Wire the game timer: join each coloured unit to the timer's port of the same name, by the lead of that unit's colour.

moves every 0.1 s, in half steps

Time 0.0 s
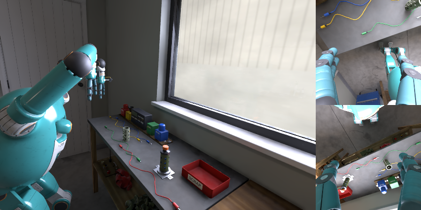C515 R413554480500600501478499598126t500425646i512574647m488574647e430511408 L397574569499600500522500403126t500575645i512426647m488426647e324524582

hold
B501502503
B505507511
B509513521
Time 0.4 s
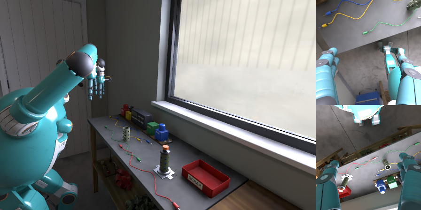C515 R413554483500600501476499597126t500425646i512574647m488574647e431511411 L395574572500600500524500403126t500575645i512426647m488426647e323524583

B513520531
B516526540
B519531547
B521534551
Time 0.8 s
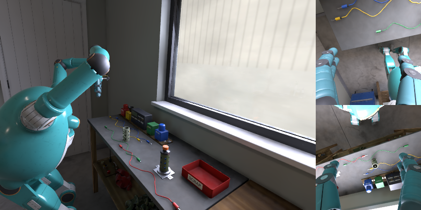C515 R414554505500600501464499593126t500425646i512574647m488574647e440511433 L384574591500600500536500407126t500575645i512426647m488426647e312524592

B522535554
B522535554
B521533552
B519531548
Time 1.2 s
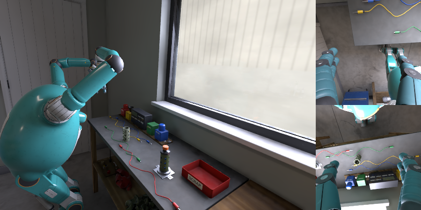C515 R411554534499600501449499586126t500425646i512574647m488574647e448511466 L368574614500600500551500414126t500575645i512426647m488426647e297524603

B517527542
B514522534
B510516525
B506509514
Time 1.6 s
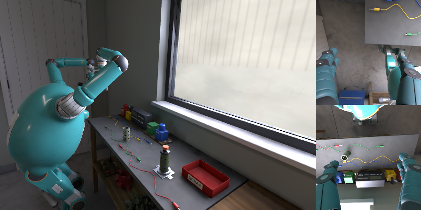C515 R406554550499600500442499581126t500425646i512574647m488574647e450511489 L356574626500600499559500419126t500575645i512426647m488426647e285524609

hold
hold
B500500500 E499500
E485501
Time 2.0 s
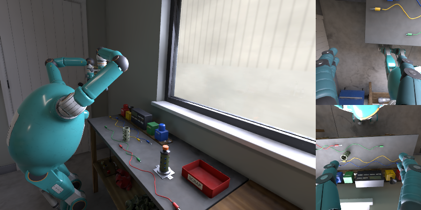C515 R406554550499600501441499581126t500425646i512574647m488574647e450511491 L356574625500600500559500419126t500575645i512426647m488426647e284524609

E458503
E426506
E404508
E402508
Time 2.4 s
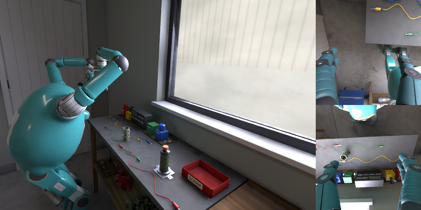C515 R406554550499600501441499581126t500425646i512574647m488574647e450511491 L356574626499600500559500419126t500575645i512426647m488426647e284524609

E421506
hold
hold
hold
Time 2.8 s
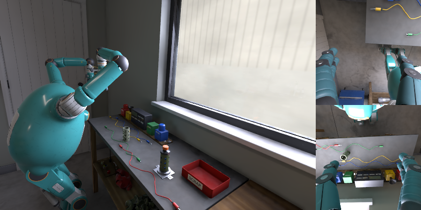C515 R406554550499600501441499581126t500425646i512574647m488574647e450511491 L356574626499600500559500419126t500575645i512426647m488426647e284524609

hold
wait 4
L504502497498500499500
L509504491496498495500
L515506483491496491500
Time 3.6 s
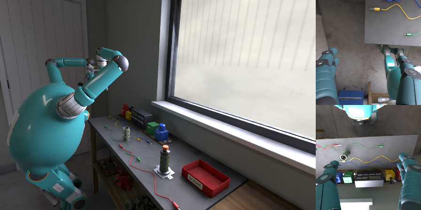C515 R406554550499600501441499581126t500425646i512574647m488574647e450511491 L357575625501600498559498420126t500575645i512426647m488426647e284524610

L521508477488496489500e497502501
L529510470483494485500e499502502
L536512460480492483500e498506504
L543510452474490480500e497508505
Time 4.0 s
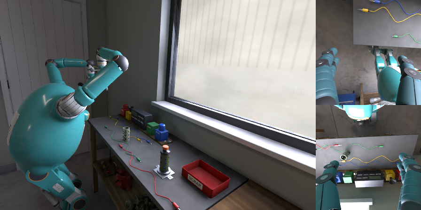C515 R406554550499600501441499581126t500425646i512574647m488574647e450511491 L363577618512598487562482424126t500575645i512426647m488426647e284525610

L550506447469486477500e497508505
L555500443465482475500
L556494439461478475500
L560484436457474473500
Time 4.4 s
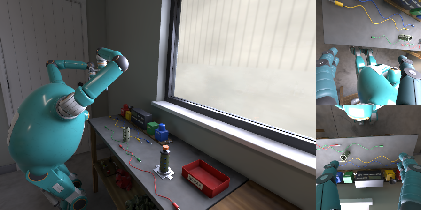C515 R406554550499600501441499581126t500425646i512574647m488574647e450511491 L375577606531589466566454440126t500575645i512426647m488426647e284527612

L564478438450470474500
L565470444445466476500
L568462452441460479500
L567458463437456483500
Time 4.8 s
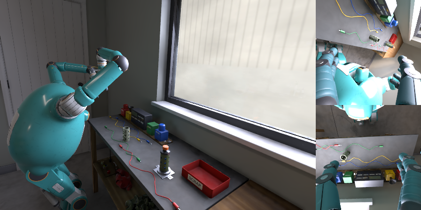C515 R406554550499600501441499581126t500425646i512574647m488574647e450511491 L390570593557564448565427481126t500575645i512426647m488426647e283530614

L565456475432452487500
L563458492429448493500
L558466510426444500500
L553474528427442502500
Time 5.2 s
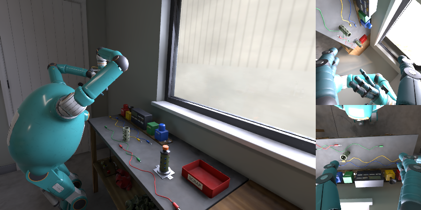C515 R406554550499600501441499581126t500425646i512574647m488574647e450511491 L404560591580532449556431545126t500575645i512426647m488426647e283533617

L550476546434440502500
L546470564446440499500
L539466577454442497500
L530472581460442499500
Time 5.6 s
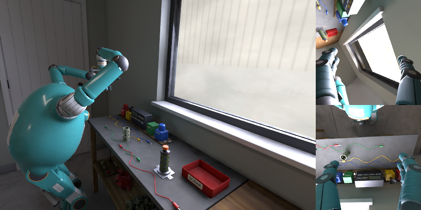C515 R406554550499600501441499581126t500425646i512574647m488574647e450511491 L414554604597515479526460588126t500575645i512426647m488426647e284536619

L520482583461442502500
L509494583460444504500e508516515
L496506577461446507500e509516514
L486520570462446512500e510512512
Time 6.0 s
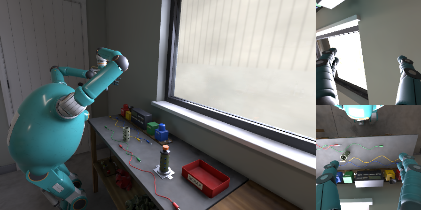C515 R406554550499600501441499581126t500425646i512574647m488574647e450511491 L416553623597518515487489599126t500575645i512426647m488426647e285539622

L478532560462448516500e511510513
L470538554459450517500e513510514
L466544552451448515500e518514518
L469552551439444513500
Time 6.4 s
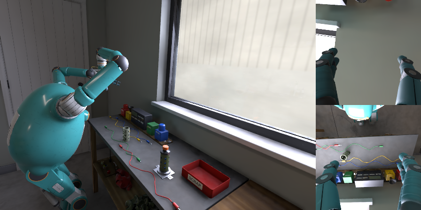C515 R406554550499600501441499581126t500425646i512574647m488574647e450511491 L410561636583538541451515586126t500575645i512426647m488426647e288541624

L474556545429440511500
L476560533426438511500
L483564516426438513500
L495568502428442517500e568516533
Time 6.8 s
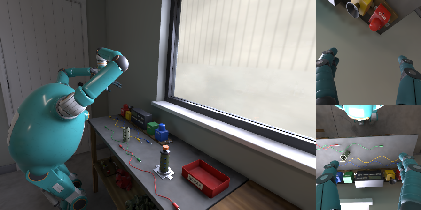C515 R406554550499600501441499581126t500425646i512574647m488574647e450511491 L404575643558569544419545537126t500575645i512426647m488426647e298545631

L507570490433446517500e575514530
L512560481441450519500e573510524
L509556473448452522500e573508520
L507542470459458524500e565504513
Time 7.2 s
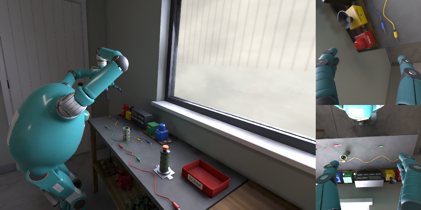C515 R406554550499600501441499581126t500425646i512574647m488574647e450511491 L405589639533591524409537483126t500575645i512426647m488426647e313547636

L505536469465462525500e562506510
L504526471472466524500e555504506
L503518472478472520500e548500503
L502514474482476518500
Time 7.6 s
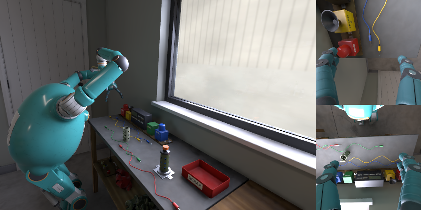C515 R406554550499600501441499581126t500425646i512574647m488574647e450511491 L405595632512599508413514453126t500575645i512426647m488426647e326548638

L502510479487480516500
L501508485490486515500
L501504489493490510500
L499502493497494505500
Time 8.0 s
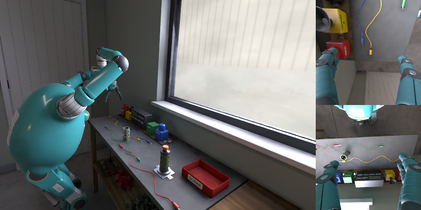C515 R406554550499600501441499581126t500425646i512574647m488574647e450511491 L405597628501600501418501443126t500575645i512426647m488426647e332549638

hold
hold
hold
R511506497500506500500t500506500i500494500m500494500 L498500499t500493500i500507500m500507500
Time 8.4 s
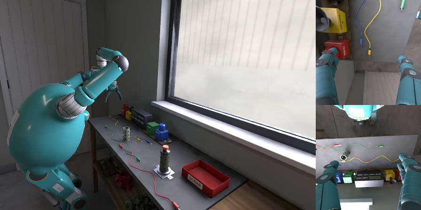C515 R406554550499600501441499581126t500425646i512574647m488574647e450511491 L405597628500600501419500442126t500575645i512426647m488426647e332549638

R524514492500512500500t500512500i500488500m500488500 L496502498t500488500i500512500m500512500
R539530486500518500500t500511500i500489500m500489500 L501508498t500489500i500511500m500511500
R549542483500526500500t500509499i500490499m500490499 L504516502t500491500i500511500m500511500
R556552479500530500500t500507500i500489500m500489500 L505522503t500493500i500511500m500511500
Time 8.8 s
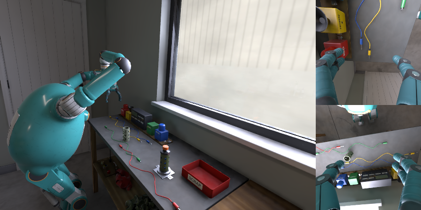C515 R414560548499600501453499588105t500438646i512560647m488560647e455514486 L405599627500600501419500442105t500562646i512440647m488440647e332550638

R558556480500530500500t500506500i500489500m500489500e530522459 L505524503t500494500i500511500m500511500
R561558478498532499500t500506500i500488500m500488500e529522457 L505524503t500494500i500511500m500511500
R561556478500532500500t500507500i500489500m500489500e528526458 L504522505t500494500i500511500m500511500
R560556479500532500500t500507500i500489500m500489500e525526461 L504524505t500493500i500511500m500511500
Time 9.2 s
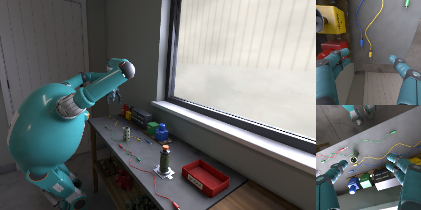C515 R427572543499600501475499597083t500446646i512546647m488546647e462520477 L406604628500600501419500442083t500554646i512454647m488454647e333551639

R562558480500532500500t500508500i500488500m500488500 L505524503t500492500i500511500m500511500
R560556479500532500500t500509500i500488500m500488500 L504522505t500491500i500512500m500512500
R561554478500530500500t500509500i500488500m500488500 L504522505t500491500i500512500m500512500
R561556478498530499500t500509500i500488500m500488500 L505524503t500491500i500512500m500512500
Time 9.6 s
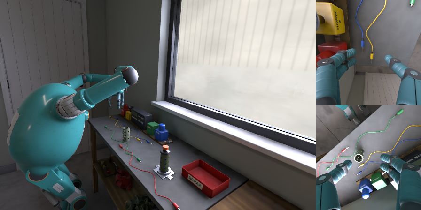C515 R440585539499600501499499600059t500456646i512532647m488532647e467526468 L407609629500600500419500442059t500544646i512467647m488467647e334553639

R560556479498532499500t500511500i500488500m500488500 L505522503t500490500i500513500m500513500
R560556479500532500500t500512500i500494500m500494500 L504522505t500489500i500506500m500506500e504502500
R560556479501532498500t500512500i500495500m500495500 L504524505t500488499i500505499m500505499
R560556479501532498500t500513500e508522471 L505522503t500487499
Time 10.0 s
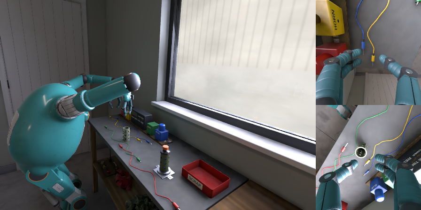C515 R454597535499600500523500597035t500470646i512522647m488522647e470533462 L408614630500600500419500442036t500531646i512478647m488478647e335555639

R561558478501532498500t500506498i500493498m500493498e508522472 L505524503t500497499i500505499m500505499
R561556478500532500500t500503500i500499500m500499500e508526475 L504524505t500491497i500510498m500510498
R560556479500532500500t500502500e508526480 L504524505t500498500i500501500m500501500
R560558479500530500500e508528484 L505524503t500491498i500504499m500504499
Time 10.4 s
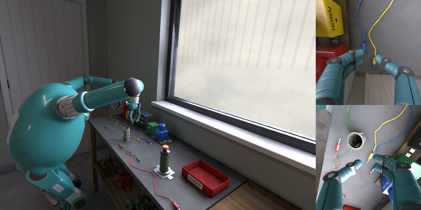C515 R467610530499600500546500589025t500477646i512519647m488519647e472538456 L409619631500600500419500442020t500522644i512485645m488485645e336557639

R560554479501530498500t500502500i500501500m500501500e507524483 L507520504498500499500t500500501i500495501m500495501
R561556478499532497500e507526490 L505524503t500500501i500496501m500496501
R559552481501532498500e506522492 L506522505
R554548483500530500500 L506524505t500501501
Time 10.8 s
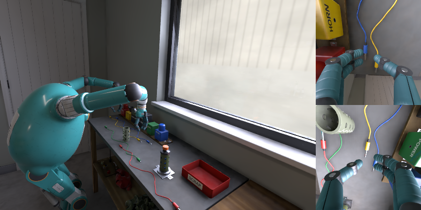C515 R480622526500600500565500576024t500479645i512520647m488520647e474544454 L411624631500600499419500442023t500521645i512481646m488481646e337559640

R550538486500528500500 L506520505
R540528489500524500500 L507518504
R531518493501520498500 L507512504
R522510496499514497500 L504508505
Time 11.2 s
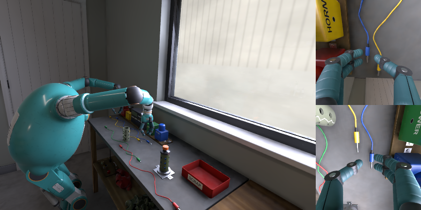C515 R490628523500600501578500562024t500479645i512520647m488520647e475547453 L412628632500600500419500442023t500521646i512480646m488480646e339561640

R517506498498510499500 L504506505
R507502499500506500500 L504504502
hold
R500500500
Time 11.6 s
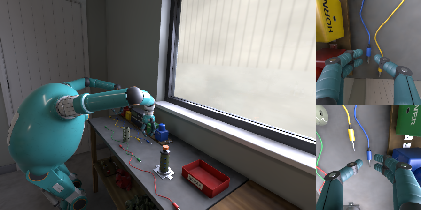C515 R492629523500600500581500558024t500479645i512520647m488520647e475548454 L413629633500600500419500442023t500521646i512480646m488480646e339561640

hold
R500504500 L500504500
R499518502 L497522501
R500536504 L495542502500502500500
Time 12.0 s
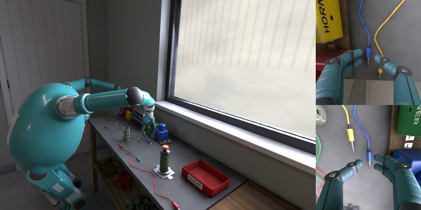C515 R492631523500600500581500558024t500479645i512520647m488520647e475548454 L412632633500600500419500442024t500521646i512480646m488480646e339562640

R499548506 L495552502
R500548504t500504500i500496500m500496500 L496552503t500496500i500504500m500504500
R499540502t500505500i500495500m500495500 L497542501t500495500i500505500m500505500
R500526500t500505500i500495500m500495500e503508508 L498528499t500495500
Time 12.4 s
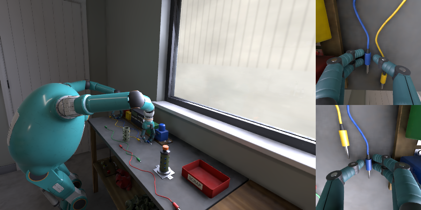C515 R492641524500600500581500558016t500483645i512516647m488516647e476553457 L412641633500600499418500442016t500518645i512484647m488484646e339567640

R501514498t500505500i500495500m500495500e501502503 L500512500t500495500i500505500m500505500
R501508498t500505500i500495500m500495500e501502503 Lt500495500i500505500m500505500
Rt500505500i500495500m500495500 Li500505500m500505500
Rt500501500i500495500m500499500 Lt500499500i500502500m500505500
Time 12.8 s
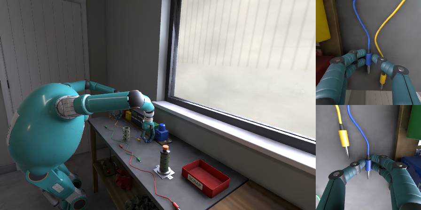C515 R491641524500600500581500558010t500485646i512512647m488512647e476553457 L412641633500600499418500442011t500516646i512488647m488488647e339567640

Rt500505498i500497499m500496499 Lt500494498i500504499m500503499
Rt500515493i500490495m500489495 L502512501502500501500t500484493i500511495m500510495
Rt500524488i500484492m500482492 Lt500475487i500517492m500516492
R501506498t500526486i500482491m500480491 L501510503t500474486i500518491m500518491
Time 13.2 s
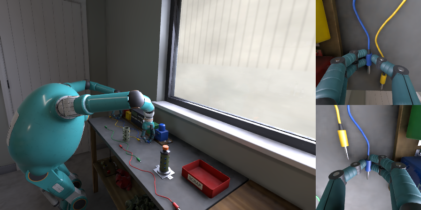C515 R492641524500600500581500558006t500487645i512510646m488511646e476553457 L412642633500600500418500442007t500514644i512490646m488490646e340567640

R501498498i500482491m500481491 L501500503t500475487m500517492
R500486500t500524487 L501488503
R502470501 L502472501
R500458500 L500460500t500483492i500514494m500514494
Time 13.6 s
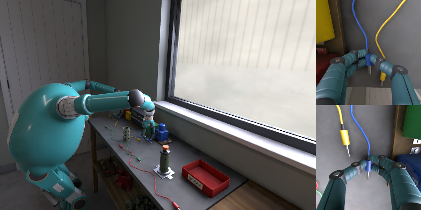C515 R492637524500600500581500558005t500488645i512510646m488511646e476552456 L412638633500600500418500442000t500505641i512494644m488494644e339566640

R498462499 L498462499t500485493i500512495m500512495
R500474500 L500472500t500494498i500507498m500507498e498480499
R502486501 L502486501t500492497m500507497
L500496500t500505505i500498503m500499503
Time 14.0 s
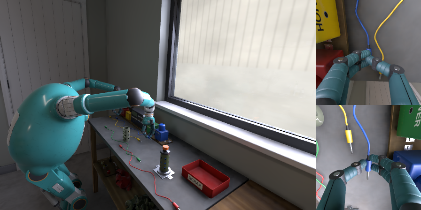C515 R492632524500600500581500558005t500488645i512510646m488511646e475550455 L412633633500600500418500442000t500503641i512497644m488497644e339563640

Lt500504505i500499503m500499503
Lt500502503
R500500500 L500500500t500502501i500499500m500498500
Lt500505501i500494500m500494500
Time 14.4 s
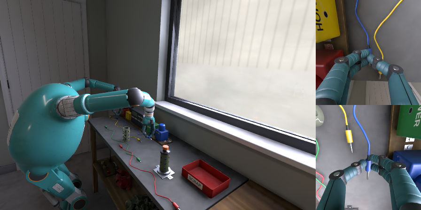C515 R492632524500600500581500558005t500488645i512510646m488511646e475549455 L412633633500600500418500442000t500506645i512495646m488494646e339562640

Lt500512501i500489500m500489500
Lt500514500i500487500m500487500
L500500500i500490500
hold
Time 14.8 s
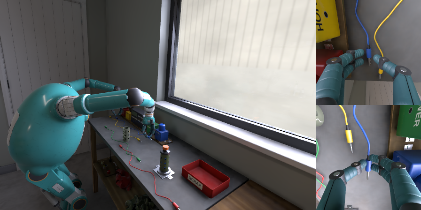C515 R492632524500600500581500558005t500488645i512510646m488511646e475549455 L412633633500600500418500442021t500520645i512482646m488482646e339562640

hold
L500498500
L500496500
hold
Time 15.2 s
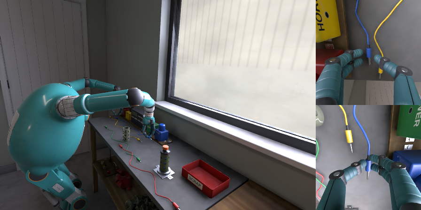C515 R492632524500600500581500558005t500488645i512510646m488511646e475549455 L412632633500600500418500442023t500521645i512480646m488480646e339562640

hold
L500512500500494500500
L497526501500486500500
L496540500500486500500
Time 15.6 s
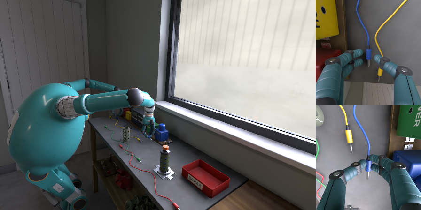C515 R492632524500600500581500558005t500488645i512510646m488511646e475549455 L411636633500600500422500437023t500521645i512480646m488480646e339563640

L498544499500490500500t500496500i500504500m500504500
L500538500i500505500
L500524500t500495500i500505500m500505500
L500512500t500495500i500505500m500505500
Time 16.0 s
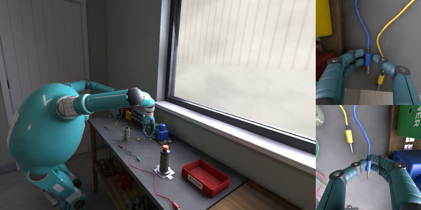C515 R492632524500600500581500558005t500488645i512510646m488511646e475549455 L411641633500600500424500435015t500517645i512485646m488485646e339567640

Li500505500m500505500
Lt500496500i500505500m500505500
Lt500495500i500505500m500505500
Lt500496499i500503499m500503499
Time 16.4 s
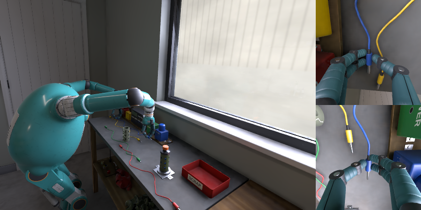C515 R492632524500600500581500558005t500488645i512510646m488511646e475550455 L411641633500600500424500435010t500516646i512488647m488489647e339567640

Lt500486494i500509496m500509496
Lt500477488i500516492m500516492
L501510503501500498500t500474486i500518491m500518491
L501500503
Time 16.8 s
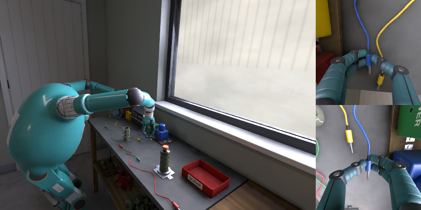C515 R492632524500600500581500558005t500488645i512510646m488511646e475550455 L411642633500600500424500435006t500514644i512490646m488490646e339567640

L501488503
L501472503t500477488
L500460500t500482492i500514494m500514494
L498462499t500484493i500512495m500512495
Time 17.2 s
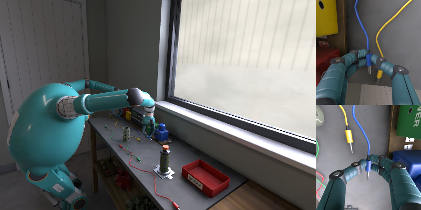C515 R492632524500600500581500558005t500488645i512510646m488511646e475549455 L411635633500600500424500435006t500513644i512490646m488490646e338565640

L500472500
L500486500
L500496500
hold
hold
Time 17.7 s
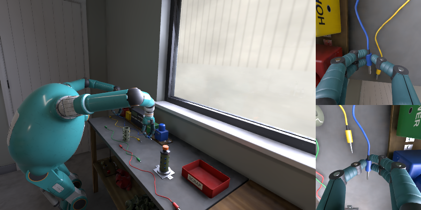C515 R492632524500600500581500558005t500488645i512510646m488511646e475549455 L411633633500600500424500435006t500514645i512490646m488490646e338563640

R496478498 L497482496
R497452494500498500500 L497464494
R498436486500490500500 L498454486500508500500e499474497
R505438478500482500500 L505456478500520500500
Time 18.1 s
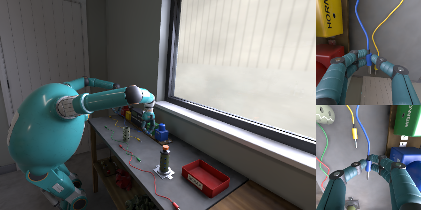C515 R491621522500600500578500562005t500488645i512510646m488511646e474546452 L411625631500600500421500438006t500514645i512490646m488490646e337560640

R513458471500474500500 L514472473500530500500
R518482469499468502500 L519492472499536502500
R521496468499464502500 L522502471500538500500
R523500469500464500500 L521504473500536500500
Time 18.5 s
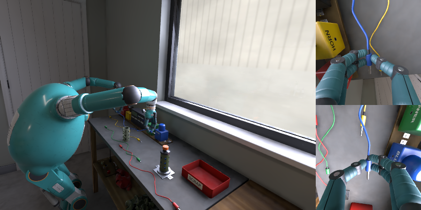C515 R495617515500600500561500579005t500488645i512510646m488511646e472545446 L415623625500600500408500461006t500514645i512490646m488490646e341559639

R521500468500464500500 L521506473500538500500
R522502466500466500500 L521506473500538500500
R524502467500466500500 L521508473500536500500
R523502469500464500500e494496486 L522508471500538500500
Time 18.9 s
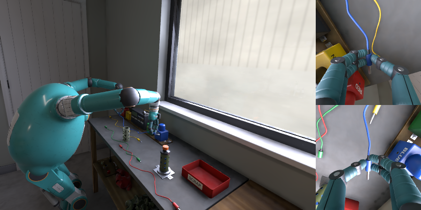C515 R500618508500600501538500593005t500488645i512510646m488511646e471546441 L420625619500600500401500488006t500514645i512490646m488490646e347561638

R520502470497464501500e494496486 L521506473500538500500
R519502472500464500500 L521506473500538500500
R514506478500464500500 L521506473500538500500
R510506485500464500500 L520506474500536500500
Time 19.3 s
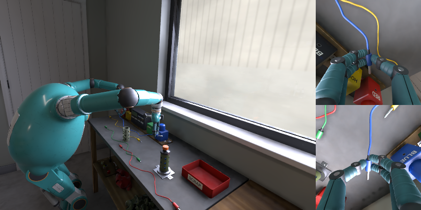C515 R504618503500600500512500599005t500488645i512510646m488511646e470547438 L424626613500600500401500517006t500514645i512490646m488490646e353563637

R504508493500464500500 L519504476501536498500e524498492
R499510502500462500500 L519506476501538498500
R492514512500462500500 L519504476500538500500
R487514520500464500500 L519502476500536500500
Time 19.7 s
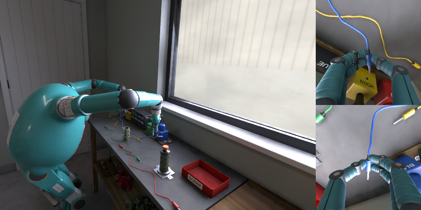C515 R503621504500600500484500599005t500488645i512510646m488511646e471548437 L429627608501600500410500544006t500514645i512490646m488490646e358563635

R484518523499464502500e507502517 L518504478500536500500
R484518521499462502500e507502517 L518506478500538500500
R484516521500462500500e506504514 L516506477500538500500
R484518521500462500500e506504514 L516506477502538501500
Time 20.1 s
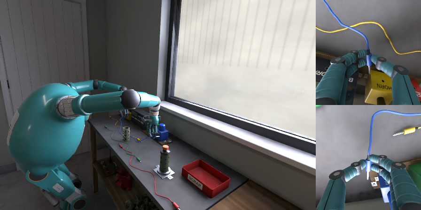C515 R500625508500600500457500590005t500488645i512510646m488511646e472549441 L432628603500600500426500567006t500514645i512490646m488490646e363564633

R483516525500464500500 L518502478503536499500
R482516527502466501500 L517504475500534500500
R482516527502474501500 L515508476500530500500
R481514528500482500500 L514508478500524500500
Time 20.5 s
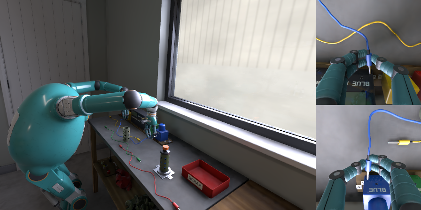C515 R496628514500600500438500578005t500488645i512510646m488511646e474550445 L436629598501600501444500583006t500514645i512490646m488490646e368565630

R481512528500490500500 L512508481500518500500
R484508526500496500500 L508508484500512500500
R491504513
hold
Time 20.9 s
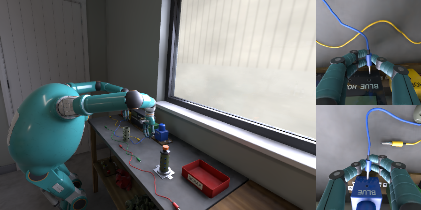C515 R493630518500600500435500576005t500488645i512510646m488511646e475551449 L438630596501600501451500587006t500514645i512490646m488490646e371567629

hold
hold
R512500506 L513500505
R523498512500498500500 L524500510
R524498515 L524500510
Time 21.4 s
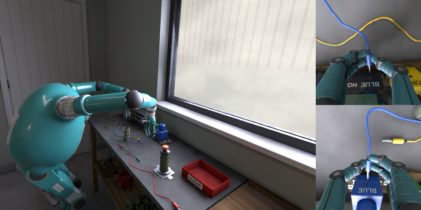C515 R495630520500600500435500576005t500488645i512510646m488511646e475552450 L440630597501600501450500587006t500514645i512490646m488490646e372567628

R517500511 L516500508
R510500507 L510500507
R509500505 L508500506
R507500504 L506500505
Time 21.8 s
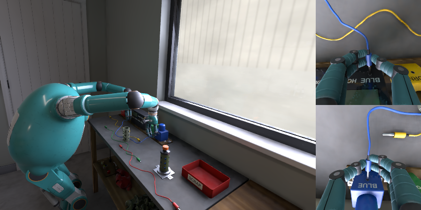C515 R498629521500600500435500576005t500488645i512510646m488511646e476553453 L443630598501600501450500587006t500514645i512490646m488490646e374567627

R504500505 L504500505
R503500504 L504498502
hold
L500500500
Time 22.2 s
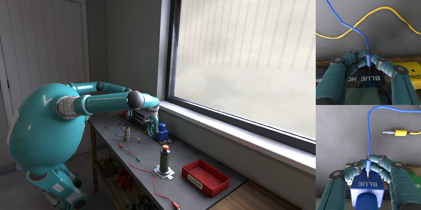C515 R499630522500600500435500576005t500488645i512510646m488511646e476553454 L444630599501600501450500587006t500514645i512490646m488490646e374567626

hold
R502500501
R509500505 L508502506
R515502510 L517502511
R519502515e502498522 L519502515
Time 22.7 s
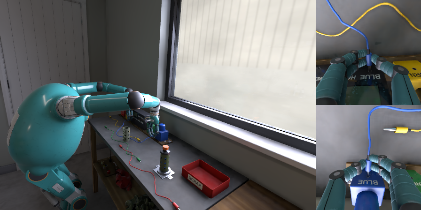C515 R501630523499600499435500576005t500488645i512510646m488511646e476553455 L445631600500600500451500587006t500514645i512489646m488490646e375568626

R525500517 L523500516t500483492i500514494m500514494
R527498518 L527500521t500480490i500516492m500516492
R525500517 L525502517t500478488i500518491m500518491
R527500518 L527500518t500476487i500519491
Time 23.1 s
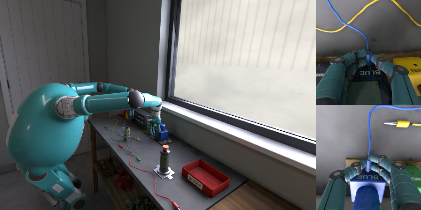C515 R504629525499600499434500575005t500488645i512510646m488511646e476554459 L448630602500600500451500587006t500513644i512490646m488490646e377568624

R523502516 L525502517
L516502513
L512502508
R507500504 L507502504
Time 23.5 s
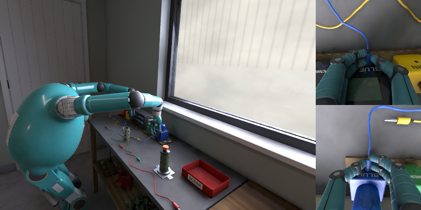C515 R505630526499600499434500576005t500488645i512510646m488511646e477554460 L449630603500600500451500587006t500513644i512490646m488490646e378568623

R500500500 L500502500
R497500496 L495502497
R494500495 L492502494
R494500495t500522488i500484492m500482492 Lt500479489i500516492m500516492
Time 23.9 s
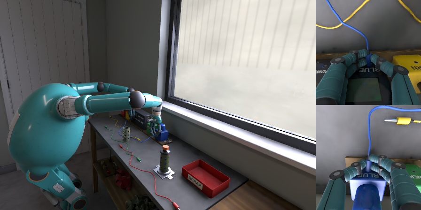C515 R504630526500600500435500576005t500488645i512510646m488511646e477554458 L449630603501600501450500587005t500513644i512490646m488490646e377568624

Rt500521489 Lt500478489i500517492m500517492e499494502
Rt500524487i500482491m500480491 Lt500477488m500518491
hold
Rm500481491 Lt500481491i500514494m500515493
Rt500517491i500488494m500486493 L494500495t500493497i500505498m500506498
R495500497t500504498i500500499m500498498 L496500495t500501500i500499500m500499500
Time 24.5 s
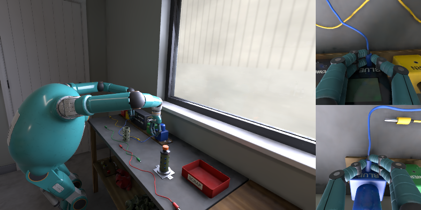C515 R504630526500600500435500576006t500488645i512510646m488512646e477554458 L449630603501600501450500587007t500514645i512490646m488490646e377567625

Rt500493501i500509501m500507500 Lt500502500i500498500m500498500
Rt500491501i500510501m500508500 Lt500503500i500497500m500497500
Rt500490501i500509501m500508501 Lt500503500i500496500m500496500
R500496500t500495500i500504500m500504500 L498498499t500505500i500493500m500493500
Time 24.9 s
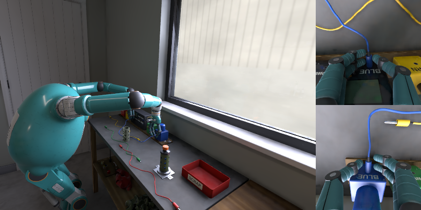C515 R504630525500600500435500576024t500479646i512520647m488520646e476554458 L448630602501600501451500587014t500518645i512486646m488486646e377567624

R496480495t500499500m500501500 L495480497
R488460492500502500500 L487460495500498500500t500502501i500495501
R481456493500514500500 L474454502500488500500m500498501
R477466497500526500500e494478490 L463464515500474500500
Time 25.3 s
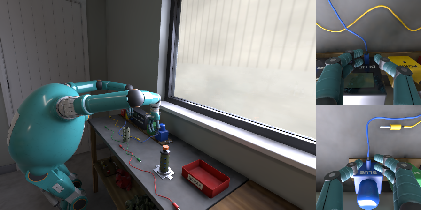C515 R501622524500600500440500580024t500479646i512520646m488520646e476551455 L444623602501600501445500584023t500521646i512481647m488481647e374564626

R477480501500534500500e496482495 L460482524498466499500
R478494504500536500500e496486498 L460494529498464499500
R478502504500536500500 L459502531499462502500
R481498506500536500500 L461498532499462502500
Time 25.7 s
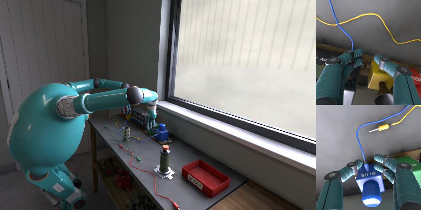C515 R496620525500600500463500593024t500479646i512520646m488520646e475547454 L435621608501600501424500565023t500521646i512481647m488481647e365561631

R480502503499538502500 L460502529499464502500
R479500505500538500500 L462500530500464500500
R479500505500536500500 L461500532500462500500
R479500505500536500500 L461500532500462500500
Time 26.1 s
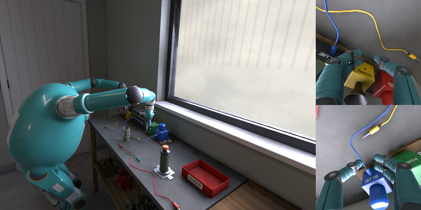C515 R491621526499600500491500600024t500479646i512520646m488520646e475547454 L427621615501600501409500541023t500521646i512481647m488481647e356561635

R479500505500538500500 L461500532500464500500
R479500505500538500500 L459500531500464500500
R479500505500536500500e497488505 L459500531499462502500e456488511
R479500505500536500500 L461500532499462502500e457486509
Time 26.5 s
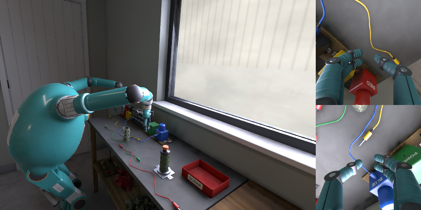C515 R487621527500600500519500598024t500479646i512520646m488520646e474546455 L418621622500600500401500514023t500521646i512481647m488481647e346559638

R479500505500538500500 L461500532500464500500
R480498503498538499500 L462498530500464500500
R479500505498536499500 L459500531500462500500
R479500505500536500500 L461502532500462500500
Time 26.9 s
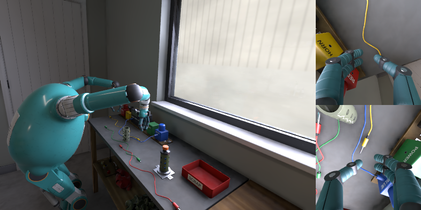C515 R482620528500600500545500589024t500479646i512520646m488520646e474544456 L409621628500600501401500486023t500521646i512481647m488481647e337558640

R479500505500536500500 L461502532498464499500
R480502503500536500500 L462500530498464499500
R479510505500538500500 L460508529500464500500
R479520505500536500500 L463520528499464502500
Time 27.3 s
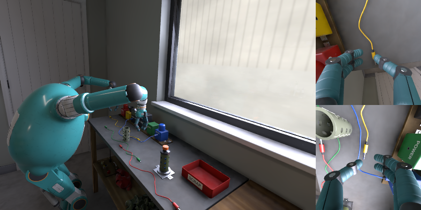C515 R478622529500600500568500573024t500479646i512520646m488520646e474544457 L401623634501600500408501460023t500521646i512481647m488481647e327557640

R480534503500532500500e502502510 L467534525499468502500
R482542504501526498500 L473544522500474500500
R487538504501520498500 L480540517500480500500
R490532502500514500500 L485532512500486500500
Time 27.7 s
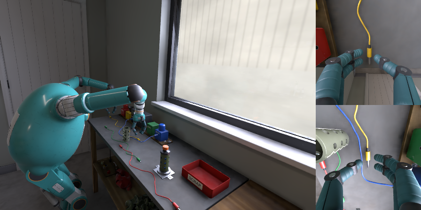C515 R475630530500600500580500560024t500479646i512520646m488520646e475546459 L395631639500600500417500444023t500521646i512481647m488481647e322558640

R496518500 L492518507500492500500
R498508499502502501500
R500500500
R500498500500500500500
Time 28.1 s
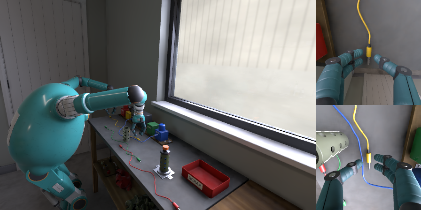C515 R474631530500600500581500558024t500479646i512520646m488520646e475547459 L394632639500600500419500442023t500521646i512481647m488481647e322559640

hold
R502502501 L501502498
R502516501 L499514497
R500530500 L500530496502502501500
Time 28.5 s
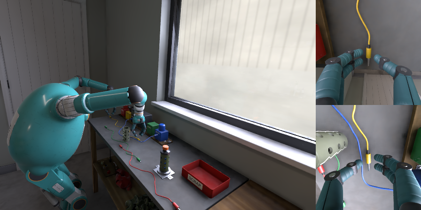C515 R474634530500600500581500558024t500479646i512520646m488520646e475547460 L394634639500600500419500442023t500521646i512481647m488481647e322559640

R500538500 L500538496
R500538500t500503500i500497500m500497500 L499538497t500496500i500504500m500504500
R499530502t500505500i500495500m500496500 L500532500t500494500i500505500m500506500
R500520500t500505500m500496500 L500520500i500505500m500506500
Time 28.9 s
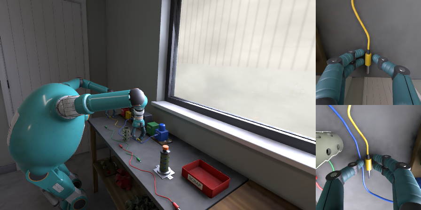C515 R474641530500600500581500558018t500482646i512517646m488517646e476551462 L395641638500600500418500443015t500517646i512484647m488485647e323563640

R500510500t500505500i500495500m500496500 L500510500t500494500i500505500m500506500
Rt500501500i500495500m500496500 Li500505500m500506500
Rt500499500i500495500m500496500 Lt500494500i500505500m500506500
Ri500495500m500495500 Lt500498499i500501499m500502499
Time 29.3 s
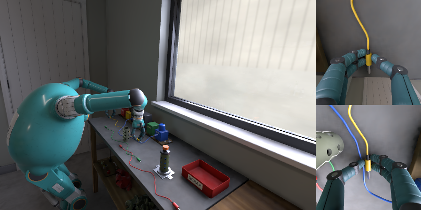C515 R474641530500600500581500558012t500483645i512512646m488513646e476552462 L394641638500600500418500443009t500515647i512488647m488488648e323563640

Ri500495500m500495500 Lt500489495i500507497m500508496
Ri500495500m500495500 Lt500480490i500514494m500515493
Ri500495500m500498500 L501510503t500473485i500519491m500520490
Rt500503499i500497499m500497499 Lt500474486
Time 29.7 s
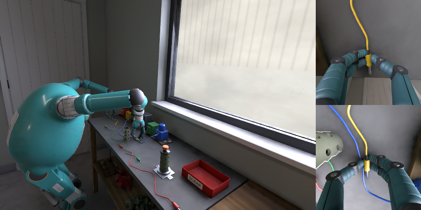C515 R474641530500600500581500558010t500482645i512508647m488510647e476552462 L395642638500600500418500443005t500513645i512490646m488490646e323563640

R502498501t500514495i500490495m500490495 L499500502i500518491
R502488501t500523489i500483491m500483491 L499488502
R502472501t500525487i500481490m500481490e496480495 L501472503e496480498
R500460500t500524488e494474495 L500460500t500480490i500515493m500516493
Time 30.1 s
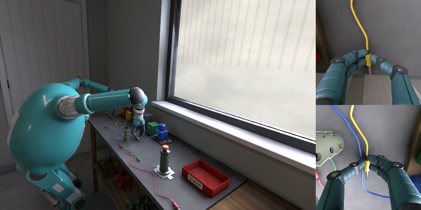C515 R474637530500600500581500558005t500485644i512506646m488508646e476550461 L395638639500600500418500443005t500512644i512490646m488490646e323561640

R498462499 L499462497t500483492i500513494m500514494
R500470500 L500470500
R500484500 L502484501
hold
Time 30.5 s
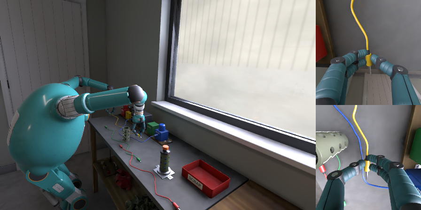C515 R474632530500600500581500558005t500485644i512506646m488508646e475547460 L394633639500600500418500443006t500513645i512490646m488490646e322558640

L500500500
hold
R502500501
R504492509500492500500 L498498504500506500500
R508484520500484500500 L498494508500514500500
R507476535500476500500 L499492511500522500500
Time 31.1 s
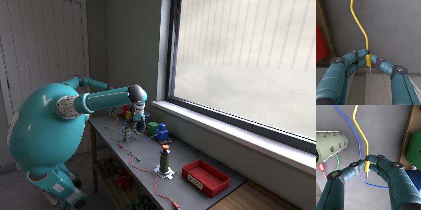C515 R475630532500600500578500563005t500485644i512506646m488508646e475546461 L394632639500600500415500447006t500513645i512490646m488490646e321558640

R503472547500468500500 L498490512500528500500
R487474561500464500500 L499488511500532500500
R468482571500464500500e495494567 L503488508500534500500
R454488580500464500500e490494580 L506490505500536500500
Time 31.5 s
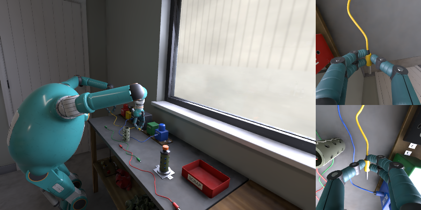C515 R472624544500600500559500580005t500485644i512506646m488508646e475546472 L394629641500600500405500468006t500513645i512490646m488490646e321558640

R445494584500464500500 L509490505500536500500
R439498583500464500500 L512492504500534500500
R439496583500464500500 L513490500501534498500
R445498575500466500500e474504577 L514492494500536500500
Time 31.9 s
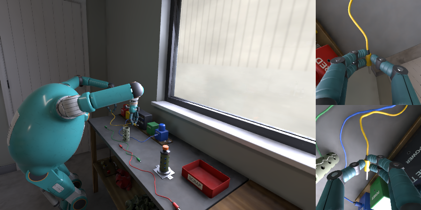C515 R459623562500600499535501594005t500485644i512506646m488508646e471547491 L397627642501600500400501494006t500513645i512490646m488490646e323558640

R453498565502466501500 L518494487500536500500
R463498555502466501500 L524496481500536500500
R471500543500464500500 L527498474502538501500
R481500533500466500500 L532498469503538499500
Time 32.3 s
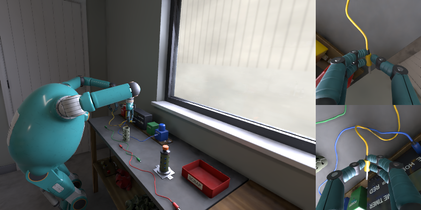C515 R450623575500600500510501600005t500485644i512506646m488508646e465549503 L401626638501600501402500522006t500513645i512490646m488490646e327559640

R486500527502466501500 L533500463501536498500
R488500523502466501500 L535500459500536500500e537502499
R488500523500466500500 L535500459500538500500e542500497
R492502520500468500500 L535500462500538500500
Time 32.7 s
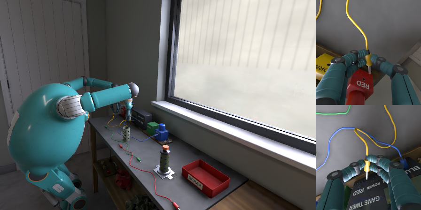C515 R447623580500600500484500599005t500485644i512506646m488508646e463551508 L409626630501600501412501548006t500513645i512490646m488490646e335560640

R492504520500466500500 L535502464500536500500
R495508518500466500500e488506519 L533504467500536500500
R496512516500466500500 L532508469500536500500
R500516513500466500500 L532510474501536498500
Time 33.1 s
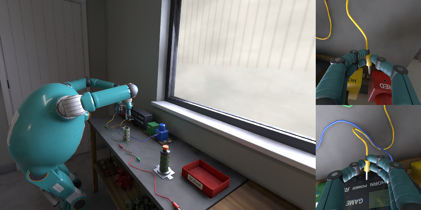C515 R446624584500600500460500591005t500485644i512506646m488508646e461553512 L416627623501600501429500570006t500513645i512490646m488490646e343561639

R502522510499466502500 L529514479501534498500
R503518508500470500500 L524512483500530500500
R503516506500476500500 L521510486500526500500
R503512504502482501500 L514508489500518500500
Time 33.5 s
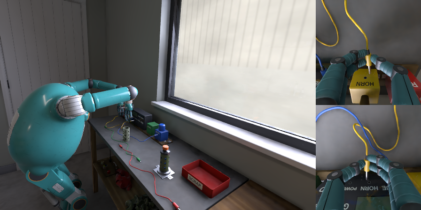C515 R447628586500600499440500580005t500485644i512506646m488508646e460557514 L422630619502600501447500585006t500513645i512490646m488490646e349564638

R503508504502488501500 L510506494501512498500
hold
L501500498500502500500
hold
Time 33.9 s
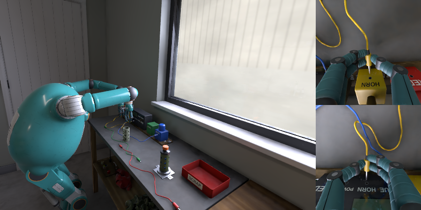C515 R447629586499600500436500577005t500485644i512506646m488508646e460558514 L423630618502600501452500588006t500513645i512490646m488490646e350564637

hold
R505500503 L509500505
R510500507 L515500510
R512502508 L513500509
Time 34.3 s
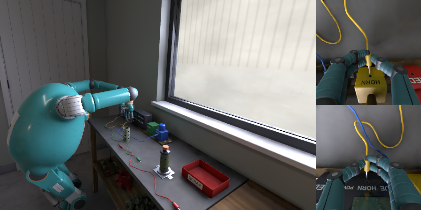C515 R448629587499600500436500577005t500485644i512506646m488508646e460558514 L425630619502600501452500588006t500513645i512490646m488490646e352565637

R510500507 L511500506
R506500505 L507498504
R504500505 L506498505
R506500505 L506500505
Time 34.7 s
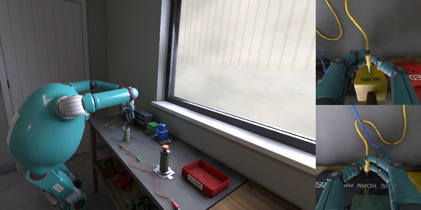C515 R450630589499600500436500577005t500485644i512506646m488508646e459559515 L427630621502600501452500588006t500513645i512490646m488490646e353565637

R506500505 L505502503
L504500502
hold
L500500500
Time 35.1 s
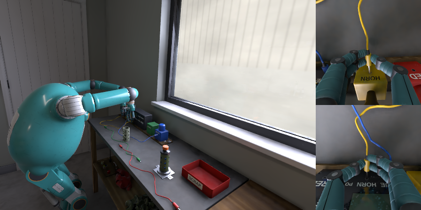C515 R451630589499600500436500577005t500485644i512506646m488508646e459559516 L427630621502600501452500588006t500513645i512490646m488490646e354565636

hold
hold
R507500504 L507500504
R515500510 L515500510
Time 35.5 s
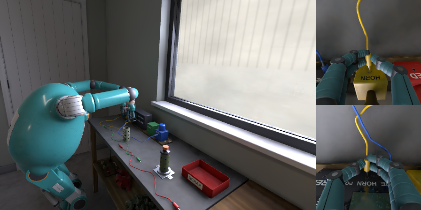C515 R452630590499600500436500577005t500485644i512506646m488508646e459559516 L428630622502600501452500588006t500513645i512490646m488490646e354565636

R519502515 L519500515
R523500516498500499500 L521500516t500481491i500514494m500515493
R527500517 L525500517t500479489i500516493m500517492
R526502516 L525502517t500476488i500518492m500519491
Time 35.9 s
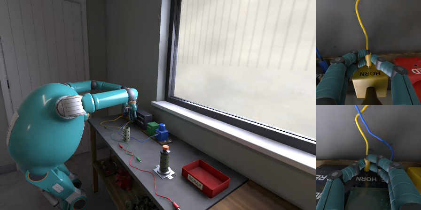C515 R454630592498600498436500577005t500485644i512506646m488508646e456561519 L431630623501600500452500588006t500513645i512489646m488490646e357566635

R527502517 L527500518t500475487i500519491m500520491
R527502517 L527500518
R519502512 Lm500520490
hold
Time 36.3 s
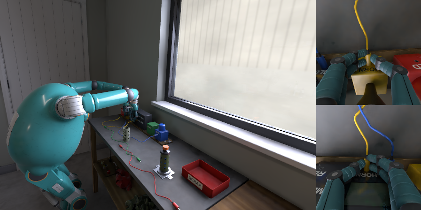C515 R456630593499600498436500577005t500485644i512506646m488508646e455562520 L433630625501600500452500588005t500512645i512489646m488490646e359567634

R509502505 L507502504
R503502499e506488492 L502502501
R497502496 L497502496e494492503
R494502495 L494502495
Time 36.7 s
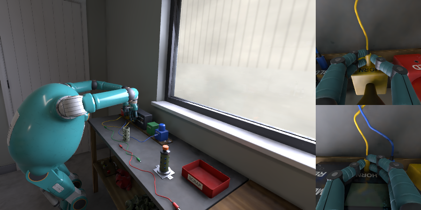C515 R456630593500600499436500577004t500485644i512506646m488508646e456560519 L433630625502600501452500588005t500512645i512490646m488490646e358566635

R492502494 L492502494
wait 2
R496500495t500521490i500484492m500483492 L496500495t500477488i500517492m500518491
Rt500513495i500494496m500492496 Lt500487494i500508496m500510495
Rt500500499i500507500m500505500 Lt500501499i500497499m500497499
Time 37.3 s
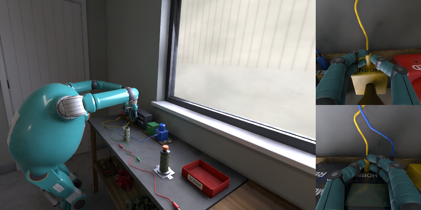C515 R456630593500600500436500577005t500485644i512506646m488508646e457560519 L433630625503600501452500588005t500512645i512490646m488489646e357565635

Rt500494501i500513501m500511501 Lt500508501i500491501m500491500
Rt500493501i500514501m500512500 Lt500509501i500490501m500490501
R496498498t500493502i500509501m500508501 L497496496t500508501m500493501
R496480491500504500500t500498501m500503500 L493480492500496500500t500503500i500497500
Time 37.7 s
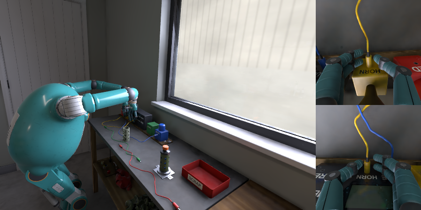C515 R455629592500600499436500577024t500479645i512520647m488520646e457560519 L432630624502600501452500588023t500521646i512480647m488480647e357565635

R490458481500508500500 L482460482500492500500
R483436468500510500500 L472436472500488500500t500499500
R476424460500514500500i500499500e518446462 L467424465499484502500
R476424447500522500500e520436449 L463426458499478502500
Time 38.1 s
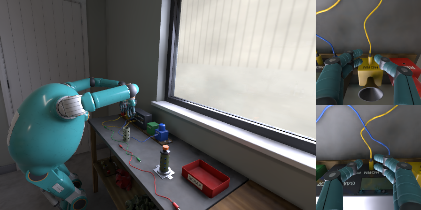C515 R451617586500600500442500582024t500479646i512520647m488520646e460551512 L426617618502600501445500583024t500521645i512480646m488480647e353559636

R480440434500530500500e524446440 L464440457499470502500m500501500
R488464428500534500500 L471462460499466502500
R496484430499536502500 L479484467497464501500
R500496430499538502500 L483496468498462499500
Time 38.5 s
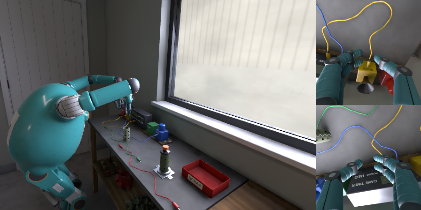C515 R449608571500600500464500593024t500479646i512519647m488520646e466542499 L420609610502600501426500567024t500521646i512480646m488480647e350554636

R500500430497538501500i500501500 L484500469498462499500e496488498
R500500430498536499500 L484500469499462502500
R500498430500536500500 L484500469499462502500
R500502430499536502500 L483502468497462501500
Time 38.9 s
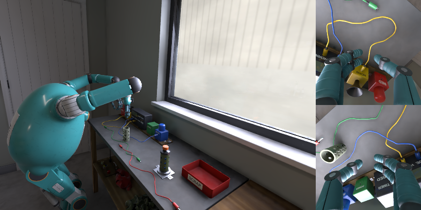C515 R449608556500600500491500600024t500479646i512520647m488520646e470539485 L416609603501600501410500544024t500521646i512480646m488480647e349552636

R500500430499536502500e508484437 L484500469498462499500e497498501
R500500430498536499500 L484498469500462500500e501490498
R500500430498538499500 L483498468500464500500
R500500430500538500500 L483500468497464501500
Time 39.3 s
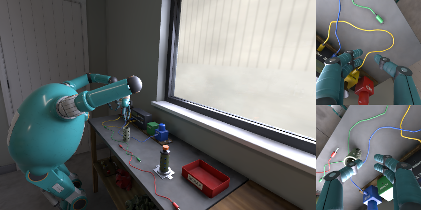C515 R449608541500600500519500598024t500479646i512520647m488520646e472536471 L413609596501600501401501517024t500521646i512480646m488480647e349551636

R499498432500536500500 L484500469497462501500
R499500432500536500500 L484502469499462502500
R500500430500536500500 L483502468500462500500
R500500430497536501500 L483500468500462500500
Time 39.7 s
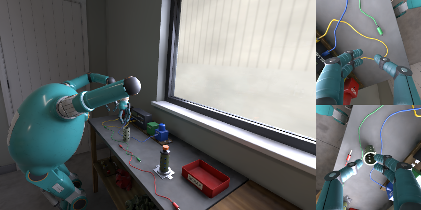C515 R449608526500600501545499589024t500479646i512520647m488520646e471536455 L409609589501600501401501488024t500521646i512480646m488480647e350550635

R500500430497536501500e486498432 L484500469498462499500
R499510432500536500500e482500430 L484510469497462501500
R498522434500536500500 L483524468499464502500
R498550443500532500500 L483552468500468500500
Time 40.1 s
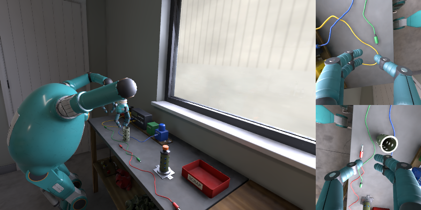C515 R449610511500600500568500574024t500479646i512520647m488520646e468537440 L405611583500600500408500461024t500521646i512480646m488480647e352549635

R499576454498528499500 L483576471500472500500
R498580470498522499500 L486580479499476502500e517532502
R498568478500516500500 L490570484498482499500
R498552486500512500500 L490554488498488499500
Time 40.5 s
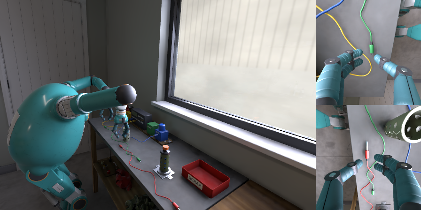C515 R449626503500600500579500561024t500479646i512520647m488520646e469543435 L403627578500600500417500445023t500521646i512480646m488481647e356556635

R498538490500508500500 L493538492500494500500
R498520495 L497518496500496500500
L499506497
hold
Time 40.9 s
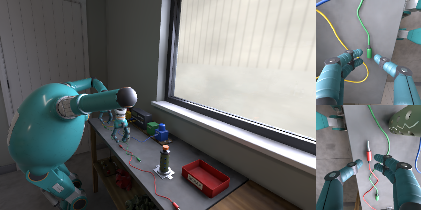C515 R449631502500600500581500558024t500479646i512520647m488520646e469546435 L402632576500600500419500442024t500521646i512480646m488481647e358560635

hold
R502516501
R504534502
R504542502e511510514
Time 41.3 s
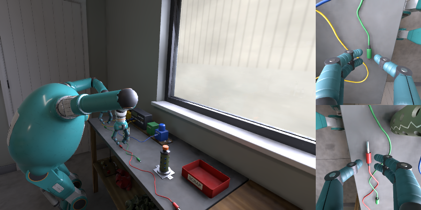C515 R449636502500600499581500558024t500479646i512520647m488520646e470547437 L402632576500600500418500442024t500521646i512480646m488481647e358560635

R502538501t500505500i500496500m500496500
R499528502i500495500
R500518500t500506500i500495500m500495500
R500510500t500506500i500495500m500495500
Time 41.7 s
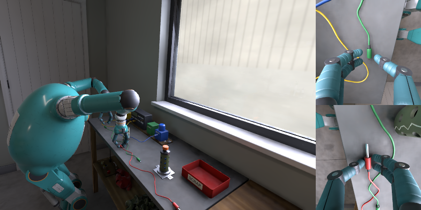C515 R449641502500600500581500558015t500484646i512516647m488516646e472549439 L402632576500600500418500442024t500521646i512480646m488481647e358560635

Ri500495500m500495500
Rt500506500i500495500m500495500
Rt500502499i500499500m500499500
Rt500511495i500493497m500493497
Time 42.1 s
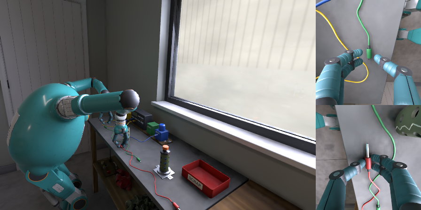C515 R449641502500600499581500558011t500485646i512513647m488513647e472549439 L401632576500600500418500442024t500521646i512480646m488481647e358560635

Rt500521489i500486493m500486493
Rt500527486i500481491m500481491
R501502498t500525486
R501494498
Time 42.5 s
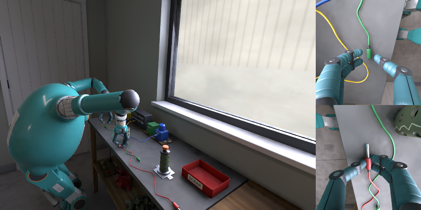C515 R449641502500600500581500558007t500488645i512512646m488512646e472549439 L402632576500600500418500442024t500521646i512480646m488481647e358560635

R501486498t500524487
R500476500m500481491
R499472502
R500482500
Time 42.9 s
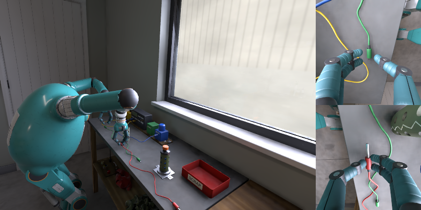C515 R449636502500600500581500558007t500488645i512512646m488512646e471548438 L402632576500600500418500442024t500521646i512480646m488481647e358560635

hold
R500500500
hold
hold
R508498502502506501500
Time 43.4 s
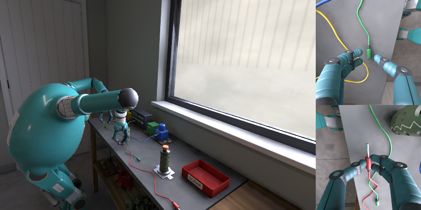C515 R449636502500600500581500558007t500488645i512512646m488512646e470547437 L402632576500600500418500442024t500521646i512480646m488481647e358560635

R519496503502512501500
R529496504500520500500
R536496505498526499500
R543498509500530500500
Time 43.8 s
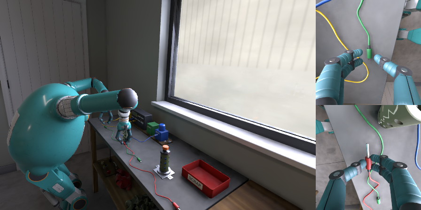C515 R455635503500600500589500546007t500488645i512512646m488512646e470547436 L402632576500600500418500442024t500521646i512480646m488481647e358560635

R547500509500532500500
R548504507500530500500
R544508507501528498500
R535512507501524498500
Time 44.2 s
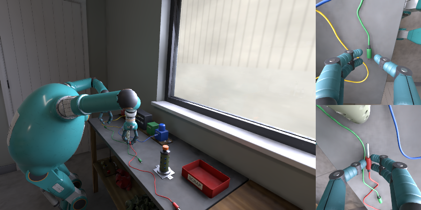C515 R465636505500600500597500525007t500488645i512512646m488512646e470548436 L402632576500600500418500442024t500521646i512480646m488481647e358560635

R527516505500520500500
R515520501500512500500e503500511
R504522500500506500500t500519490i500485493m500484493e504502509
R502512501t500508497i500494498m500494498
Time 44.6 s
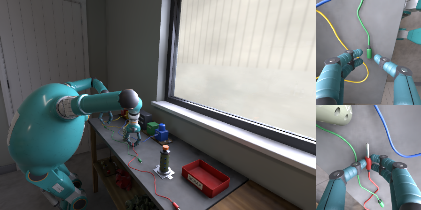C515 R468640505500600500599500515007t500488645i512512646m488512646e471549438 L402632576500600500418500442024t500521646i512480646m488481647e358560635

Rt500499500i500501500m500501500
Rt500498500i500502500m500502500
Rt500497500i500503500m500503500
Rt500497500i500504500m500504500
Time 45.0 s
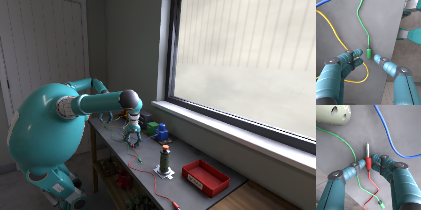C515 R468640505500600500599500515013t500485645i512515646m488514646e471549438 L402632576500600500418500442024t500521646i512480646m488481647e358560635

Rt500495500i500505500m500505500
hold
Rt500497500
hold
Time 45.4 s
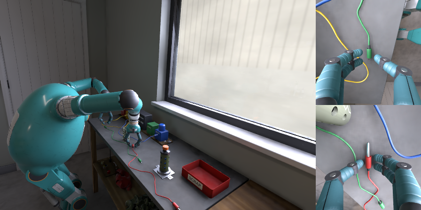C515 R468640505500600500599500515022t500480645i512519646m488519646e471549438 L402632576500600500418500442024t500521646i512480646m488481647e358560635

hold
hold
hold
hold
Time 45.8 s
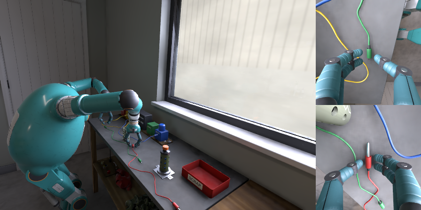C515 R468640505500600500599500515023t500479645i512520646m488519646e471549438 L402632576500600500418500442024t500521646i512480646m488481647e358560635

R500498500
R501482498
R501462494500498500500
R509458469500488500500
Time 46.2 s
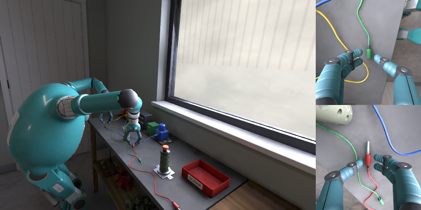C515 R469636505500600500599500516023t500479645i512520646m488519646e470548436 L402632576500600500418500442024t500521646i512480646m488481647e358560635

R519466438500478500500
R525476416500472500500
R527482408500468500500 L500500500
R526488410499466502500
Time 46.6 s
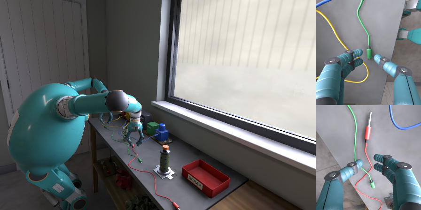C515 R474630489500600501594500535023t500479645i512520646m488519646e461547419 L402632576500600500418500442024t500521646i512480646m488481647e357560635

R525492412497468501500
R523496422498472499500
R520502436500476500500
R513508453500484500500
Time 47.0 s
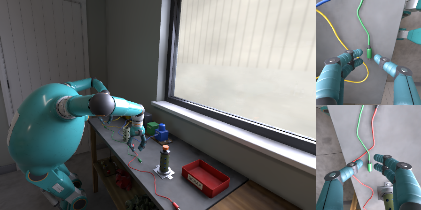C515 R479630472500600501584500554023t500479645i512520646m488519646e450547407 L402632576500600500418500442024t500521646i512480646m488481647e357560635

R509512469500490500500
R506510485
hold
hold
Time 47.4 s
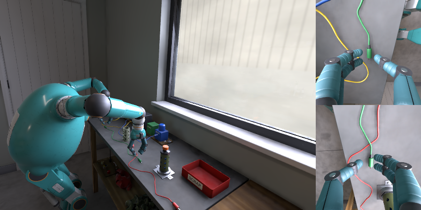C515 R480631467500600501582500557023t500479645i512520646m488519646e448548405 L402632576500600500418500442024t500521646i512480646m488481647e357560635

R500500500
R501502498 L500502500
R510512494498504499500 L498514499500496500500
R519526490498510499500 L496526500500492500500
R516536490500510500500 L495536502500492500500
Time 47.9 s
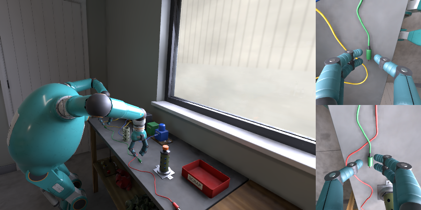C515 R482634466500600500584500554023t500479645i512520646m488519646e449548405 L401635576500600500420500440024t500521646i512480646m488481647e358561635

R511540492500506500500t500503500i500497500m500497500 L497540501t500496500i500503500m500504500
R505534496t500504500i500496500m500495500 L498534499500498500500t500495500i500505500m500505500
R503524499t500504500i500496500 L498524499t500495500m500505500
R500512500t500504500i500496500m500495500 L500512500t500495500i500505500m500505500
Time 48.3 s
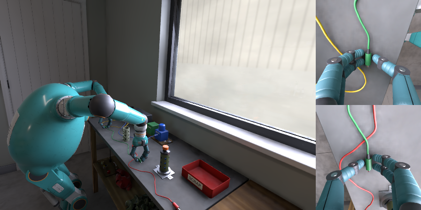C515 R484641465500600500585500552016t500483645i512516646m488515646e451549407 L401641576500600500422500438016t500517645i512484646m488485647e358566635

R498506499t500504500i500496500m500496500 Lt500495500i500505500m500505500
Rt500504500i500496500m500495500 Lt500495500i500505500m500505500
Rt500504500i500496500m500495500 Lt500497500i500505500m500505500
Rt500499500i500496500m500501500 Lt500495498i500503499m500503499
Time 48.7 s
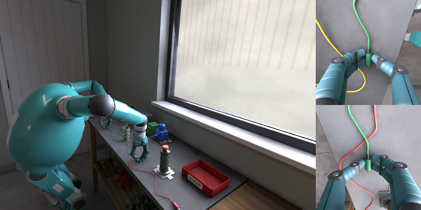C515 R484641465500600500585500552011t500485646i512513646m488512647e451549407 L400641576500600500421500438010t500515646i512488647m488488647e358566635

Rt500504498i500498499m500497499 Lt500485493i500510495m500510495
Rt500514494i500491496m500490496 Lt500476488i500516492m500517492
Rt500524489i500485493m500483493 Lt500474486i500518491m500519491
R498498499t500525487i500482492m500481491 L501500503
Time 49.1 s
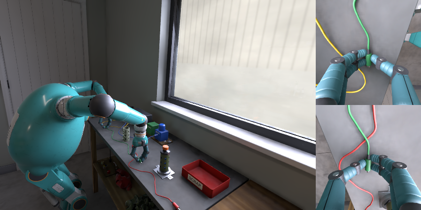C515 R484641465501600500585499552007t500487645i512511646m488511646e451549407 L401642576500600500422500438006t500513644i512489646m488489646e358566635

R498486499m500480491 L501490503
R500470500t500521489m500481491 L502472501t500477488
R500460500t500515493i500487495m500486494 L500460500t500482491i500514494m500515494
R500464500 L500462500t500484493i500512495m500513495
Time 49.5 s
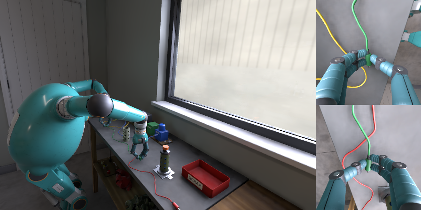C515 R484636465500600500585500552006t500488644i512511646m488511646e449548406 L401637576500600500422500438005t500512644i512490646m488489646e357563635

R500472500 L500472500
R500484500 L500484500
hold
hold
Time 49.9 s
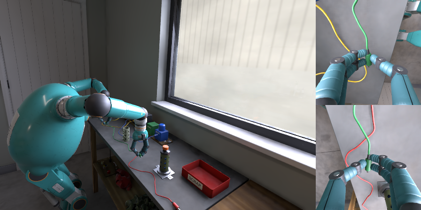C515 R483632465500600500585500552006t500488645i512511646m488511646e448548405 L401633576500600500422500438005t500512645i512489646m488489646e357561635

L500500500
R500498500 L500498500
R499480497 L501484498500502500500e501484498
R495456493500498500500 L500466496500506500500e500472496
R489430490500494500500e472504476 L499446493500510500500
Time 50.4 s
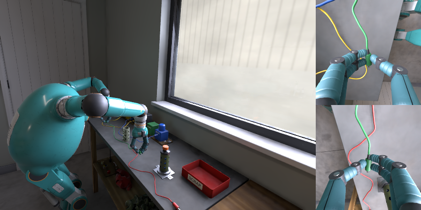C515 R483625464500600500585500553006t500488645i512511646m488511646e446547403 L401627576500600500420500440005t500512645i512489646m488489646e357558635

R487412486500492500500 L500432491500512500500
R488402485499492502500t500517492i500486494m500485494 L501426489500514500500
R488398485499492502500t500519490i500484492m500483492 L503422490500516500500
R495396493500492500500t500522488i500482491m500481491 L509418496500516500500
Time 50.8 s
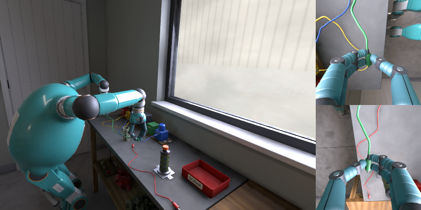C515 R480604461500600500581500558006t500488645i512511646m488511646e439548398 L401611574500600500414500450005t500512645i512489646m488489646e356549633

R504400502500490500500t500523488i500481491m500480491 L518416505502514501500
R529422526499486502500i500482491 L536420526502512501500
R555454551499484502500 L553436546499510502500m500513494
R572486569497484501500t500521489i500483492m500482491 L564454558499508502500e503486495
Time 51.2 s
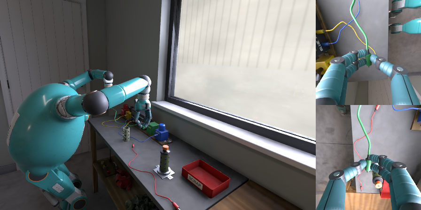C515 R488589468500600500575500567006t500488645i512510646m488510646e446545404 L410595580500600500410500457005t500512645i512489646m488489646e356543632

R576508575498486499500t500515493i500488495m500486494 L565470561t500482491i500513494m500514493
R574520574500486500500t500518491i500486493m500484493 L564478558501504498500t500480490i500515493m500516493
R574526574500484500500t500521489i500484492m500483491e558488580 L565484556501506498500t500478488i500517492m500518492
R564538576501480498500t500523487i500482491m500481490e550490578 L567496548503512499500t500476487i500518491m500519491
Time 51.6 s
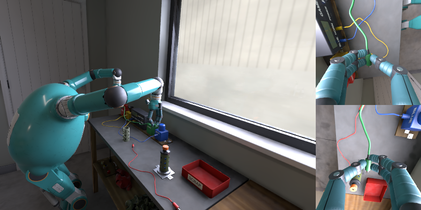C515 R503593485499600500566501575006t500488645i512510646m488510646e461542421 L424591593500600500408500461005t500512644i512489646m488490646e359543630

R553550577501474498500 L567512535503518499500t500481490i500515493m500515493
R530568568501468498500t500523488 L561532513500526500500
R510578559501464498500 L554550496501532498500t500479489i500517493m500517492
R492574554501462498500 L546556481501536498500i500516493
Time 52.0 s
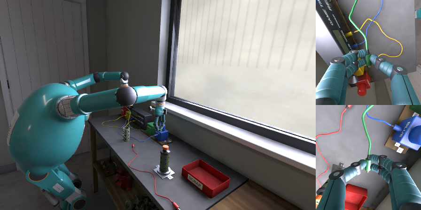C515 R509608499500600499546501589005t500488644i512510646m488510646e469544435 L437599595500600500402500481005t500512644i512489646m488490646e369548627

R481566553501464498500 L541556474501538498500i500517492
R475554557502464501500t500521489i500483492m500482491e516512538 L536552469501538498500t500483492i500513494m500514494
R470544561502464501500t500515493i500488495m500486494e516508542 L534550466501538498500
R465532567500464500500 L533546463501538498500
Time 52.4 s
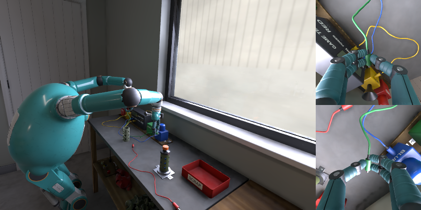C515 R503619512500600500520500598006t500487645i512510646m488510646e473547444 L445610588500600500401500510005t500512645i512489646m488489646e377554622

R461528567500464500500 L532542460500538500500t500483492
R461522567502464501500 L530540459500538500500
R461518566502464501500 L527538462501538498500
R466516561500464500500e506502548 L525534470501538498500
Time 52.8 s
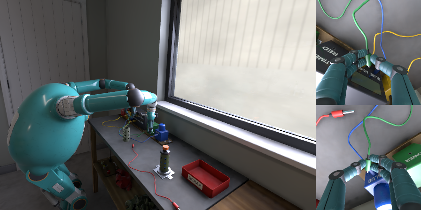C515 R494624527499600500493500600006t500487645i512510646m488510646e475550455 L452618580501600501408500538005t500512645i512489646m488490646e385560617

R470516554500464500500 L522532475500538500500
R472512546502464501500 L518528482500536500500
R475512539502464501500 L515524488500538500500e515508485
R479510532500464500500 L514520494501538498500
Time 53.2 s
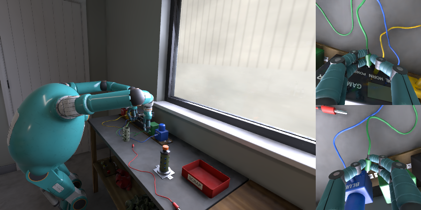C515 R488627536500600500466500594006t500487645i512510646m488510646e476551464 L456624577501600501422500563005t500512645i512489646m488490646e390563612

R481510528500464500500 L513520498501538498500
R483510527500464500500 L509520500500536500500
R484510526500466500500 L509518500500536500500
R486506522500470500500 L509516500501530498500
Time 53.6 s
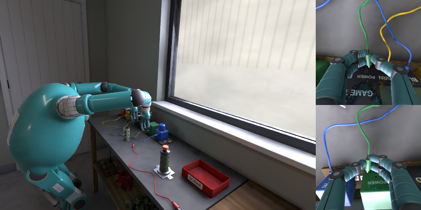C515 R485629542500600499443500582006t500487645i512510646m488510646e477554469 L458628577501600501442500581005t500512645i512489646m488490646e391566611

R488504519502474501500 L507512499501526498500
R491504513502482501500 L504508500502520501500
R494504508500488500500 L504506500502512501500
R495502504 L503504499500506500500
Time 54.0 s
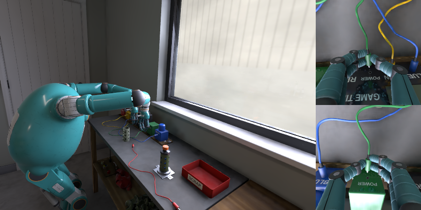C515 R483629544500600500433500574006t500487645i512510646m488510646e477555472 L459630577501600501453499588005t500512645i512489646m488490646e392567610

L500502500
R500500500
hold
hold
R507500504500498500500 L506498505
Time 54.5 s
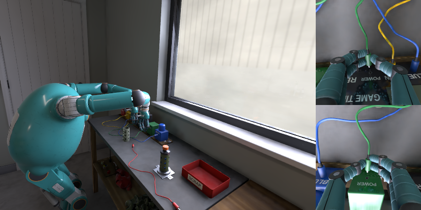C515 R483629545500600500433500574006t500487645i512510646m488510646e477555472 L459630577501600501453500588005t500512645i512489646m488490646e392567610

R512498506501498498500 L510498512499500502500
R512498506501498498500e499494506 L511498510
R509498505 L508500506
hold
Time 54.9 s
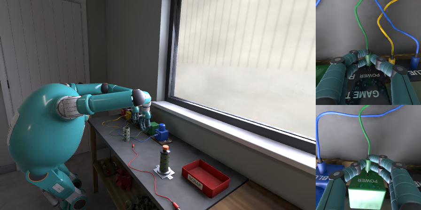C515 R485629546501600500432500573006t500487645i512510646m488510646e476554473 L461630579500600500453500588005t500512645i512489646m488490646e393568609

R501498503
hold
hold
R503500504 L504500502
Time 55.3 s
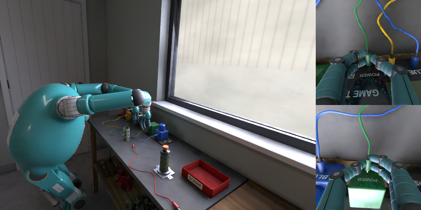C515 R485629546501600500432500573006t500487645i512510646m488510646e476554473 L461630579501600500453500588005t500512645i512489646m488490646e393568609

R506502505 L507500504
R508502506 L509500505
R508500506 L508500506
R508498506 L508500506
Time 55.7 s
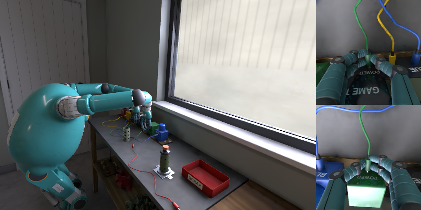C515 R487629547500600500432500573006t500487645i512511646m488510646e476555475 L463630580500600500453500588005t500512645i512489646m488489646e393568608

R509498505 L508500506
R507500504t500518491i500485493m500484493 L506500505t500482491i500514494
Rt500520490i500483492m500482492 Lt500479490i500516493m500517493
Rt500523488i500481491m500480490 Lt500477488i500518492m500518492
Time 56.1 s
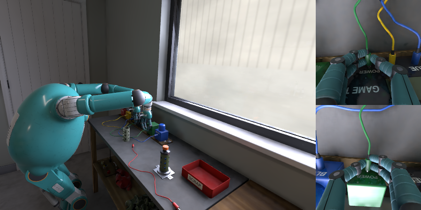C515 R487629548500600500432500573006t500488645i512510646m488510646e476555475 L463630580500600500453500588005t500512645i512489646m488489646e394568607

Lt500476487i500519491m500519491
L504500505
R510500507 L508502506
R513502509 L513502509
R515502510 L515502510
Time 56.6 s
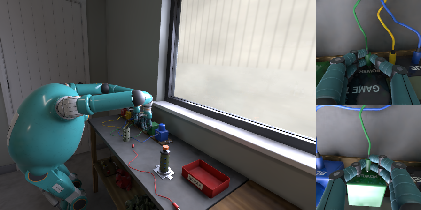C515 R487629548500600500432500573005t500488645i512510646m488510646e476556476 L463630580500600500454500589005t500511645i512489646m488490646e394568607

R517502511 L516502513
R519502512 L516502513
R519502512 L516502513
L512502511
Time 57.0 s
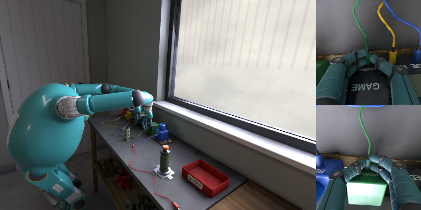C515 R489630549500600500432500573006t500488645i512510646m488510646e476556477 L465630581500600500453500589005t500511645i512489646m488490646e395568606

hold
R507502504 L506502505e497492501
R500500500 L499502502
R496502498 L496502498
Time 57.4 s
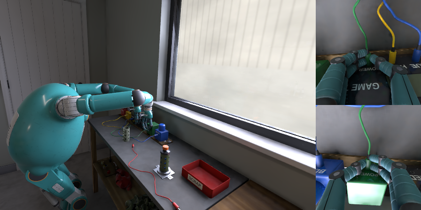C515 R488629549500600500432500573005t500488645i512510646m488510646e476555477 L464630581500600500453500589004t500511645i512489646m488490646e394567606

R495502497 L495502497
R495500497t500524487m500481491 L495502497
Lt500479488i500517492m500518491
Lt500476487i500519491m500520491
hold
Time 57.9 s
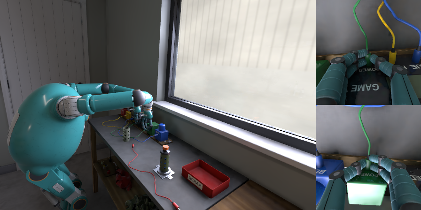C515 R488629549501600501432500573005t500488645i512510646m488510646e476555476 L464630581501600501453500588004t500511645i512490646m488489646e394567607

Ri500483492 Lt500477487
R496500498t500517491i500489494m500488494 Lt500484491i500512494m500513493
Rt500503498i500501499m500500499 L496500498t500498498i500500499m500501498
Rt500493501i500509501m500509501 Lt500508501i500492501m500492500
R496500498t500491501i500510501m500510501 Lt500510501i500491500m500491500
Rt500491501m500509501 Lt500510502i500491501m500491501
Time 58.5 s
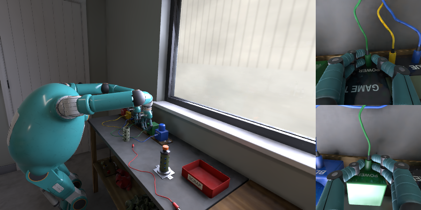C515 R488629548501600500432500573017t500482645i512517646m488517647e476555476 L464630581501600500453500588016t500517645i512484646m488484646e394567607

R499498497t500496500i500503500m500504500 L499498497t500504500i500496500m500496500
R494482490500506500500 L493482492500498500500m500499500
R487462482500510500500t500501500m500499500 L482462482500494500500t500499500
R479440471500516500500 L473440470500488500500
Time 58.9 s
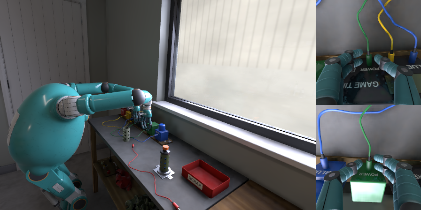C515 R487625546501600500435500576025t500478645i512520646m488521647e476553473 L462626579501600500451500587024t500521645i512480646m488480646e393565608

R474428464500520500500e493456461 L465428464500486500500
R470420458500522500500e491454452 L462420460500484500500
R471422451500524500500e487456446 L461422457499482502500e493450501
R483434437499528502500 L468434457499480502500e496456495
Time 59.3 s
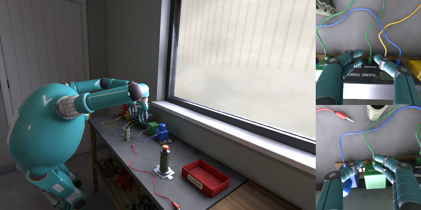C515 R480609537501600501448500585024t500479645i512520646m488520647e474544462 L454610570501600501441500581024t500521646i512480646m488480646e391556610

R495448419499532502500 L475448458500478500500e500466491
R508472410499534502500 L484472462499476502500e504482488
R518488404500536500500 L492488467499476502500e507490486
R525498400500536500500 L496498469499474502500e510496485
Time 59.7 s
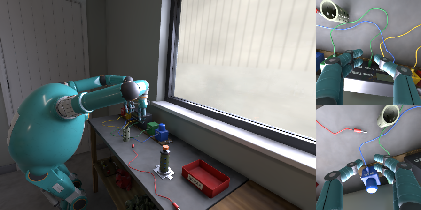C515 R482602518501600501471499596024t500479645i512520646m488520647e470540444 L450602562500600501428500569024t500521646i512480646m488480646e391550607

R525502400499536502500 L498502470500474500500e509498487
R524500402499536502500 L498500470498476499500e510494485
R523500399499536502500 L498500470498476499500
R522500401498536499500 L496500469500474500500
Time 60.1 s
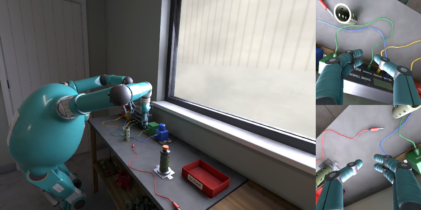C515 R487602496500600501498499600024t500479645i512520646m488520647e463542425 L450602555501600500416500554024t500521646i512480646m488480646e394550604

R524500402498536499500 L496500469500474500500
R526500403500534500500 L497500471500476500500
R527500401499534502500 L497502471500476500500
R525500400497536501500 L498500470499474502500
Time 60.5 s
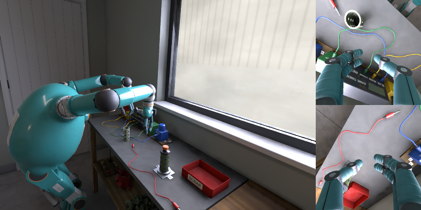C515 R493602475500600501525499597024t500479645i512520646m488520647e453545411 L449603549501600501407500537024t500521646i512480646m488480646e396549601

R524500402498536499500 L498500470499474502500
R524500402500536500500 L498500470500476500500
R524500402500536500500 L498500470500476500500
R525500400498536499500 L496500469498474499500
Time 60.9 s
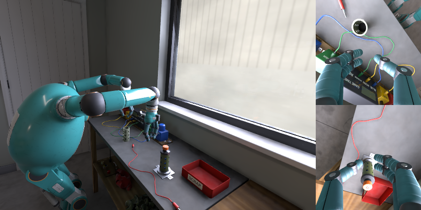C515 R498602453500600501550499587024t500479645i512520646m488520647e444546402 L448602542500600501402500519024t500521646i512480646m488480646e398548596

R525500400498536499500e468512474 L496500469498474499500
R524500402498536499500 L497500471500476500500
R523500404500534500500 L497502471500476500500
R524506406499532502500 L497506471500476500500e505490482
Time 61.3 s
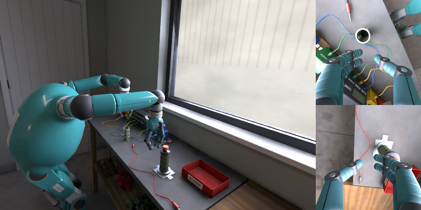C515 R504602431500600501571500570024t500479645i512520646m488520647e437548397 L448603536500600500400500500024t500521646i512480646m488480646e400547592

R520516418498530499500 L498514474500480500500
R512532446498520499500 L499528484500486500500
R505544473498510499500 L499540493
R503530495 L499528497
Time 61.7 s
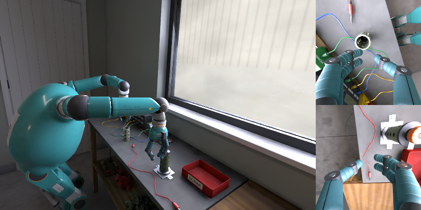C515 R507608419500600500582500558024t500479645i512520646m488520647e436548396 L447608532500600500401500489024t500521646i512480646m488480646e401549590

L500510500
hold
hold
B500498500
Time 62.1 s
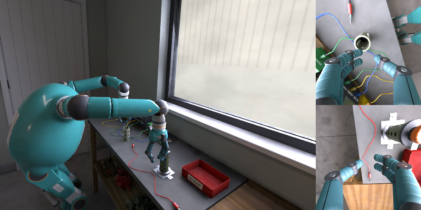C515 R507609419500600500582500558024t500479645i512520646m488520647e436548396 L447609532500600500401500489024t500521646i512480646m488480646e401549590

B500494500
B500487499
B500480499
B501475499
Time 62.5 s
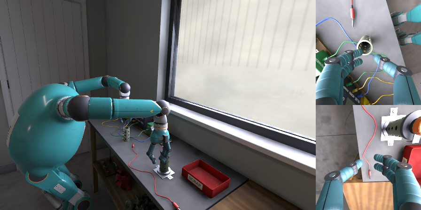C515 R509609415500600500582500558024t500479645i512520646m488520647e438548392 L450609528500600500401500489024t500521646i512480646m488480646e404549586

B501471499
B501468499
B500466499
B500466498
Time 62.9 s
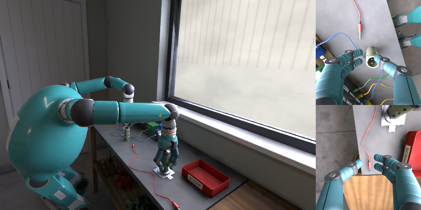C515 R518609403500600500582500557024t500479645i512520646m488520647e446548381 L459610516500600500401500490024t500521646i512480646m488480646e413549575

B500467498
B501470499
R499500502 B501474499
B500480499
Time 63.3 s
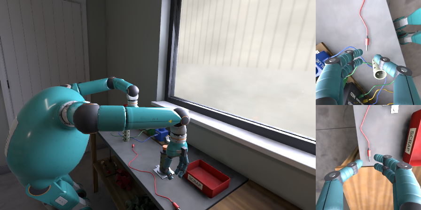C515 R525610392500600500582500557024t500479645i512520646m488520647e454548370 L467610505500600500400500490024t500521646i512480646m488480646e421549564

B500486500
B500493500
hold
hold
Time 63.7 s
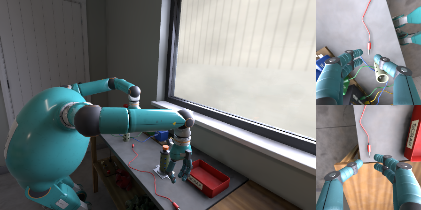C515 R527610388500600500582500557024t500479645i512520646m488520647e456548367 L469610502500600500400500490024t500521646i512480646m488480646e423549561

hold
hold
hold
R500516500 L499516502
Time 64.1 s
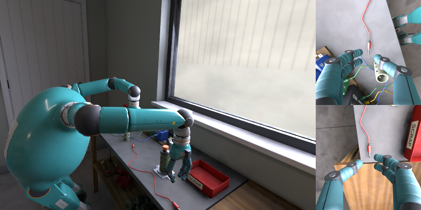C515 R527610389500600500582500557024t500479645i512520646m488520647e456548367 L469609502500600500400500490024t500521646i512480646m488480646e423549561

R499534502 L498536504
R501556503 L497558505
R503568504 L498570504
R501568503 L496572504
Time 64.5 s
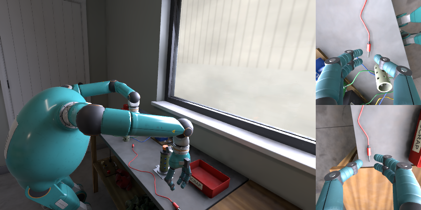C515 R527620389500600500582500557024t500479645i512520646m488520647e457548368 L468621503500600500400500490024t500521646i512480646m488480646e424556562

R500560500 L496562504
R500544500 L498546504
R499532502 L499534502e499510502
R500518500 L499518502500498500500e500502500
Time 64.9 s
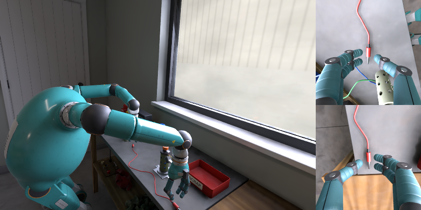C515 R527631389500600500582500557024t500479645i512520646m488520647e460548369 L468632504500600500400500490024t500521646i512480646m488480646e424561563

hold
hold
hold
R500516500 L500516500500502500500
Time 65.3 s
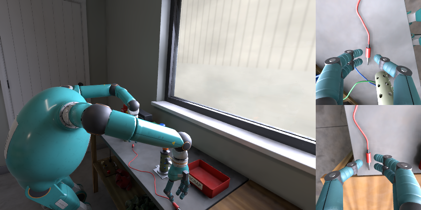C515 R527632389500600500582500557024t500479645i512520646m488520647e460548369 L468632504500600500401500489024t500521646i512480646m488480646e424561563

R500532500 L500534500
R500538500 L500542500
R500536500502500501500t500504500i500496500m500495500 L500536500t500495500i500504500m500503500
R498530499t500505500m500494500 L500528500i500505500m500504500
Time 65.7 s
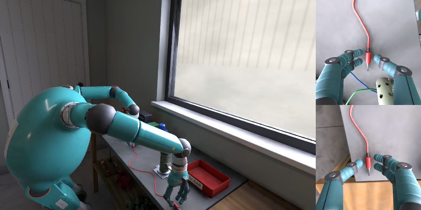C515 R527639389500600500582500557022t500480645i512519646m488519647e463548371 L467640504500600500400500490022t500520646i512481646m488480646e425566563

R500520500t500505500i500496500m500494500 L500520500t500495500m500504500
Rt500505500i500496500m500494500 Lt500495500i500505500m500504500
R498506499t500505500i500496500m500495500 L500510500t500495500i500505500m500504500
Rt500505500i500496500m500495500 Lt500495500i500505500m500504500
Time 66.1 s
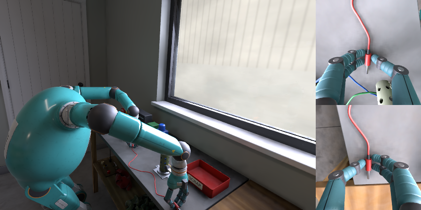C515 R528641390501600500582499557011t500486646i512514646m488513647e464549371 L467641504500600500400500490012t500515646i512486647m488485646e425567562

Rt500500499i500496500m500499500 Lt500497500i500505500m500504500
Rt500499499i500498500 Lt500499500i500501500m500501500
Rt500511496i500494498m500491497 Lt500489495i500507496m500507497
Rt500521491i500487494m500485494 Lt500479490i500514493m500513494
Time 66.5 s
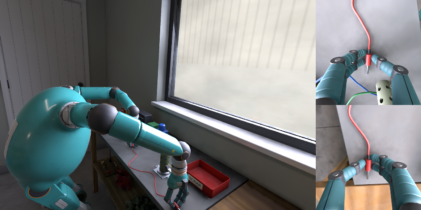C515 R528641390501600501582499557009t500486645i512512647m488512647e464549371 L467641504499600500400499490009t500515646i512488647m488487646e425567562

Rt500527486i500481491m500479490 L503508499t500473485i500519490m500518491
R496496498 L503498499t500475487i500518492
R498486499 L502486501i500518492
R503470499 L502470501t500479489i500517493m500516493
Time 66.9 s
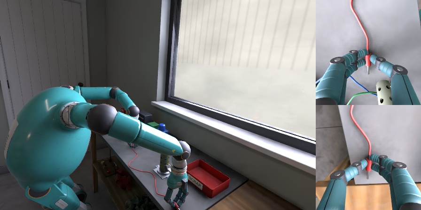C515 R527640389500600500582500557005t500489645i512511646m488512646e463549371 L467641504500600500400500490005t500511644i512489646m488488646e425567562

R500460500 L500460500t500484493i500513495m500512496
R500462500 L500462500m500512495
R500472500e488504492 L500472500
R500486500 L500486500
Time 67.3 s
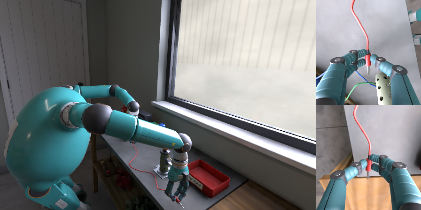C515 R527632389500600500582500557005t500489645i512511646m488512646e460548369 L467633504500600500400500490006t500512645i512489646m488488646e424563563

R500496500
hold
R500500500
hold
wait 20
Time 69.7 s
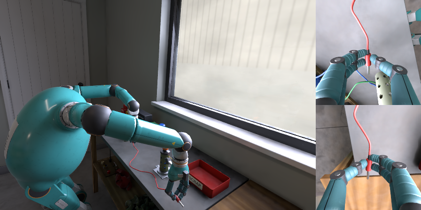C515 R527632389500600500582500557005t500489645i512511646m488512646e460549369 L467633504500600500400500490006t500512645i512489646m488488646e424563563

R491484509500496500500 L501480512500502500500e493480510
R478464520500492500500 L501456525
R467446530500490500500 L501432538500502500500
R460438536500488500500 L501422547500504500500
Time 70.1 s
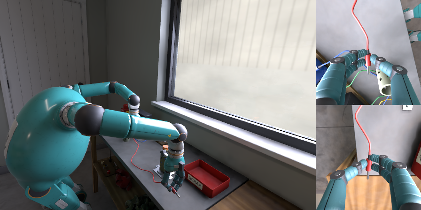C515 R522623394500600500579500562005t500489645i512511646m488512646e456548367 L468622510500600500400500492006t500512645i512489646m488488646e422557567

R458430544500486500500 L499414555500506500500
R457430550500486500500e477506488 L496414561499506502500
R459434560500488500500e488506494 L492418570499504502500
R461442568499488502500e502502501 L484428577500504500500t500483492i500515494m500514494e456462547
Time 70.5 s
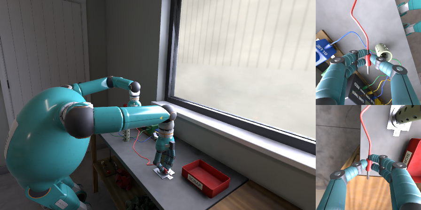C515 R513609405501600500572499569005t500490645i512511646m488512646e450548364 L466604523500600499400500496006t500512645i512489646m488488646e415549576

R465448579501490503500e518498509 L475438584502506501500t500484493i500514494m500513495e449466553
R467456587501490503500 L471450588502506501500e443474554
R470464590500492500500 L467460591500506500500t500484492
R473466594500492500500 L464462594500506500500
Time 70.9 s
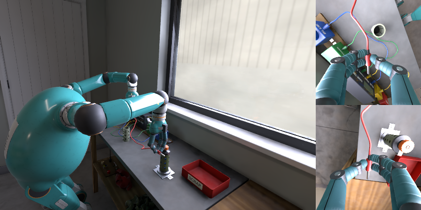C515 R506599424501600500567500574005t500490645i512511646m488512646e456547367 L459593543501600500400501501006t500512645i512489646m488488646e403543587

R475468595501494503500 L462466597501506503500
R475468595502494501500 L463464596501506503500
R475468593500492500500 L464466594500506500500
R473468594500492500500 L462466593500506500500e433490535
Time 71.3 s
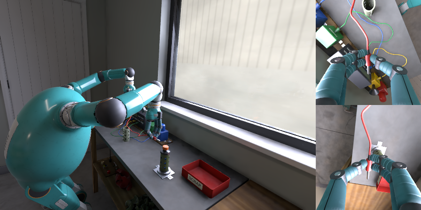C515 R500592445500600500563500578005t500490645i512511646m488512646e468545376 L451586563500600499400500505006t500512645i512489646m488488646e389542598

R472470596502492501500 L461468595502508501500e438490529
R472472596502490501500 L461470595502508501500e441494524
R474478596500486500500 L458482591502508501500e441502524
R471484602500482500500e550476583 L455494589500512500500e436506524
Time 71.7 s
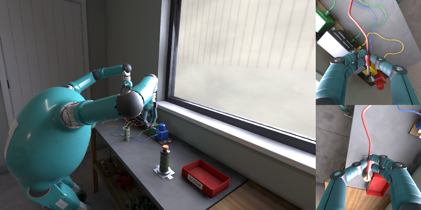C515 R493587466500600500556500583005t500490645i512511646m488512646e480541391 L442581583500600500401500512006t500512645i512489646m488488646e375541604

R468494603500478500500 L452510586500516500500
R467502600502474501500 L450520582502516501500
R467512600502470501500 L449534579502518501500
R467514600502468501500 L449540575500520500500
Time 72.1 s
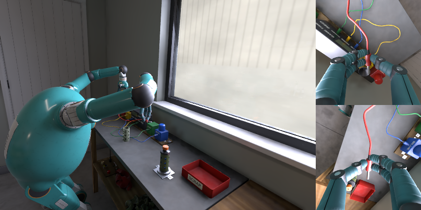C515 R486588488500600500538500593005t500490645i512511646m488512646e489537411 L431586601500600500403500525006t500512645i512489646m488488646e361545608

R466516602500466500500e522490603 L447544574500520500500
R466516602500466500500 L446544571502520501500
R467516600501466498500 L446544571502522501500e443508502
R467516600503466499500 L447542574500522500500
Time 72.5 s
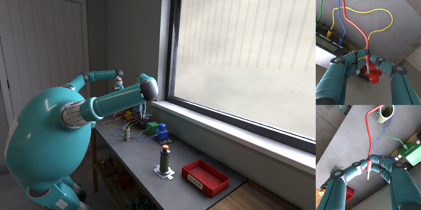C515 R479591510500600500513500599005t500490645i512511646m488512646e493536434 L419595616500600500408500540006t500512645i512489646m488488646e348548610

R467518600502466501500 L448544572500520500500
R467520600502466501500 L448546572502520501500
R468522598500466500500 L451544570502522501500
R470530595500464500500e479518595 L456544561500524500500
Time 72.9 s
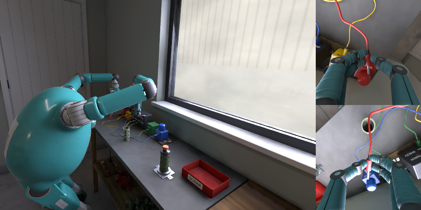C515 R471596531500600499487501599005t500490645i512511646m488512646e491540457 L408605631500600500416500554006t500512645i512489646m488488646e338551609

R471542588502462501500e476522587 L468546549500524500500
R474552583503462499500 L478546538500526500500
R478566574501462498500 L490548524500528500500
R482572567502464501500 L499544515502528501500
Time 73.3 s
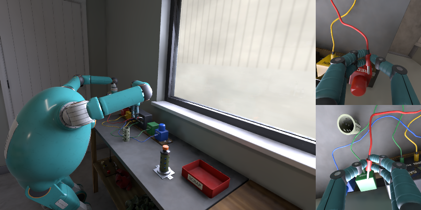C515 R466608549500600499459501591005t500490645i512511646m488512646e485547475 L404615639500600500428500570006t500512645i512489646m488488646e336554610

R484576559502464501500 L505544507502528501500
R485578553503464499500 L507546504500526500500
R485570544501470498500 L508546502500522500500
R488558532500476500500e479530532 L506544501501518498500
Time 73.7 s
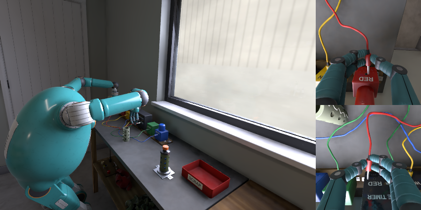C515 R462624560500600499439501579005t500490645i512511646m488512646e480558486 L406625640500600500442500582006t500512645i512489646m488488646e338557611

R492544521502482501500 L505536498501514498500
R495530511502488501500 L504528497500510500500e508502502
R498514504 L503514499
R499504502501498498500
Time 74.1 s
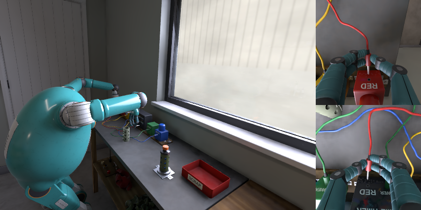C515 R462629562500600500433500574005t500490645i512511646m488512646e478561489 L407630640500600500447500585006t500512645i512489646m488488646e339558611

L498502499
hold
hold
hold
R506500505 L506498505
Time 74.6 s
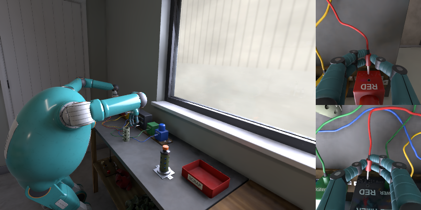C515 R461629562500600500433500574005t500490645i512511646m488512646e478561489 L406630639500600500447500585006t500512645i512489646m488488646e339558611

R512500511 L511498510
R514500512 L513500509
R513500509 L512500508
R513500509 L512500506
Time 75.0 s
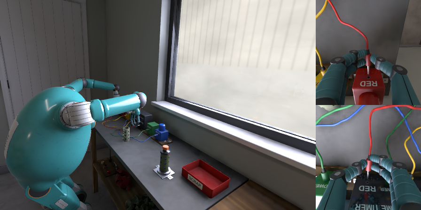C515 R464629564500600500433500574005t500490645i512511646m488512646e477562491 L409630641500600500447500585006t500512645i512489646m488488646e342559611

R513500509 L512500508
R512500508 L510500507
R508500506 L508498506
R507500504 L507498504
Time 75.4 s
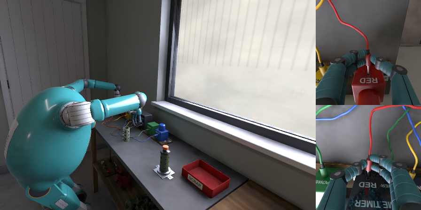C515 R467629566500600500433500574005t500490645i512511646m488512646e476563492 L411630643500600500447500585006t500512645i512489646m488488646e344560612

R505500503 L505500503
R504500502
hold
hold
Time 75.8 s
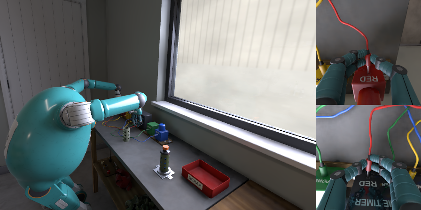C515 R467629566500600500433500574005t500490645i512511646m488512646e475563492 L412630643500600500447500585006t500512645i512489646m488488646e345561612

R508500506 L508500506
R517500511 L516502513
R521502515 L522502514
R525500517 L524500514i500515493m500514493
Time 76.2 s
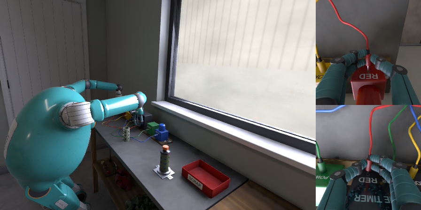C515 R470629568500600500432500574005t500490645i512511646m488512646e474564494 L414630645500600500447500585006t500512645i512489646m488488646e348562612

R525500517 L529500519t500481490i500517492m500516492
R526500515 L525502517t500479489i500519491m500518491
R528500516501502498500 L525502517t500477488i500520490
R524502514 L521502515t500476487i500519491m500517492
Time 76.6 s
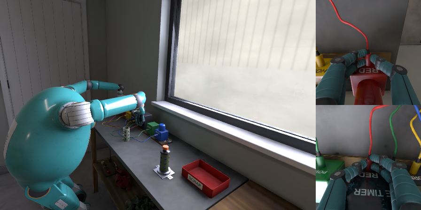C515 R473630570499600499433500574005t500490645i512511646m488512646e471565496 L417630647499600499447500585005t500512645i512489646m488488646e353563612

L517502511
L512502506
R509500505 L507502504
R503500499 L500502500
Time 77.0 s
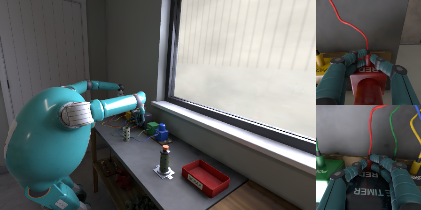C515 R473629570500600499433500574005t500490645i512511646m488512646e471565496 L417630647499600500447500585005t500512645i512489646m488488646e353563612

R497500496 L497502496
R494500495 L494502495
L494502495
hold
R496500496
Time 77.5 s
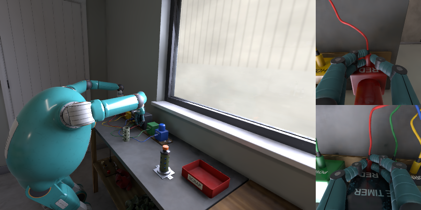C515 R472630570501600500433500574005t500490645i512511646m488512646e472565495 L417630647501600500447500585005t500512645i512490646m488489646e351563612

hold
Rt500523487 Lm500518492
R496500496t500516491i500488494m500486493 L496502496t500483491i500512494m500512495
Rt500501498i500500498m500498498 Lt500498498i500500499m500501499
Rt500491501i500508500m500506500 L496500496t500508501i500491501m500493501
Rt500489501i500508501m500507500 Lt500509501i500490501m500491501
R498498499t500489501i500508501m500507500 Lt500509501i500491501m500492501
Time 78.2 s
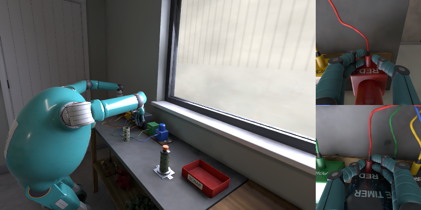C515 R472630569500600500433500574017t500483645i512517646m488517646e472565495 L416630646500600500447500585017t500518645i512483646m488483646e351563612

R500496500t500496501i500503501m500504501 L500498500t500504500i500496500m500496500
R495480497m500501500 L496482498t500501500i500499500m500499500
R488458492500502500500t500499500i500501500m500501500e507468490 L488458494t500501500i500499500m500499500
R482438482500504500500t500499500e513454484 L477436488500498500500
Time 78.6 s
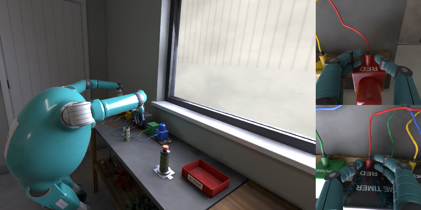C515 R471625569500600500433500575025t500478646i512520647m488520646e473561494 L415626646500600500447500585025t500522646i512480647m488480646e349561612

R475426474500506500500t500497500i500504500m500504500e515448474 L467424486t500504500i500496500m500496500
R469420464500508500500t500497500 L456420485500496500500t500503500
R467422459499510502500t500496500i500504500m500504500 L448424483498494499500t500503500i500496500m500496500
R470438458499510502500t500497500i500504500m500503500 L450436484497494501500t500503500i500497500m500497500
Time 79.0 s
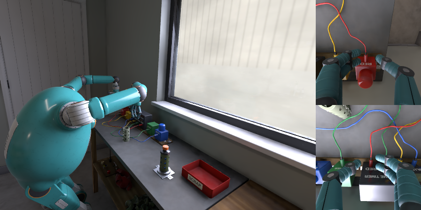C515 R465609561500600500438500578032t500475646i512524647m488524647e477550488 L406610642500600500444500583032t500525646i512476647m488476647e339553610

R473444464500508500500t500497500i500504500m500504500 L459444488t500504500i500496500m500496500
R480458474499506502500 L469458491500498500500
R485468481499504502500t500498500 L477470493500498500500
R492484489 L487484498
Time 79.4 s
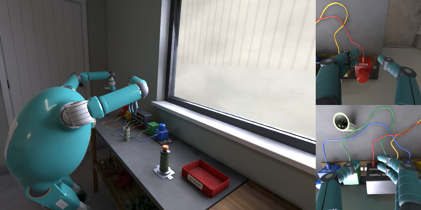C515 R460599555500600500442500581039t500472646i512528647m488528647e479545483 L399600640500600500443500582040t500529646i512472647m488472647e332550608

L496494500
hold
hold
hold
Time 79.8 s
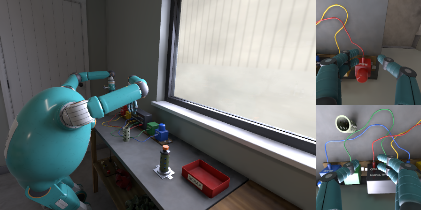C515 R460598555500600500442500581040t500471646i512528647m488528647e479544483 L398599640500600500443500582040t500529646i512472647m488472647e331550608

hold
hold
hold
hold
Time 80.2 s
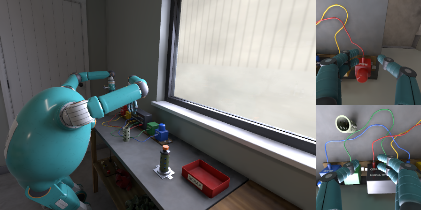C515 R460598555500600500442500581040t500471646i512528647m488528647e479544483 L398599640500600500443500582040t500529646i512472647m488472647e332550608

hold
hold
hold
hold
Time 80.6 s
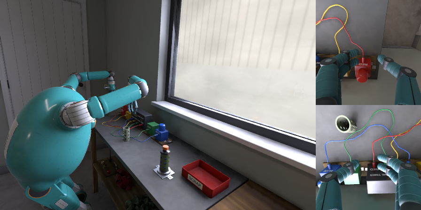C515 R460598555500600500442500581040t500471646i512528647m488528647e479544483 L398599640500600500443500582040t500529646i512472647m488472647e332550608

done
